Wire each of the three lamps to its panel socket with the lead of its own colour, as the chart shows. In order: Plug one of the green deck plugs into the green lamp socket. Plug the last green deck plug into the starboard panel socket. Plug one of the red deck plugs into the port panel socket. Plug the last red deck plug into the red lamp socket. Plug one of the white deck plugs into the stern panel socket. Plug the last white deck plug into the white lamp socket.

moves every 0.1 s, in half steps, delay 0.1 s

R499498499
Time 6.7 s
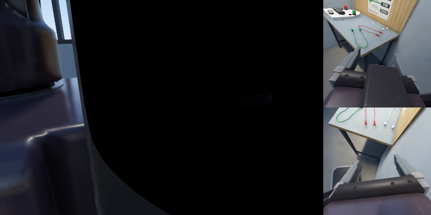C516 R591527364487572568587476542094e583418328 L460546387570527566568499427094e413462357

L499500499 B500501499
B502503495
B504507491
B505511486
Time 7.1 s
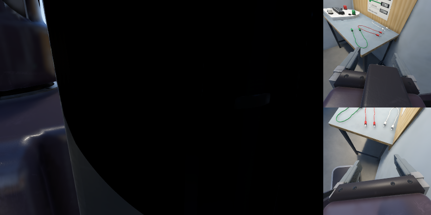C516 R591527363488572568588476542094e583418327 L461546387571527565568500426094e412462357

B506514481
R496498498 B508517477
B511521472
B512524468
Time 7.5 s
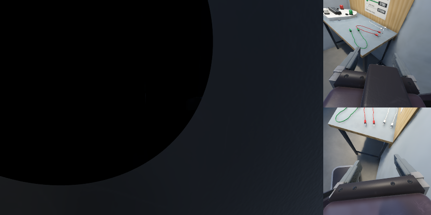C516 R587527357492572569590476536094e577418323 L458546390575527561563500422094e409462362

B514526463
B515530459
B517533454
B519536450
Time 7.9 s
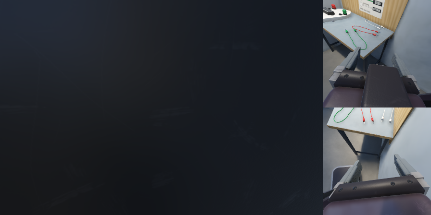C516 R580527350499572569593476527094e566418316 L455546395580527553555500417094e403462373

B521539447
B522542443
B523543440
B525546436
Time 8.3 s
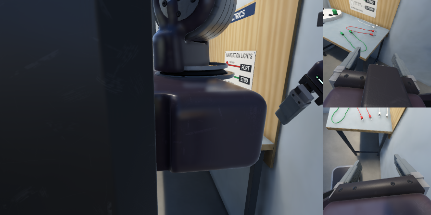C516 R565527337511572568596476510094e549418307 L451546404589527538539499408094e396462389

B527548432
B527550430
B528552428
B530554425
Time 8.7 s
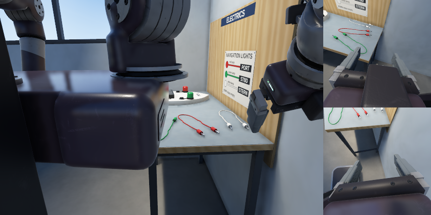C516 R547527326525572565596476490094e525418300 L448546415594527519520499402094e392462412

B532556422
B532557420
L498500504 B532558419
B533560416
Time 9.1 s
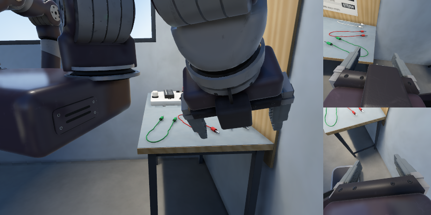C516 R523527319539572557591476468094e496418299 L448546428596527496496499400094e393462438

B534561415
B535560415
B536562412
B535561414
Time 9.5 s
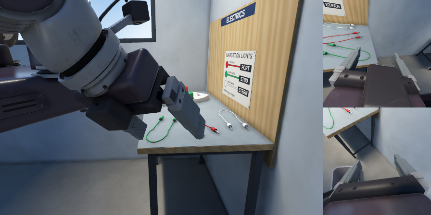C516 R495527317553572545580476445094e465418305 L451546442592527472471500404094e400462465

B535562414
B535562413
B535562413
B535562413
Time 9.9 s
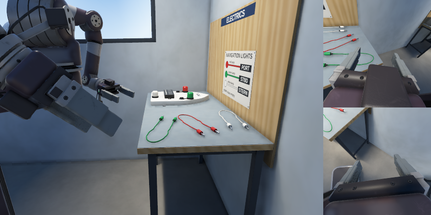C516 R468527323563572530563476426094e436418319 L458546455581527449447499415094e415462491

B535562413
B535561415
B534560416
B533559417
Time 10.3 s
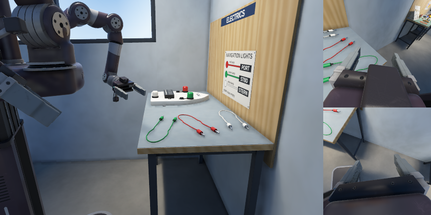C516 R444527335568572513542476413094e411418340 L468546466565527429427500432094e436462511

B533558418
B533557420
B531555423
B529553426
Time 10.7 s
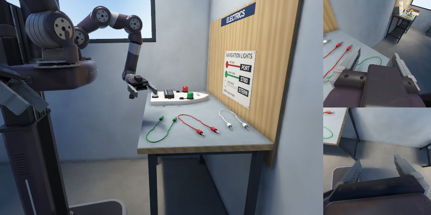C516 R425527352569572496520476405094e394418365 L480546473546527416413499452094e460462525

B528552427
B527549431
B526548433
B524545438
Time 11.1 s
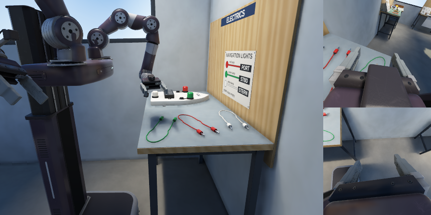C516 R412527371567572481499476403094e384418390 L491546477527527408404499472094e483462532

B523543441
B522541444
B520538448
B519536451
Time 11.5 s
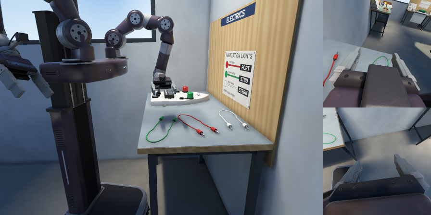C516 R404527388562572470482476405094e380418412 L501546478511527404401499489094e503462534

B517532456
B515529459
B513526464
B511523469
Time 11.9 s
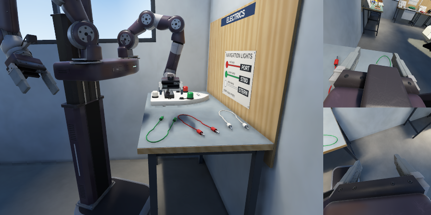C516 R401527400558572463471476407094e380418429 L508546478499527404400499500094e519462533

B510520473
B508516478
B507513482
B505509487
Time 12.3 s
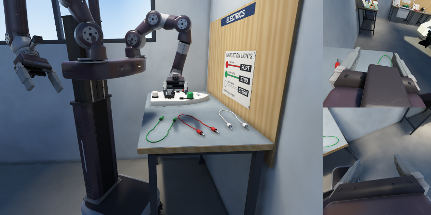C516 R400527408555572458463476410094e381418440 L513546478491527404400499509094e528462532

B503506492
hold
hold
hold
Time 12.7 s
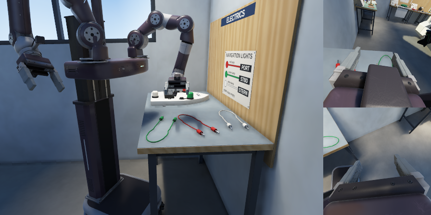C516 R399527411554572456461476411094e382418443 L514546477489527404401499511094e531462531

hold
hold
hold
L504512510516498496500
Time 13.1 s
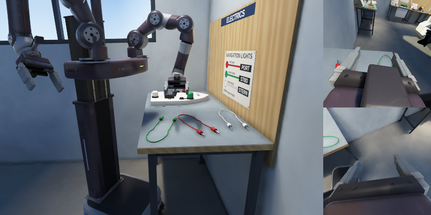C516 R399527411554572457461476411094e382418443 L514546477489527404401499511094e531462531

L507526519536498488497
L506534524557504482500
L508538529574510477489
L507540534584514473500
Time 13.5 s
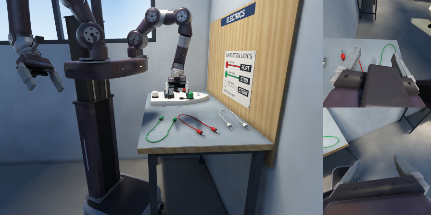C516 R399527411554572457461476411094e382418443 L515551480491550414401504512091e527454529

L509540538588514474492
L510538543591514477500
L511532544593510482495
L510526540587506487500
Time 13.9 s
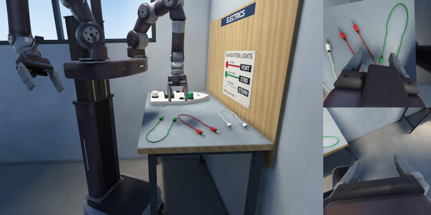C516 R399527410554572457461476411094e382418443 L517561490499595468405509530070e513438515

L509524536580502488500
L507526537580498485500
L506524538584492478500
L502526537580490474500
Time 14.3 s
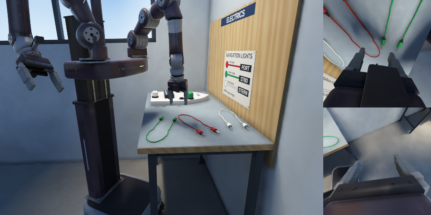C516 R399527410554572457461476411094e382418443 L519567498508596527405499532070e507441496

L495534532566492474500
L491540525544498480500
L488540514523502492500
L490530507
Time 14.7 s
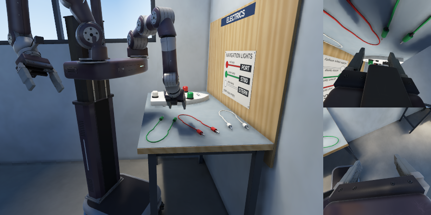C516 R399527410554572457461476411094e382418443 L518573503519576563404501528070e500462481

hold
L499502501500502500500
hold
hold
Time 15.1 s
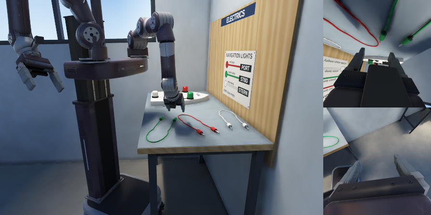C516 R399527410554572457461476411094e382418443 L516577504520573566404500529070e498467480

hold
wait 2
L501498504
hold
hold
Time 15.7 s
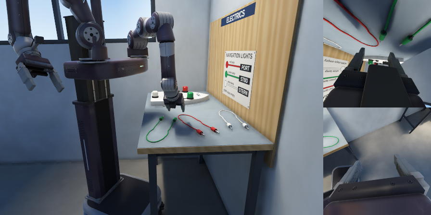C516 R399527410554572457461476411094e382418443 L517576505520573565404500529070e498467480

hold
L494518500500500500480
L489536497499500499464
L489548497
L490552498
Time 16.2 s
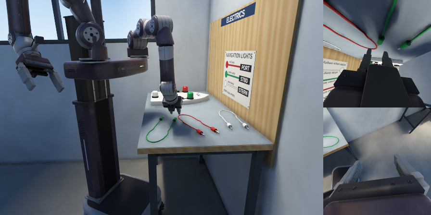C516 R399527410554572457461476411094e382418443 L515581504520573565404501529034e498470479

L494546500
L499534501
L501518501
L501506501499500501497
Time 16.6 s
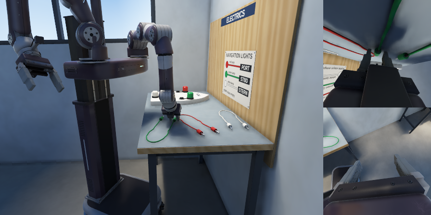C516 R399527410554572457461476411094e382418443 L514590504520573566404500529034e497480478

hold
L500498500500500500469
hold
hold
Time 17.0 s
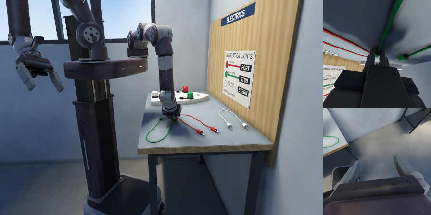C516 R399527410554572457461476411094e382418443 L514591504520573565404500529017e497480478

L500500503
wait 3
L503472503
L505448509497496500500
L520440530487478501500
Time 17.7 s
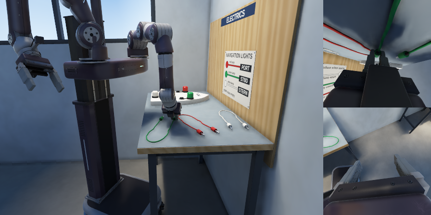C516 R399527410554572457461476411094e382418443 L514589504520573565404500529017e497478478

L538446555477456505500
L548462562465442503500
L548480559455438499500
L545486557451434494500
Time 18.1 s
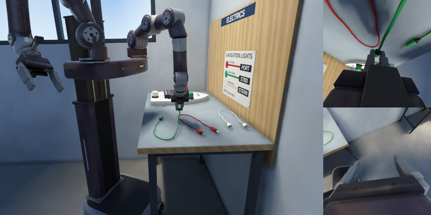C516 R399527411554572457461476411094e382418443 L522578514499586551400501496017e512461491

L544486558451434489500
L541484563454434483500
L540482566457436480500
L534482562465444478500
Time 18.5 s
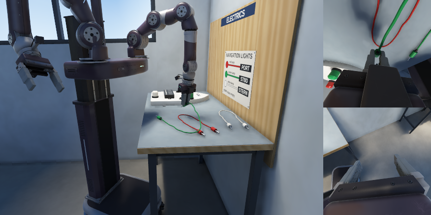C516 R399527410554572457461476411094e382418443 L531575527492599513415500448017e528450518

L525484553474456478500
L520484547479462478500
L522482559478454471500
L527478579477442464500
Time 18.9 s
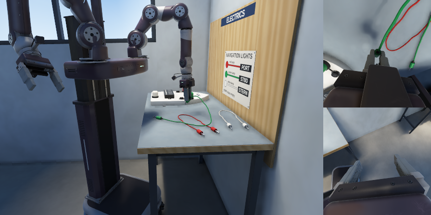C516 R399527411554572457461476411094e382418443 L537572538508599492438499422017e524446541

L525474597477436458500
L522472608482434454500
L518470618490432452500
L508468625496432452500
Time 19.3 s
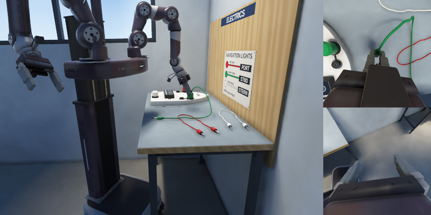C516 R399527411554572457461476411094e382418443 L543566559545589489481498402017e511445561

L486470628504434455500
L467476628510436461500
L459494611511448473500
L461516587506462489500
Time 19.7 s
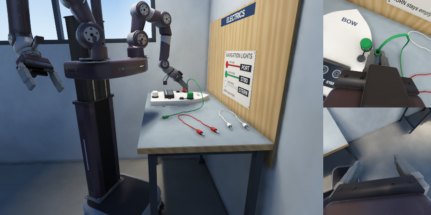C516 R399527411554572457461476411094e382418443 L539560586569570518527499404017e500450575

L471528560501474499500
L483530535500484503500e505528526
L492522515
L497510503
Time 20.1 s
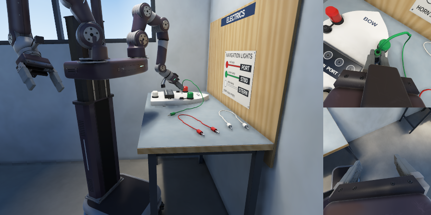C516 R399527411554572457461476411094e382418443 L534565598566568531543499410017e497456582

hold
L500500497500500500500
hold
hold
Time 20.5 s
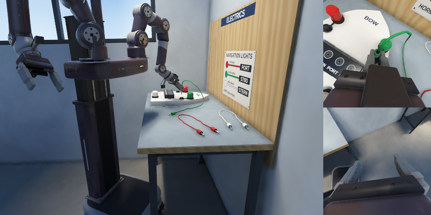C516 R399527411554572457461476411094e382418443 L533566598566568531543500410017e498457583

hold
hold
L502500496
hold
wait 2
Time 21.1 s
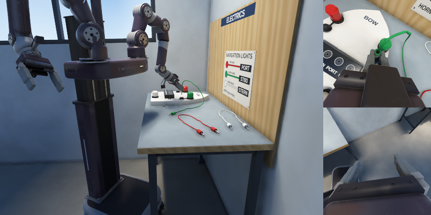C516 R399527411554572457461476411094e382418443 L534566598566568531543500410017e498458583

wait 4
L499512493501500499500
L499522487504500496500
L499522490
L499520496
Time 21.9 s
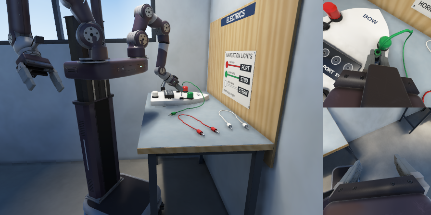C516 R399527411554572457461476411094e382418443 L533569596567567532543500410017e499461582

L500522497
L501524499e512528513
L500528500e516532517
Re503502500 L500530500e510532510
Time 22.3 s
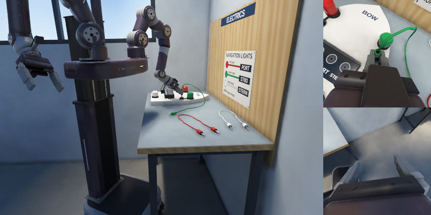C516 R399527411554572457461476411094e382418443 L533574596568566532543500410017e501467583

L500532500
L500534500
L501530499
L501514499
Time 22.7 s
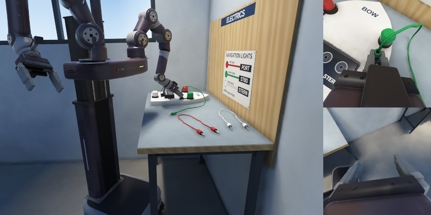C516 R399527410554572457461476411094e382418443 L533579596569565533543501410017e502473585

L501504499
L501496499
hold
hold
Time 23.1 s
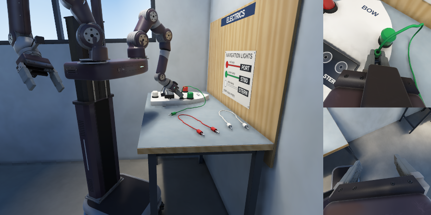C516 R399527411554572456461476411094e382418443 L533579596567567532543500410017e502472585

hold
L501496499500500500514
hold
hold
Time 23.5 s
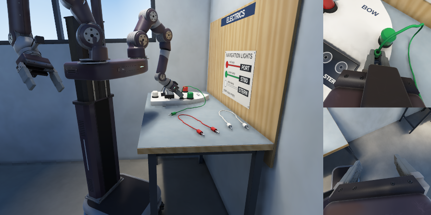C516 R399527411554572457461476411094e382418443 L533579596567567532543501410019e502472585

L499498499
hold
hold
hold
L485486492499498501500
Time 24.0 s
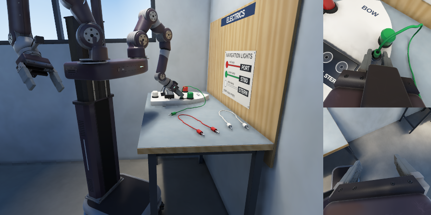C516 R399527411554572457461476411094e382418443 L533578596567567532543500410031e502471585

L465468483496496504500
L446448472493494507500
L440436463493496513500
L466434449501512530500
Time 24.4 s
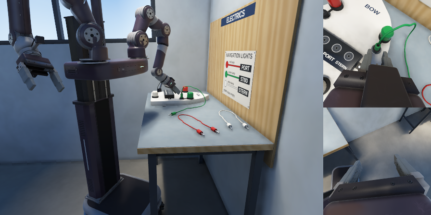C516 R399527411554572456461476411094e382418443 L524570592563571532546499411031e499464584

L505442438507528545504
L543462429503526552500
L562478420491516558506
L552500410471500560500
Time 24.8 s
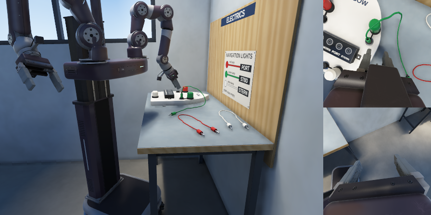C516 R399527411554572456461476411094e382418443 L527559579541588525530513405041e504442568

L530516403456484558503
L513526397445472552500
L501534387438464548500e552540503
L483530395439462552500e552556514
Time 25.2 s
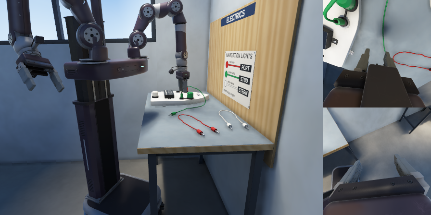C516 R399527411554572457461476411094e382418443 L532562560505600501538499407043e517436558

L466524408444462561500e554572526
L451524425451466568500
L442526436457470571500
L446536449467482556500
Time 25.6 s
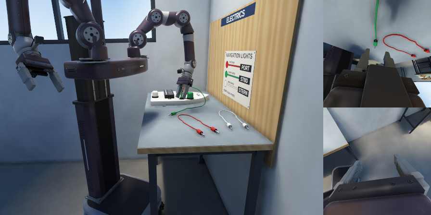C516 R399527411554572457461476411094e382418443 L523569539464583457567491427043e528451561

L456546459481496535500
L468544472492504518500
L479534484497504508500
L489520491
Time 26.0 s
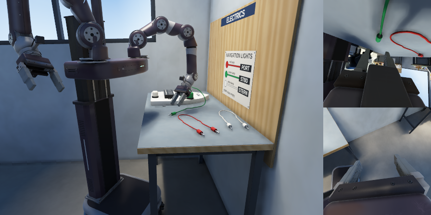C516 R399527411554572457461476411094e382418443 L516577532448567447571499429043e535470561

hold
hold
hold
L500500500500502500500
hold
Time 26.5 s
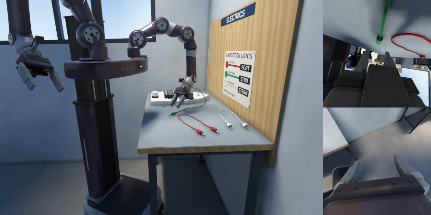C516 R399527411554572457461476411094e382418443 L514580531447566447570500429043e535473560

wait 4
L499498501
hold
hold
L497522497503498497491
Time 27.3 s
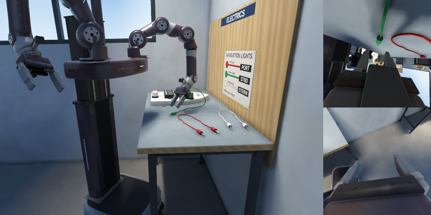C516 R399527411554572457461476411094e382418443 L514580531446566448570500428043e535473560

L495546494506498495488
L495550494
L497540497503500497500
L500522500
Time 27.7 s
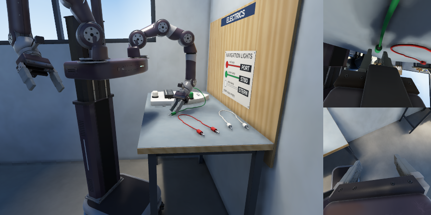C516 R399527411554572457461476411094e382418443 L513588530448569449570500429031e535479559

hold
hold
L500500500500498500469
hold
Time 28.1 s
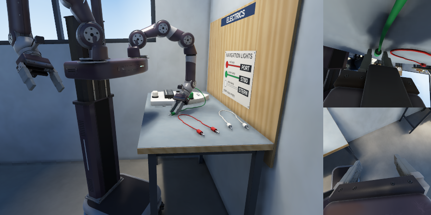C516 R399527411554572457461476411094e382418443 L513590530449569449570500429031e535481559

L500500500500500500500
hold
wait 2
L500472503
L495446510499500499500
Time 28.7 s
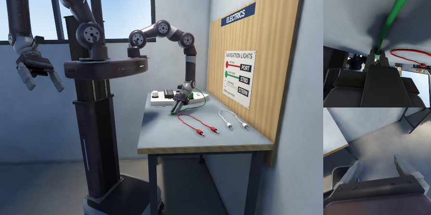C516 R399527411554572457461476411094e382418443 L513590530449569449571500429017e535482559

L479436536490498490500
L461438567482498478500
L452450592474494458500
L452466603468494440500
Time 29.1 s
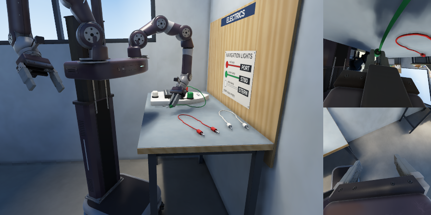C516 R399527410554572457461476411094e382418443 L510578537456570444571489431017e531469570

L457472609475494427500
L467472614487492422500
L478472617502492421500
L485470621516494421500
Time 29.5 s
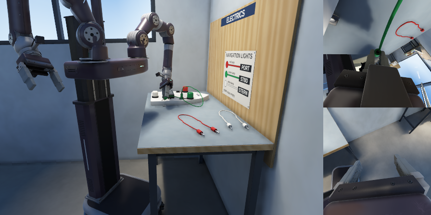C516 R399527411554572456461476411094e382418443 L501571561498570429557442441017e502461602

L493470627529494426500
L498470632540492432500
L503472635553492439500
L507472639561492448500
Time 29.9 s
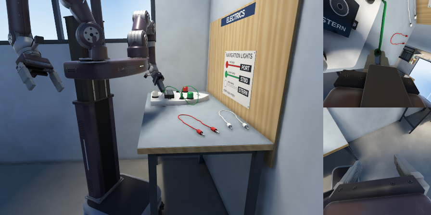C516 R399527411554572456461476411094e382418443 L499566584537571440527430434017e473456610

L513470639569492460500
L520470641575490468500
L530474637574492482500
L539480631565492493500
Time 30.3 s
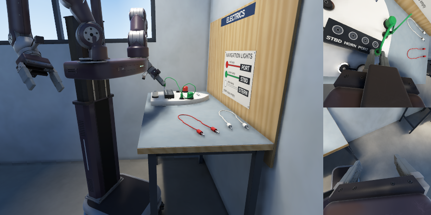C516 R399527411554572456461476411094e382418443 L501560614565572476510461409017e462452607

L541496607542494498500
L534512583521496499500
L522522553
L513524532
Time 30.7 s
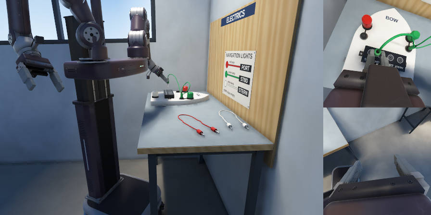C516 R399527411554572457461476411094e382418443 L510559641569572507512498401017e466455606

L507516513
L504504502
hold
hold
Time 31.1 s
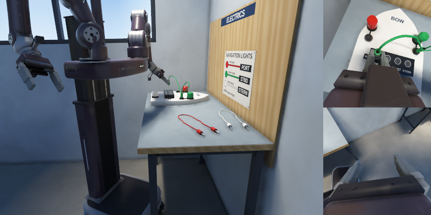C516 R399527411554572456461476411094e382418443 L511562645570571508513499401017e467459609

hold
hold
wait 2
L503498497
hold
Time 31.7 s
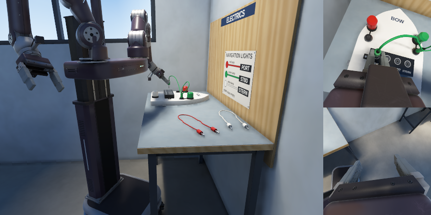C516 R399527411554572456461476411094e382418443 L511562645570571508513499401017e467459609

hold
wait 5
L504512493
L505524490501502501500
L504528493
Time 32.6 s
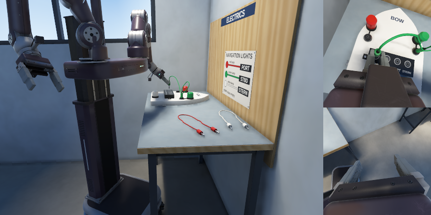C516 R399527411554572457461476411094e382418443 L512564644569572508513499401017e468460609

L503526497
L501528499
L500532497
L500536497
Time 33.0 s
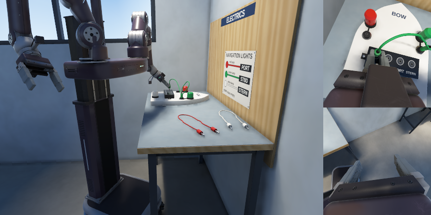C516 R399527411554572457461476411094e382418443 L512570644570571508512499401017e468465610

L500536497
L501532499
L501516499498500504500
L501504499
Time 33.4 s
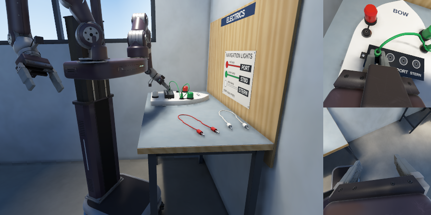C516 R399527411554572457461476411094e382418443 L512574644571570508512499401017e468471611

L503496497
hold
hold
L500494497
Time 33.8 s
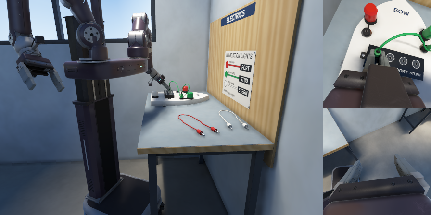C516 R399527411554572456461476411094e382418443 L512574644569572508512499401017e468469610

hold
hold
L500496497500500500513
hold
hold
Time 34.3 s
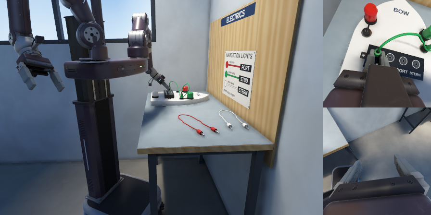C516 R399527411554572456461476411094e382418443 L512574644569572508512499401019e468469610

hold
hold
hold
L483480497
L462458495
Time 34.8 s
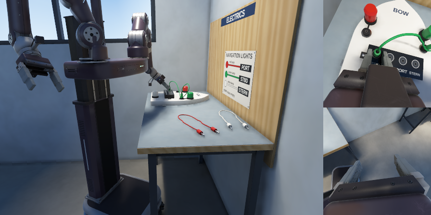C516 R399527411554572456461476411094e382418443 L512574644569572508512499401030e468469610

L439434491
Re501500501 L425420485e450424484
L427408475496500498500
L443406463490498498500
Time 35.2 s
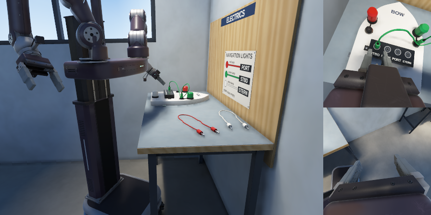C516 R399527411554572456461475411094e382418443 L502563643569572509513500401030e460457607

L488416437480494499500
L532432412470490498500
L560450397462486497500
L567464393456484497503
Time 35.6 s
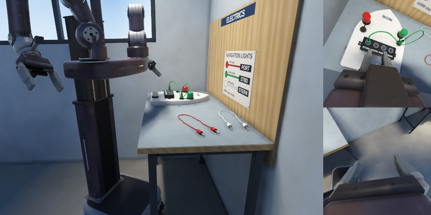C516 R399527411554572456461476411094e382418443 L496543630570571504518487403030e458439598

L566476389453484500500
L563486386453484503500
L560494380452484504500
L559500376453482506503
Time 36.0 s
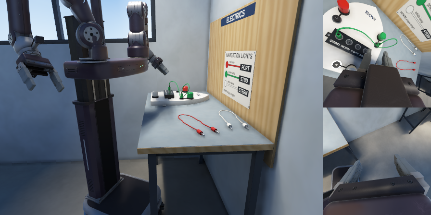C516 R399527411554572456461476411094e382418443 L509537606570571490531458415033e466431589

L555504377455482507500
L553508376454484510500
L550508378454484513500e563504479
L549510377454484516504e569508474
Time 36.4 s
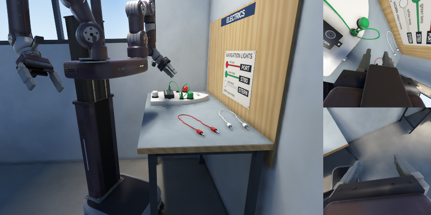C516 R399527411554572456461476411094e382418443 L521538580567570476545435438036e476430583

Re500500500 L546512377457484519500e575512463
L545514373458482520500
L541514374458482523500
L533518372457484524503
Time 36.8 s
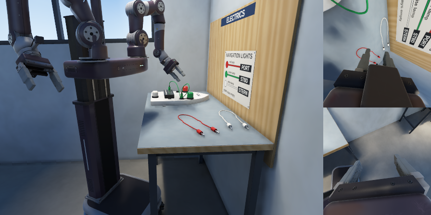C516 R399527411554572456461476411094e382418443 L531541554561569462561428466040e492432574

L531522372460484524500e553528417
Re500498500 L525524375462484527500e521530406
Re493498496 L519526372462484530500e503532407
Re492498494 L514526372464484531500e502536415
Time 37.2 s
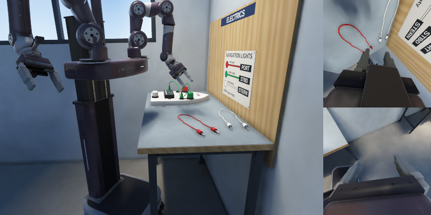C516 R399527411554572456461476411094e382418443 L537546528553568450577436495043e503438556

Re494502497 L507532373466484534500e498542422
Re494500497 L505534374466484537500e505542424
L505534377471486539500
L504536376472486540500
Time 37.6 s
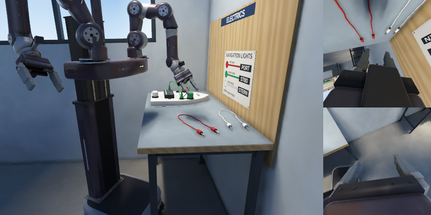C516 R399527411554572457461476411094e381417442 L539553500543567440589459519043e504446539

L504538378475486537500
L503542381478486535500
L502552394485490528500
L501564411491494520500
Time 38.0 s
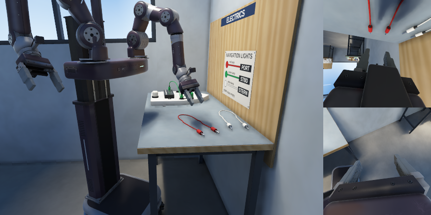C516 R399527410554572457461476411094e381417442 L541562474532566432594490534043e509456522

L502564438
L502556468497498503500
L500544486
L500530494
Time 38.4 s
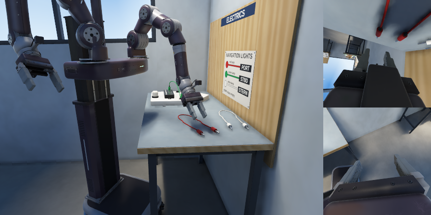C516 R399527410554572457461476411094e381417442 L541575459527566430593500536043e510470512

L499516499
hold
hold
hold
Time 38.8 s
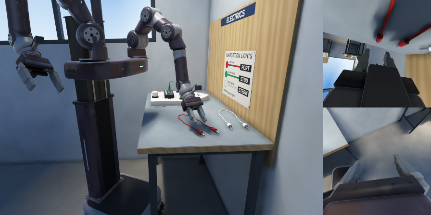C516 R399527410554572457461476411094e381417442 L541579458528566430593500537043e511475511

hold
hold
hold
L501500504
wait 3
L499514501500504500496
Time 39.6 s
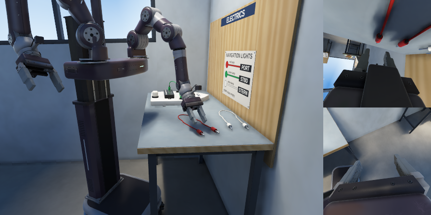C516 R399527410554572457461476411094e381417442 L541580459528566430593500537043e511475511

L497528503500506500490
L500538503
L500540503500504500500
L500534503
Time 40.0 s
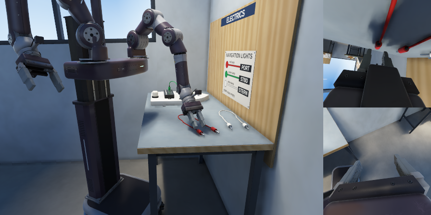C516 R399527410554572457461476411094e381417442 L541585459526566429594500534033e512480511

L500526503
L500512503
hold
hold
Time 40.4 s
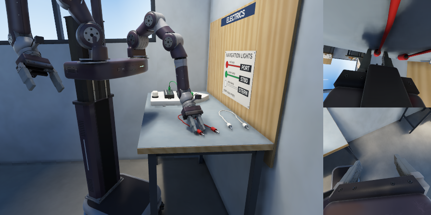C516 R399527410554572457461476411094e381417442 L541591459525566429594500533033e513486511

L501500501499500501466
hold
hold
hold
L499498501
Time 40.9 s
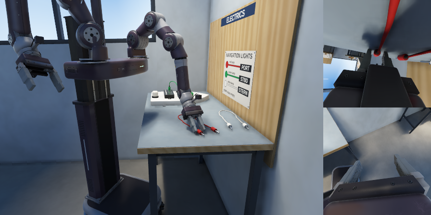C516 R399527410554572457461476411094e381417442 L541591459524566429594501533033e513486511

hold
hold
hold
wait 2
L500474503
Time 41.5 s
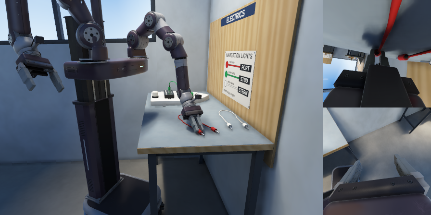C516 R399527410554572457461476411094e381417442 L540591459524566429594501533017e513486511

L498446510500500497500
L493426537503502494500
L488420569505504490500
L484426594511510476500
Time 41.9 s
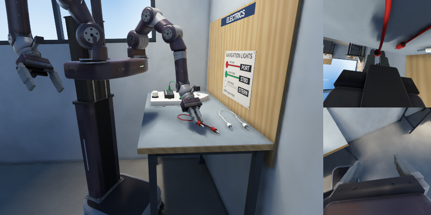C516 R399527410554572457461476411094e381417442 L540579464526566430595497532017e512476514

L483438607517516465500
L483444613524518458500
L482446615528518457500
L484448617532520456500
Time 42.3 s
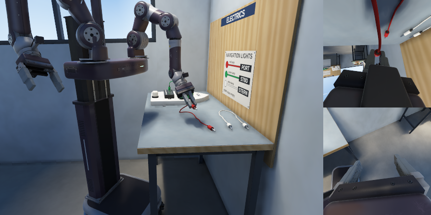C516 R399527411554572457461476411094e381418442 L536565487536567435593468519017e508460527

Re501500501 L484450617534520457500e472442570
Re503500503 L482452618537520460500e477444571
Re503500503 L482454618538520462500e477446574
Re503500503 L482454621541520464500e469448578
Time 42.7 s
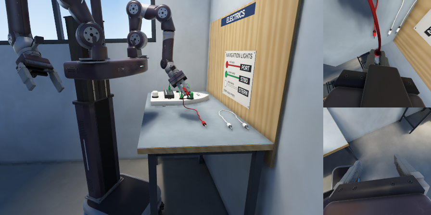C516 R399527411554572457461476411094e381418442 L532554512548568445579439494017e502447543

Re503500503 L482456624543520467500e464450581
Re503500503 L481460623545522469500e462454580
L481462625548522472500
L479466627547522475500
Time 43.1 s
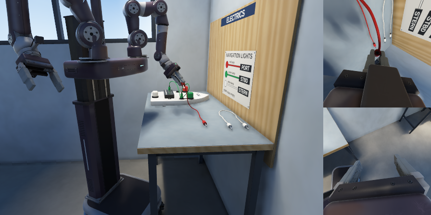C516 R399527411554572457461476411094e381418443 L527544538558570458559428462017e494436561

L478470625549522479500
L478476628549522482500
L479482630549522484500
L479488630550522489500
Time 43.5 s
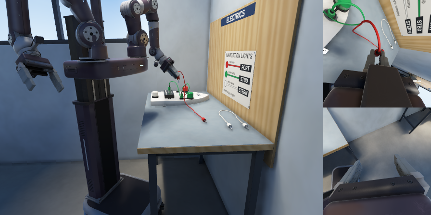C516 R399527411554572457461476411094e381418443 L523538565564571472538438431017e480429572

L479492632551522490500
L476498632553522492500
L475504634553524494500
L476516629551524499500
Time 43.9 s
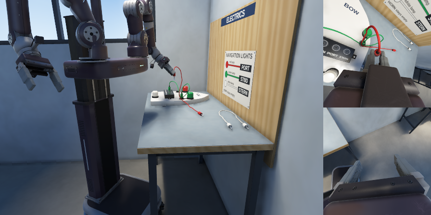C516 R399527411554572457461476411094e382418443 L518537590567573485521462410017e472429577

L478532622548520501500
L481560603540516501500
L486582579528512501500
L493582548516504502500
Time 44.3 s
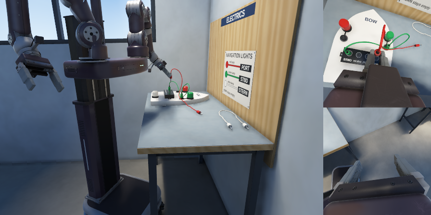C516 R399527411554572457461476411094e382418443 L514544615567575498505493400017e469439587

L495570524508500503500
L497552511
L498534504
L500516503
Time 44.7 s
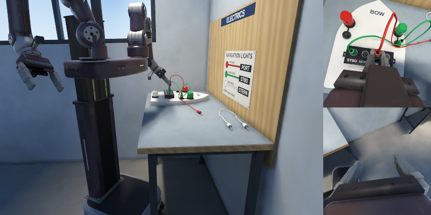C516 R399527411554572457461476411094e382418443 L513561622566575501502500400017e469453594

L501506499
hold
hold
hold
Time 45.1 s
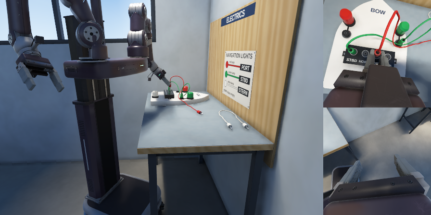C516 R399527411554572457461476411094e382418443 L512562622566575502502500400017e469455595

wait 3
L502500496
hold
L501498499
hold
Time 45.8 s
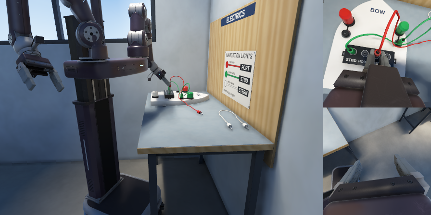C516 R399527411554572456461476411094e382418443 L512562622566575502502500400017e469455595

hold
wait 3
L506512495
L506524492500500497500
L504528493
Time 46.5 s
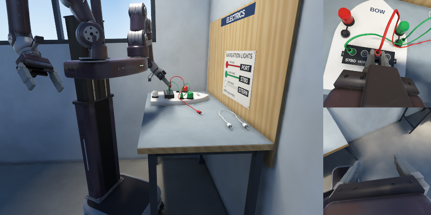C516 R399527411554572457461476411094e382418443 L513564621566575501502500400017e470455595

L502526496e502522511
L501528499e504520519
L501532499e504526519
L501536499
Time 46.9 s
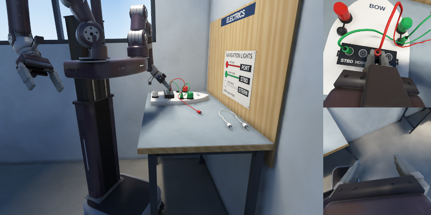C516 R399527411554572457461476411094e382418443 L513570621567574501502500400017e470461598

L504536499
L504532499
L503516497
L503504497
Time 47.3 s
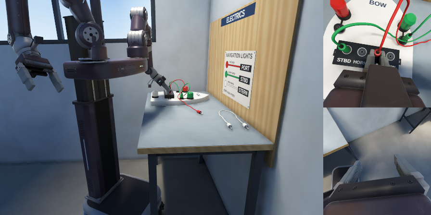C516 R399527411554572457461476411094e382418443 L513574621568573502502500400017e470466600

L503496497
hold
hold
hold
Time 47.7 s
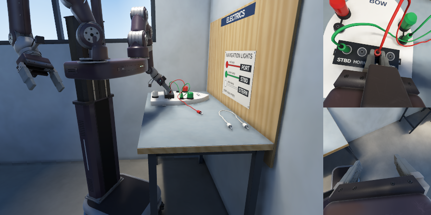C516 R399527411554572456461476411094e382418443 L513574621567574502503500400017e470465599

hold
hold
L501496499500500500513
hold
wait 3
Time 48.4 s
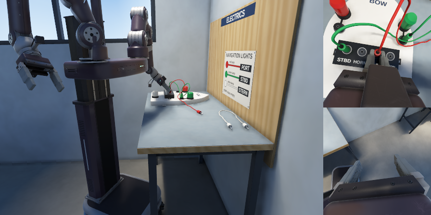C516 R399527411554572456461476411094e382418443 L513574621567574502503500400017e470465599

hold
hold
L501498499
hold
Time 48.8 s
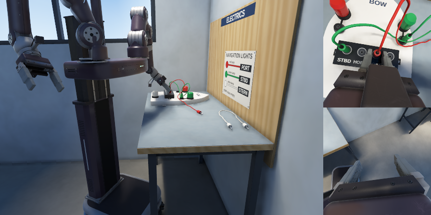C516 R399527411554572457461476411094e382418443 L513573621567574502503500400030e470464599

hold
L484480498
L465458498
L442434497
L428416494
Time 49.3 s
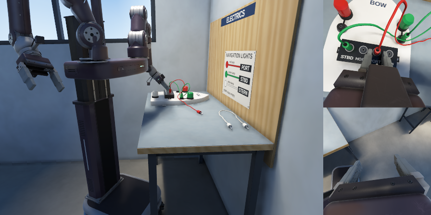C516 R399527411554572456461476411094e382418443 L509569621567574502503500400030e467460598

L430404487492496500500
L447400473477490499500
L494408450456480500500
L543426426439472502504
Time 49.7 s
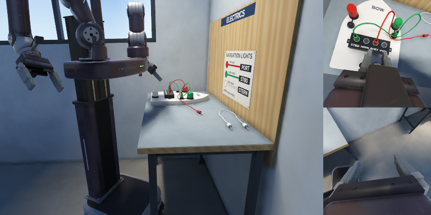C516 R399527411554572456461476411094e382418443 L495549618567574500507494400030e458442591

L575454410429468506500
L586478402428466511503
L591496398427466516500e563490509
Re493498498 L588508395429466521503e572502515
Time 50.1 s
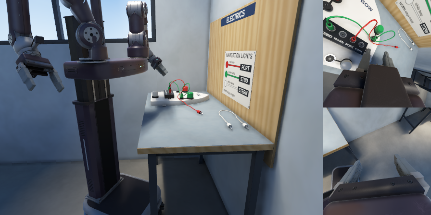C516 R399527411554572457461476411094e382418443 L505538603566574484528456415038e466431587

L584518396431466526500
L581524396433468531503
L579530395435468536500
L578536396438466542500
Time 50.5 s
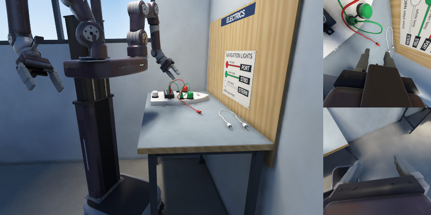C516 R399527411554572457461476411094e381418442 L525542579558571460560430461044e484433589

L572544399442468549500
L568550403446468554500
L565556406450468558500
L562564408456470558500
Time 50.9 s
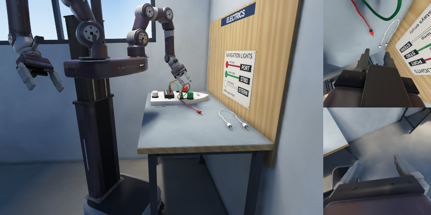C516 R399527411554572457461476411094e381418442 L539550560545569444584446501044e507443585

L556574417463472554500
L549584426472478549500
L536580447484486529500
L521570469494494511500
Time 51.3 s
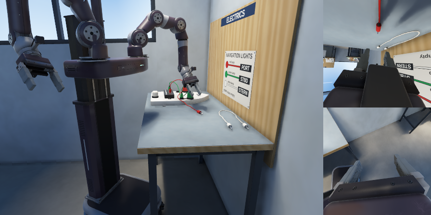C516 R399527411554572457461476411094e381418442 L553567540527566430595495532044e526460576

L510554485
L506538492
L502518496
hold
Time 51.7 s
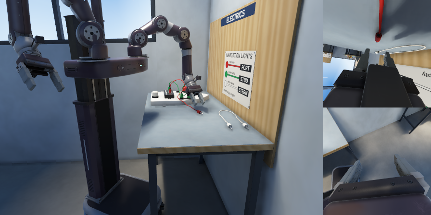C516 R399527411554572457461476411094e381418442 L556579535525566429594501534044e530473573

L500500500
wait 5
L499500501
hold
hold
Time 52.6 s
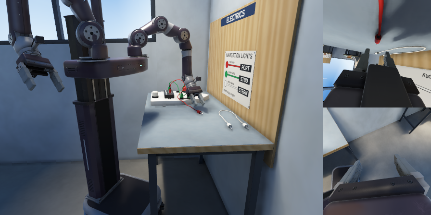C516 R399527411554572457461476411094e381418442 L556580535526566429594500534044e530474573

L499498499
hold
L499502499500498500491
L497524497504498502500
L494544497508496503496
L494548497507498502500
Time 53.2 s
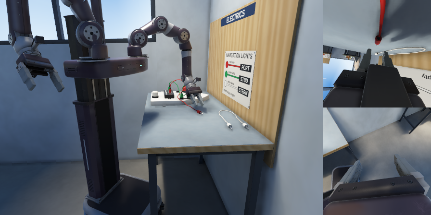C516 R399527411554572457461476411094e381418442 L555582535526567430594500535035e530475573

L499540499
L500524500
hold
L499500501501498501500
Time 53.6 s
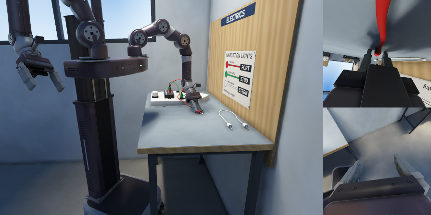C516 R399527411554572457461476411094e381418442 L555591535526569432593500536032e530482572

L500498500501498501468
hold
hold
hold
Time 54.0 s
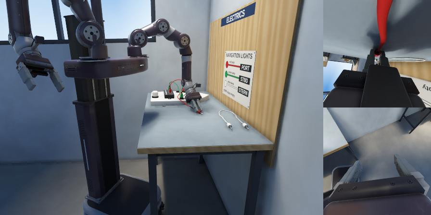C516 R399527411554572457461476411094e381418442 L555590535526569433593500537017e530482571

hold
hold
L497472500
L491444505
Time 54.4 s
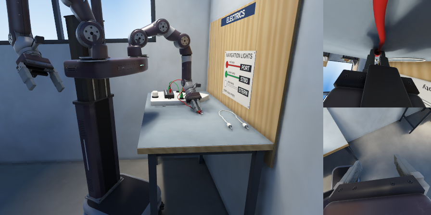C516 R399527411554572457461476411094e381418442 L554590535526570433593500537017e530482571

L468428522503500506500
L437426541507504510500
L412434555517524515500
L395444566529546516500
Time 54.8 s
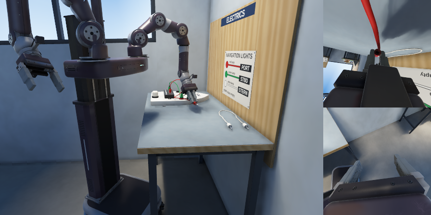C516 R399527411554572457461476411094e381418442 L545575541522574436594502535017e527466575

L393452573539562512500
L396452582545570510500
L405450586545570504500
L415448594545566499500
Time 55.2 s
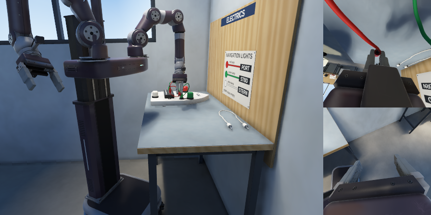C516 R399527411554572456461476411094e381418442 L525566555495588452600504498017e520446579

L426446603544558491500
L440444609540550484500
L456444613539540477500
L470446617538530470500
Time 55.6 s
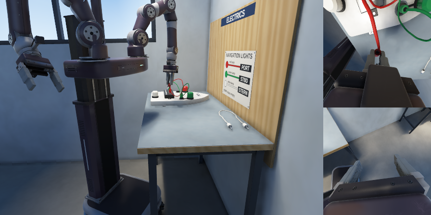C516 R399527411554572456461476411094e381418442 L510554577490598485591503458017e507428580

L487450617538524464500
L498454617534522460500
L515456629531524460500
L526462632529528461500
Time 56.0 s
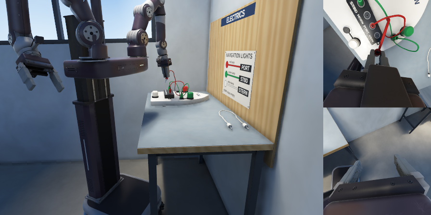C516 R399527411554572457461476411094e381418442 L506544601515598510580493441017e491418587

L541472631528536460500
L551480627525544460500
L560488619525554463500
L565494615526564467500
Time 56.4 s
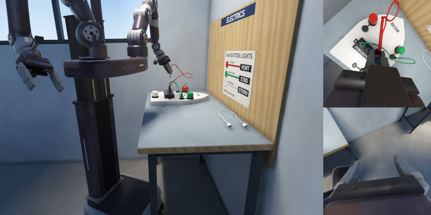C516 R399527411554572457461476411094e381418442 L516538632551584518554485417017e480421600

L562512604525570474500
L557536592522574479500
L542570571517568489500
L525596547514554498500
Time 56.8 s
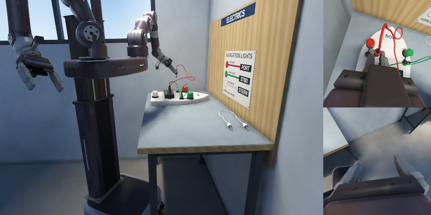C516 R399527411554572457461476411094e381418442 L529543653570572497502494400017e479440617

L515596527510532499500
L508582514506512500500
L505560506
L503540503
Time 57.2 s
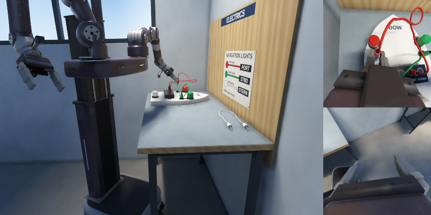C516 R399527411554572457461476411094e381418442 L531562659568572486481499402017e481465625

L501522501
hold
hold
hold
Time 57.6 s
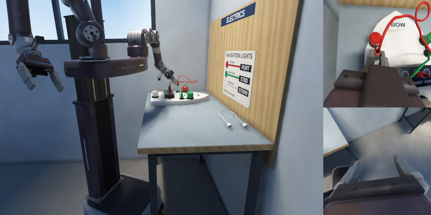C516 R399527411554572456461476411094e381418442 L532567659568572487482499402017e481470626

hold
hold
hold
L503498497
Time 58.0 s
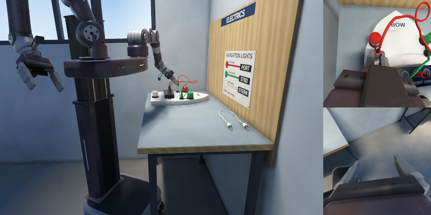C516 R399527411554572456461476411094e381418442 L532567659568572487481499402017e481470626

hold
hold
hold
L500496497
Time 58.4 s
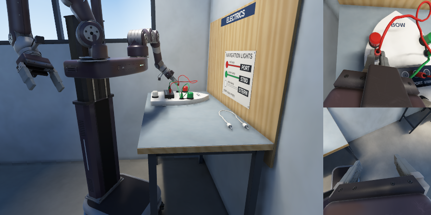C516 R399527411554572456461476411094e381418442 L532567659568572487481499402017e481470626

hold
hold
hold
hold
L500512494503502500500
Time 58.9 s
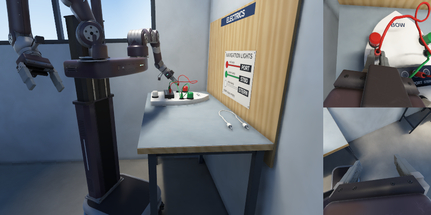C516 R399527411554572456461476411094e381418442 L532566659568572487481499402017e481470626

L500526492
L502528493
L502526496
L501528499
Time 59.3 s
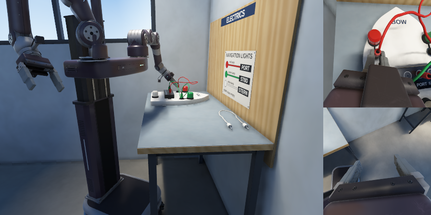C516 R399527411554572456461476411094e381418442 L532571658568572487480500402017e482473626

L500532497
L500536497
L501536499
L503534497
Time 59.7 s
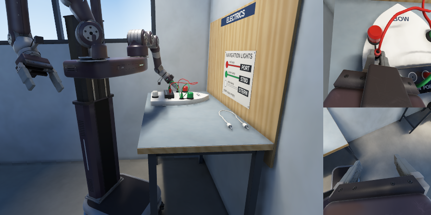C516 R399527411554572457461476411094e381418442 L532577659569571487480501402017e481480626

L503518497
L503504497
L502496496
L502494496
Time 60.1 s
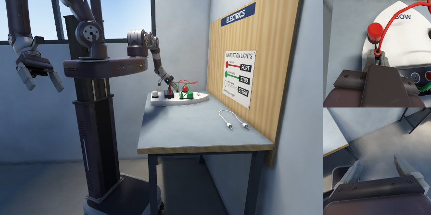C516 R399527411554572457461476411094e381418442 L532578659569572487481501402017e481482626

hold
hold
hold
L502494496500500500514
hold
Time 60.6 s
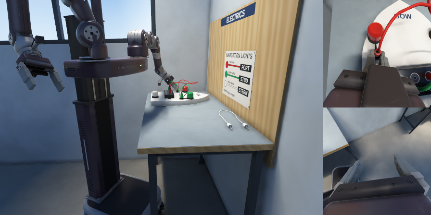C516 R399527411554572456461476411094e381418442 L532578659568572487481501402017e482480626

L500496497
hold
hold
hold
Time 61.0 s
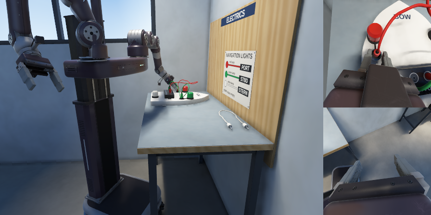C516 R399527411554572456461476411094e381418442 L532578658568572487481500402031e482480626

hold
hold
L483478502
L462456506
L437432509
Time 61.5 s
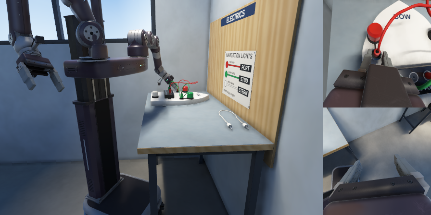C516 R399527411554572456461476411094e381418442 L531578658568572487481500402031e481479627

L422416508500502500500
L418404498503506500500
L426402477507514499500
L449412441516530496500
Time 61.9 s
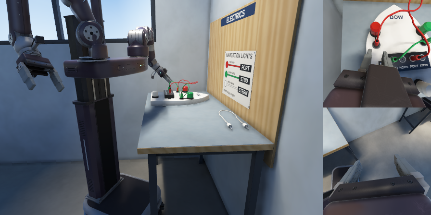C516 R399527411554572456461475411094e381418443 L515560660568572487480502402031e470462627

L472424406524548496500
L493440385530560494500
L505452374534568490500
L512464367537574487500
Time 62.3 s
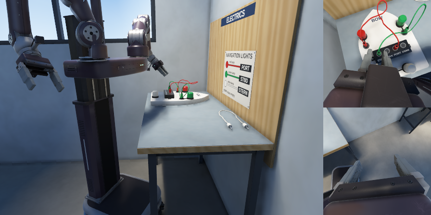C516 R399527411554572456461475411094e381418442 L507545647566573482457516411031e467442619

L518474365537576484503
L522486366536574483500
L527494368535572481500
L528498366533574480500
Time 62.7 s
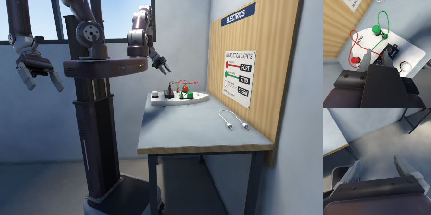C516 R399527411554572456461476411094e381418442 L511538616560573467421546459034e472431611

L529504368532574478504
L532508368530574477500
L532510368530574474500
Re501500501 L532510368528574471500e573504458
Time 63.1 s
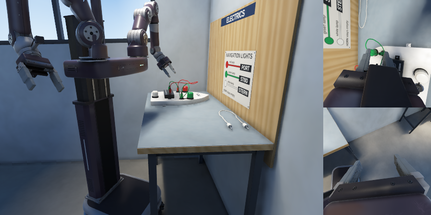C516 R399527411554572456461476411094e381418443 L517539588550574456423562516038e483428603

L534510367526574470503
L536512372526572470500
L541514374525572468500
L546516377521572467500
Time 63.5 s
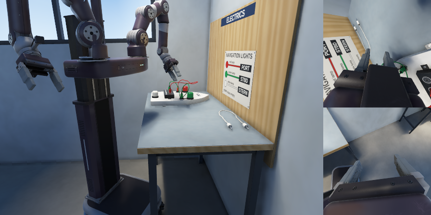C516 R399527411554572456461476411094e382418443 L524542560539575447459566563041e500429590

L553518381519574465500
L559520387518574464500
L564524390517574462503
L571528395514572462500
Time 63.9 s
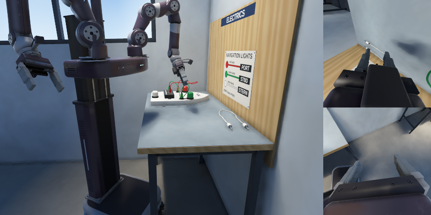C516 R399527411554572457461476411094e382418443 L535546535527576440515558580041e515433569

L577530400511572462500
L579530406510572461500
L582530406510574461500
L583532408507574461500
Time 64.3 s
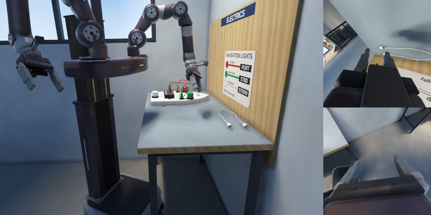C516 R399527411554572457461476411094e382418443 L550553513514576436569539561044e525442551

L582532409504572461500
L583534410503566462500
L582538412501560466500
L573550420499544473500
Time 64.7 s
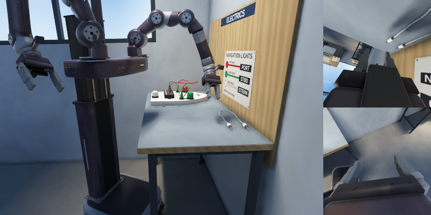C516 R399527411554572457461476411094e382418443 L568560493500577436598514516044e534456537

L566564430499528482500
L547564453499512490500
L526556475499504493500
L513542488
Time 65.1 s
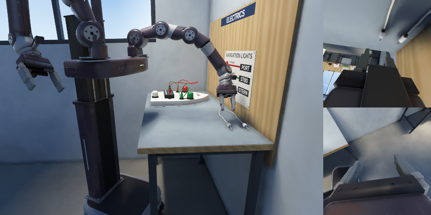C516 R399527410554572457461476411094e382418443 L581571480494577437600502493044e538479529

L507530493
L503516497
hold
L501500501
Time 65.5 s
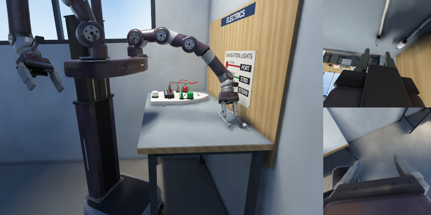C516 R399527411554572457461476411094e382418443 L583580477495577436600500492044e538489528

hold
hold
hold
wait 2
L498498504
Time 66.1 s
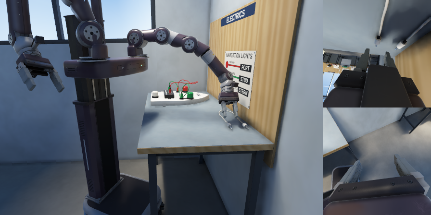C516 R399527411554572457461476411094e382418443 L583580477495577436600500492044e538489528

hold
hold
hold
L496512501496500501495
L496528501493498501490
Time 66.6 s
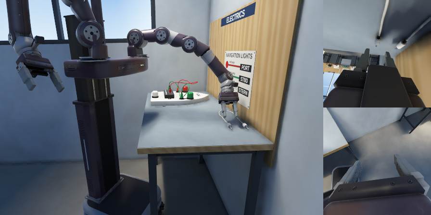C516 R399527411554572457461476411094e382418443 L583580477495577436600500492044e538489529

L496536501493498501500
L496538501493500501500
L496534501
L499526501e494530503
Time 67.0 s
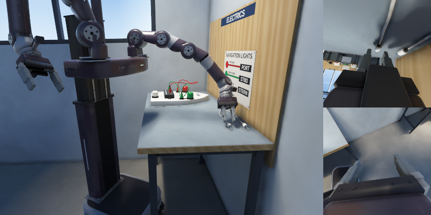C516 R399527411554572457461476411094e382418443 L582587477494574432600501492034e536499530

Re501502501 L499514501
L500504500500500500497
hold
L499498501500500500466
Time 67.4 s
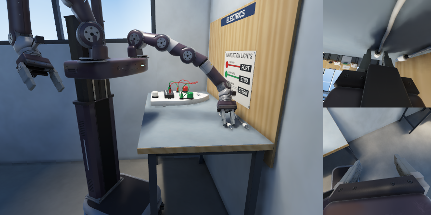C516 R399527411554572457461476411094e382418443 L582591477494573432600501492034e535503530

hold
hold
hold
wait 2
L499472501
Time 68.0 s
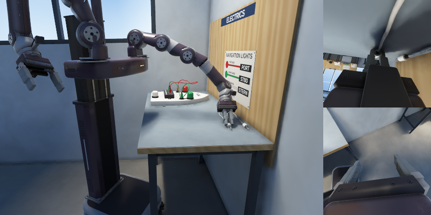C516 R399527411554572457461476411094e382418443 L582591477494573432600501492017e535503530

L497444508500498500500
L493424537500490506500
L485420569500480514500
L482426589499460525500
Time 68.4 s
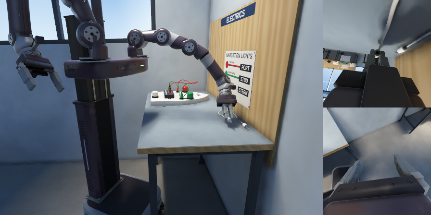C516 R400527410554572457461476411094e382418443 L582582480496573432600501496017e538489532

L480438596498440535500
L483448596496430542500
L483454590494430544500
L482454589492428544500
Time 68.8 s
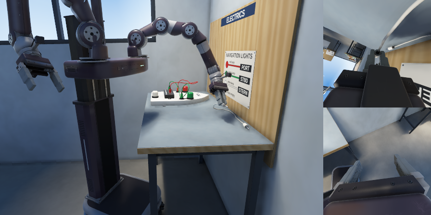C516 R399527411554572457461476411094e382418443 L579568500508572431590524535017e538468543

Re501500501 L479454589489426541500e484432556
L476456588486428541500
L472458587485430542500
L469460587482428542500
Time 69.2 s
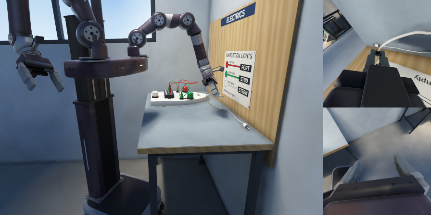C516 R399527411554572457461476411094e382418443 L575558518523571434549550571017e534454555

L468460585480428538500
L463460587478426538500
L461462587475426537500
L459464585473428536500
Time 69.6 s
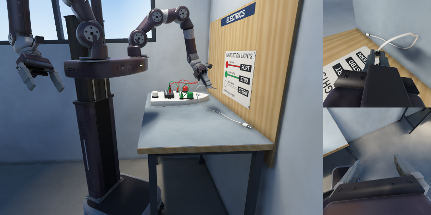C516 R399527411554572457461476411094e382418443 L568549537537570439492568573017e526443567

L455466584472428535500
L454468585471428533500
L451470585468428530500
L448474582467428529500
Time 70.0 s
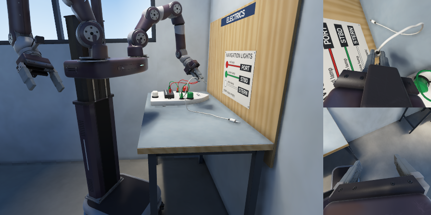C516 R399527411554572457461476411094e382418443 L558542555550570449442571540017e516434578

L444480583464426529500
L442484582462428527500
L440488579461428523500
L437492579461428520500
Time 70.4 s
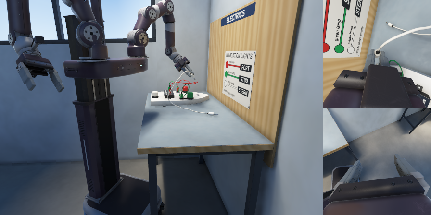C516 R399527411554572457461476411094e382418443 L548538571560569459422562491017e503429589

L434498579460428519500
L430502577458428517500
L430506574457428516500
L431516573457428513500
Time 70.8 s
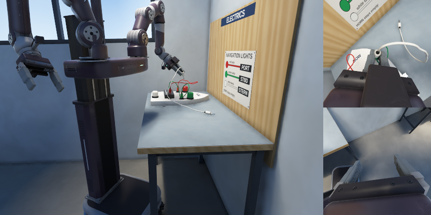C516 R399527411554572457461476411094e382418443 L532537590569568475438537431017e489428600

L433532572457428510500
L440562565462438506500
L450586552469452505500
L466588534481470504500
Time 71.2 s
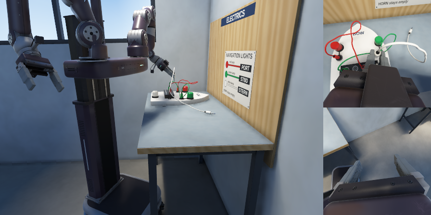C516 R399527411554572457461476411094e382418443 L518544605573567489479507403017e475436611

L483574516
L493554507
L496536501
L497518500
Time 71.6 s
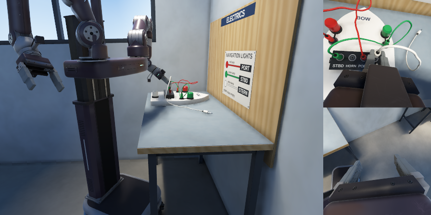C516 R399527411554572457461476411094e382418443 L514560610574567493491499400017e471452619

hold
hold
hold
hold
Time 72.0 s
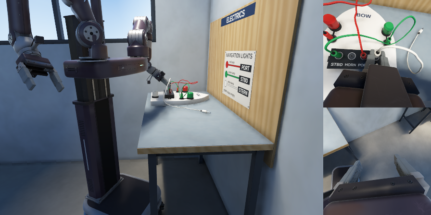C516 R399527411554572456461476411094e382418443 L513562610574567493492499400017e471454620

hold
L501500499
L503500497
hold
hold
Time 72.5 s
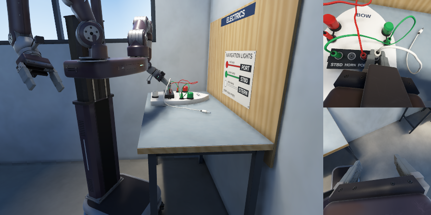C516 R399527411554572456461476411094e382418443 L513562610574567493492499400017e471454620

hold
hold
hold
hold
L503510494
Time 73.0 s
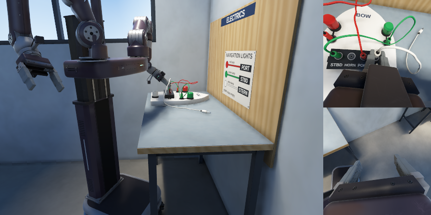C516 R399527411554572456461476411094e382418443 L513562610574567493492499400017e471454620

L504522493
L503526494
L502526496
L500528497
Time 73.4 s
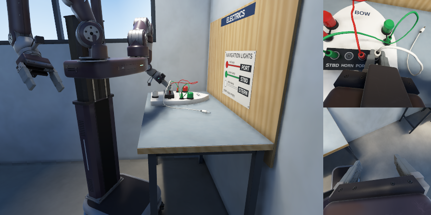C516 R399527411554572457461476411094e382418443 L514567609574567493492499400017e471458621

L500532497500502503500
L500534497
L500534497
L503528497
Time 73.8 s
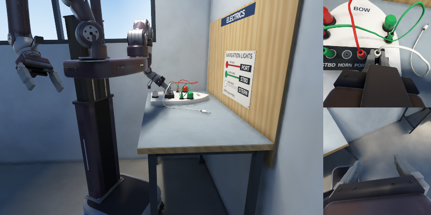C516 R399527411554572457461476411094e382418443 L513571609574567493491500400017e471464622

hold
L503504497
L503496497
L503494497
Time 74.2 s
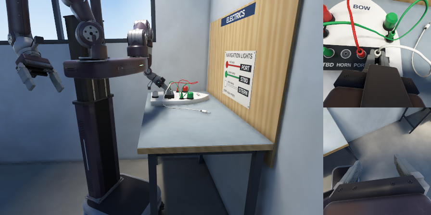C516 R399527411554572457461476411094e382418443 L513573609574567493491500400017e471466623

hold
hold
hold
L502494496500500497514
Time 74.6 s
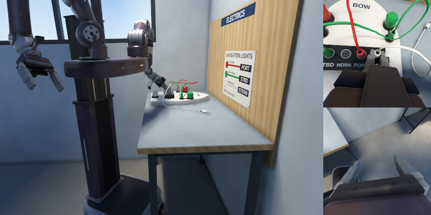C516 R399527411554572456461476411094e382418443 L514573609572569493491499400017e472465622

hold
hold
hold
hold
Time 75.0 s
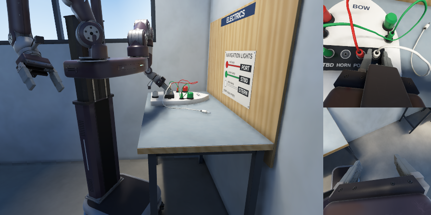C516 R399527411554572457461476411094e382418443 L514573609573568493491499400031e472465622

hold
L482482501
L459462503
L436440505
L419422505499500501500
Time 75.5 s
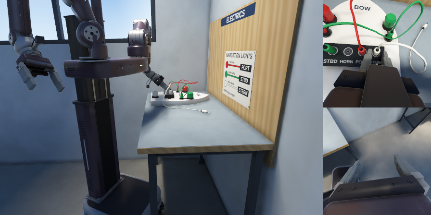C516 R399527411554572456461475411094e382418443 L509569610573568493491499400031e467461622

L421406498489494502500
L440402485476486504500
L493408463456472506500
L547422442436460508503
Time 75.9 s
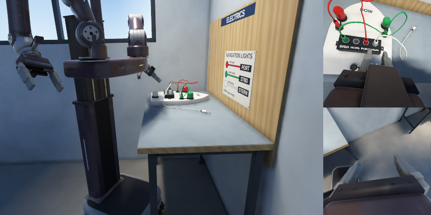C516 R399527411554572456461476411094e382418443 L493550609573568492497491400031e451441615

L584446423425454511500
L596472415423452515504e597476477
Re496500498 L597492414423450518500e605496475
L597504411424450519503e614512475
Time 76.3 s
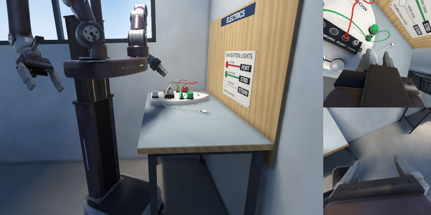C516 R399527411554572457461476411094e382418443 L508538595571568481531446422038e466430609

L595514408426450523500e624524477
L592522408427452525503e631532467
L592530408428452529500
L590536409428450532500
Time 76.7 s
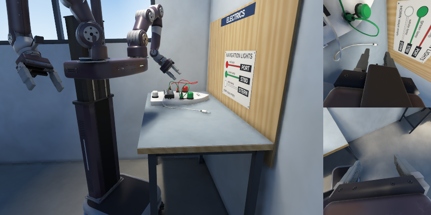C516 R399527411554572457461476411094e382418443 L525540578568568472560426469044e493434602

L586542411431450535500
L582550412432450536500
L579556415435450539500
L576564417435452542500
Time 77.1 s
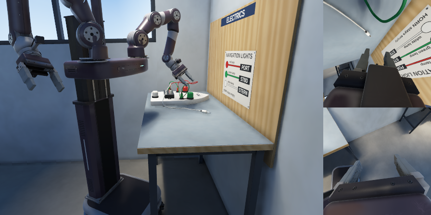C516 R399527411554572457461476411094e382418443 L546550557563567460578449537044e519444588

L569574424444456539500
L560582435455464534500
L541580453473478520500
L523570472490490507500
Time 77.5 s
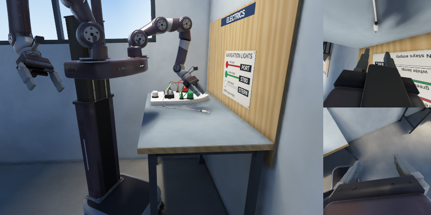C516 R399527411554572457461476411094e382418443 L561567541557566451569494573044e534459572

L512554486
L504538493500500500500
L502520496500500500500
hold
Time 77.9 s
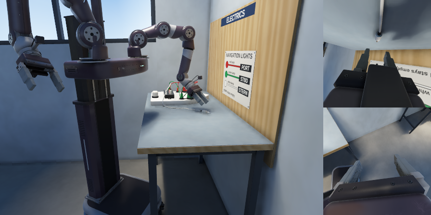C516 R399527411554572457461476411094e382418443 L565579537557566450566500575044e538472568

hold
hold
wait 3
L499500501
hold
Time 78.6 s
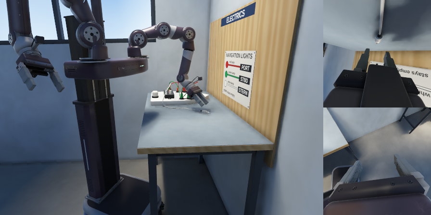C516 R399527411554572457461476411094e382418443 L565580537557566450566500575044e538473568

hold
hold
L497514500500500500495
L496528498500500500490
L496538498
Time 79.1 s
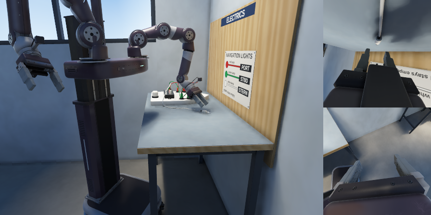C516 R399527411554572457461476411094e382418443 L564581537557566450566500575043e538474568

L497540500
L497534500
L497524500
L497514500
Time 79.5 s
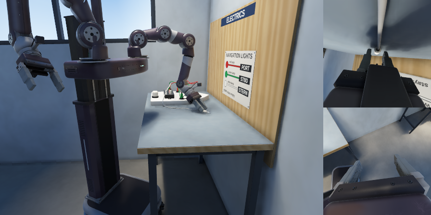C516 R399527411554572457461476411094e382418443 L564590537557566450566500575034e538482568

L500504500500500500497
hold
L500498500500500500469
hold
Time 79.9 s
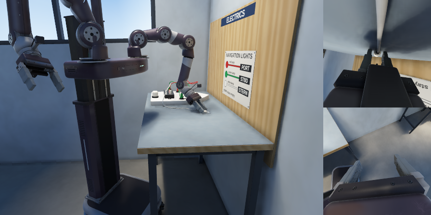C516 R399527411554572457461476411094e382418443 L564591537557566450566500575019e538484568

hold
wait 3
L497474500
L493448498503506497500
L475438491514526489500
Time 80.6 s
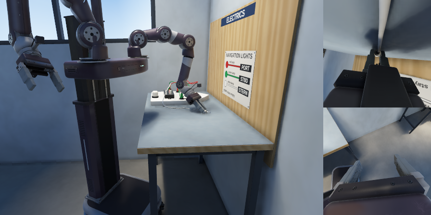C516 R399527411554572457461476411094e382418443 L563590537557566450566500575017e538482568

L455442485526548478500
L444450481531562471500
L438462478531568468500
L437468480529570467500
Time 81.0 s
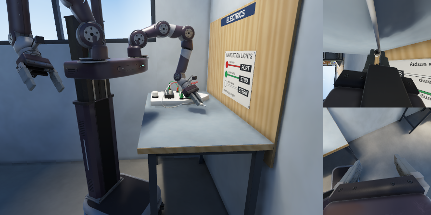C516 R399527411554572457461476411094e382418443 L555577534550567445583479551017e536470570

L437468480528570465500
L437468480527570464500
L437468483524570461500
L434466488522568460500
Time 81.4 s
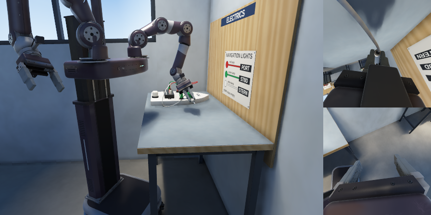C516 R399527411554572456461476411094e382418443 L541570530538568437587450498017e533463572

L432464495524568458500
L430462508522566457500
L424460522523566454500
L422456543523560451500
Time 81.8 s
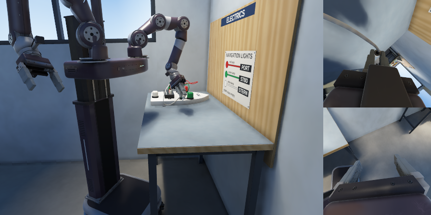C516 R399527411554572457461476411094e382418443 L529563529528569433560433456017e528456576

L422452563523554451500
L424452580524544455500
L431456593524536458500
L438460600522530462500
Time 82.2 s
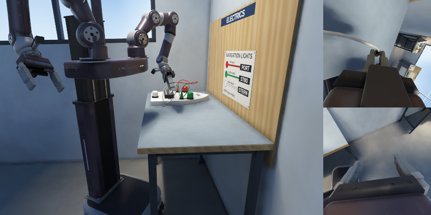C516 R399527411554572457461476411094e382418443 L511552542527571435506431428017e509445594

L445466604522528465500
L452470609524528470500
L456474613523528472500
L463480615522526474500
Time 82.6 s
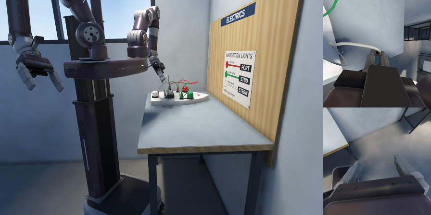C516 R399527411554572456461476411094e382418443 L500545562533572439476444421017e481433607

L467484616521526475500
L470484622519526477500
L474486624520524478500
L475488622520524478500
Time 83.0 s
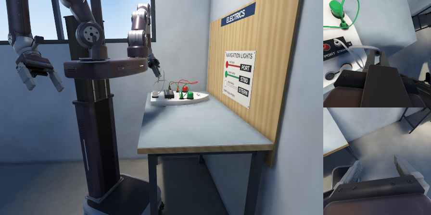C516 R399527411554572457461476411094e382418443 L492540587537574444451464421017e468429609

L475492620520524478500
L475508617519522479500
L478528608519518482500
L482556586515510486500
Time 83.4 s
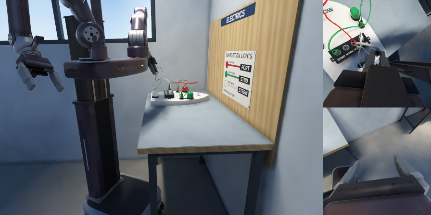C516 R399527411554572457461476411094e382418443 L486538613540575447433485428017e462435614

L485582560512504492500
L492592538509500495500
L495590524506498497500
L497572511
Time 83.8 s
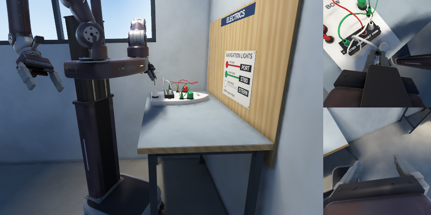C516 R399527411554572457461476411094e382418443 L482555630543575451427498432017e458452623

L498552504
L500528500503498500500
hold
hold
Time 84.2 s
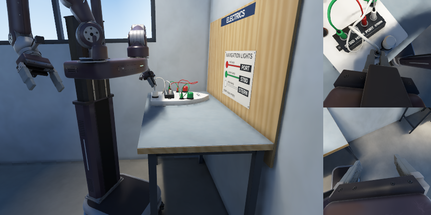C516 R399527411554572457461476411094e382418443 L482566632544576452427498431017e458462626

hold
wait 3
L503498497
hold
hold
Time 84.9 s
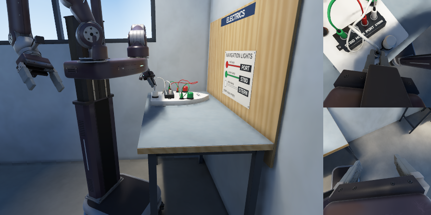C516 R399527411554572456461476411094e382418443 L482567632544576453428499431017e458462626

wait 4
L504510496501502499500
L507524493503502497500
L506528495
L503526497503500500500
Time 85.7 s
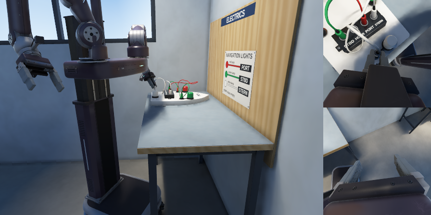C516 R399527411554572457461476411094e382418443 L483569631545576453427500432017e458464626

L501528499
L503532497
L501534499
L501534499
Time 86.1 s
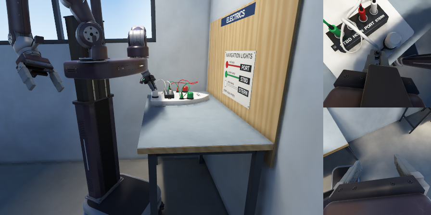C516 R399527411554572457461476411094e382418443 L483575631545576453427501432017e458469627

L503530497
L503516497
L503504497
L503496497
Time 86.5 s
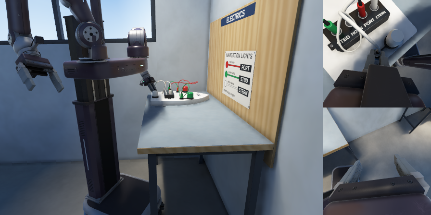C516 R399527411554572457461476411094e382418443 L483578631546575453427502432017e458473628

hold
hold
hold
L501496499500500500513
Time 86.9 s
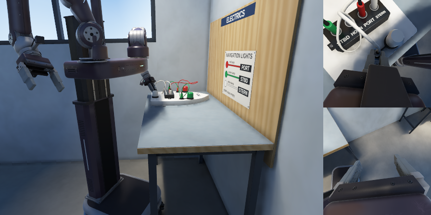C516 R399527411554572456461476411094e382418443 L483578631545576453427501432017e458472628

hold
hold
L500498497
L499496499
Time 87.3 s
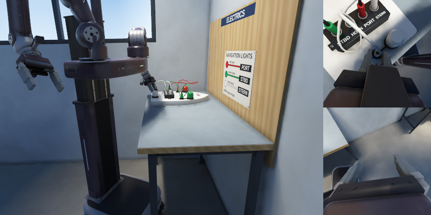C516 R399527411554572456461476411094e382418443 L483578631545576453427501432030e458472628

L491482508
L481466518
L468444530
L459426541
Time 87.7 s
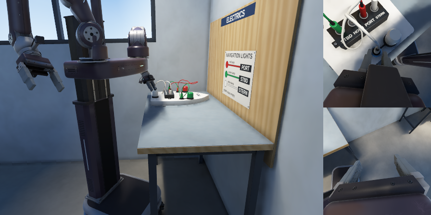C516 R399527411554572456461476411094e382418443 L480573634545576453427501432030e457469627

L456416544
L459410541
L466408534
L474410528
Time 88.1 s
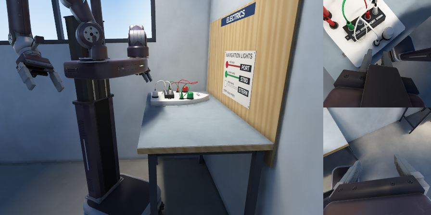C516 R399527411554572456461476411094e382418443 L471555644545577454427502432030e451460625

L483426516
L488446508
L497472503
hold
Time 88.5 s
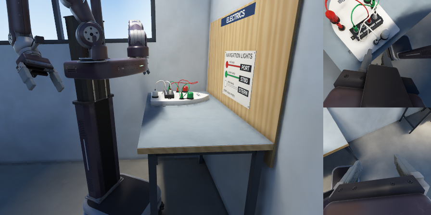C516 R399527411554572456461476411094e382418443 L467541647545577454427501432030e449452623

L503498497
hold
hold
hold
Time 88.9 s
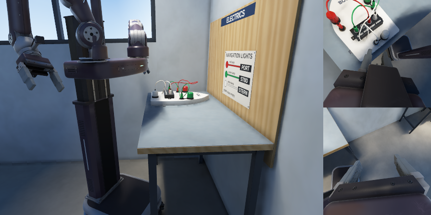C516 R399527411554572456461476411094e382418443 L467541647545576453427501432030e449452623

hold
hold
hold
hold
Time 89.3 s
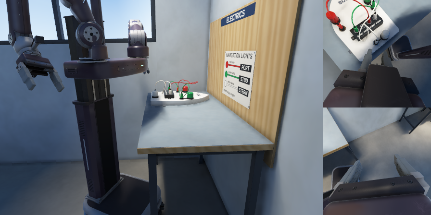C516 R399527411554572456461476411094e382418443 L467541647545576453427501432030e449452623

done
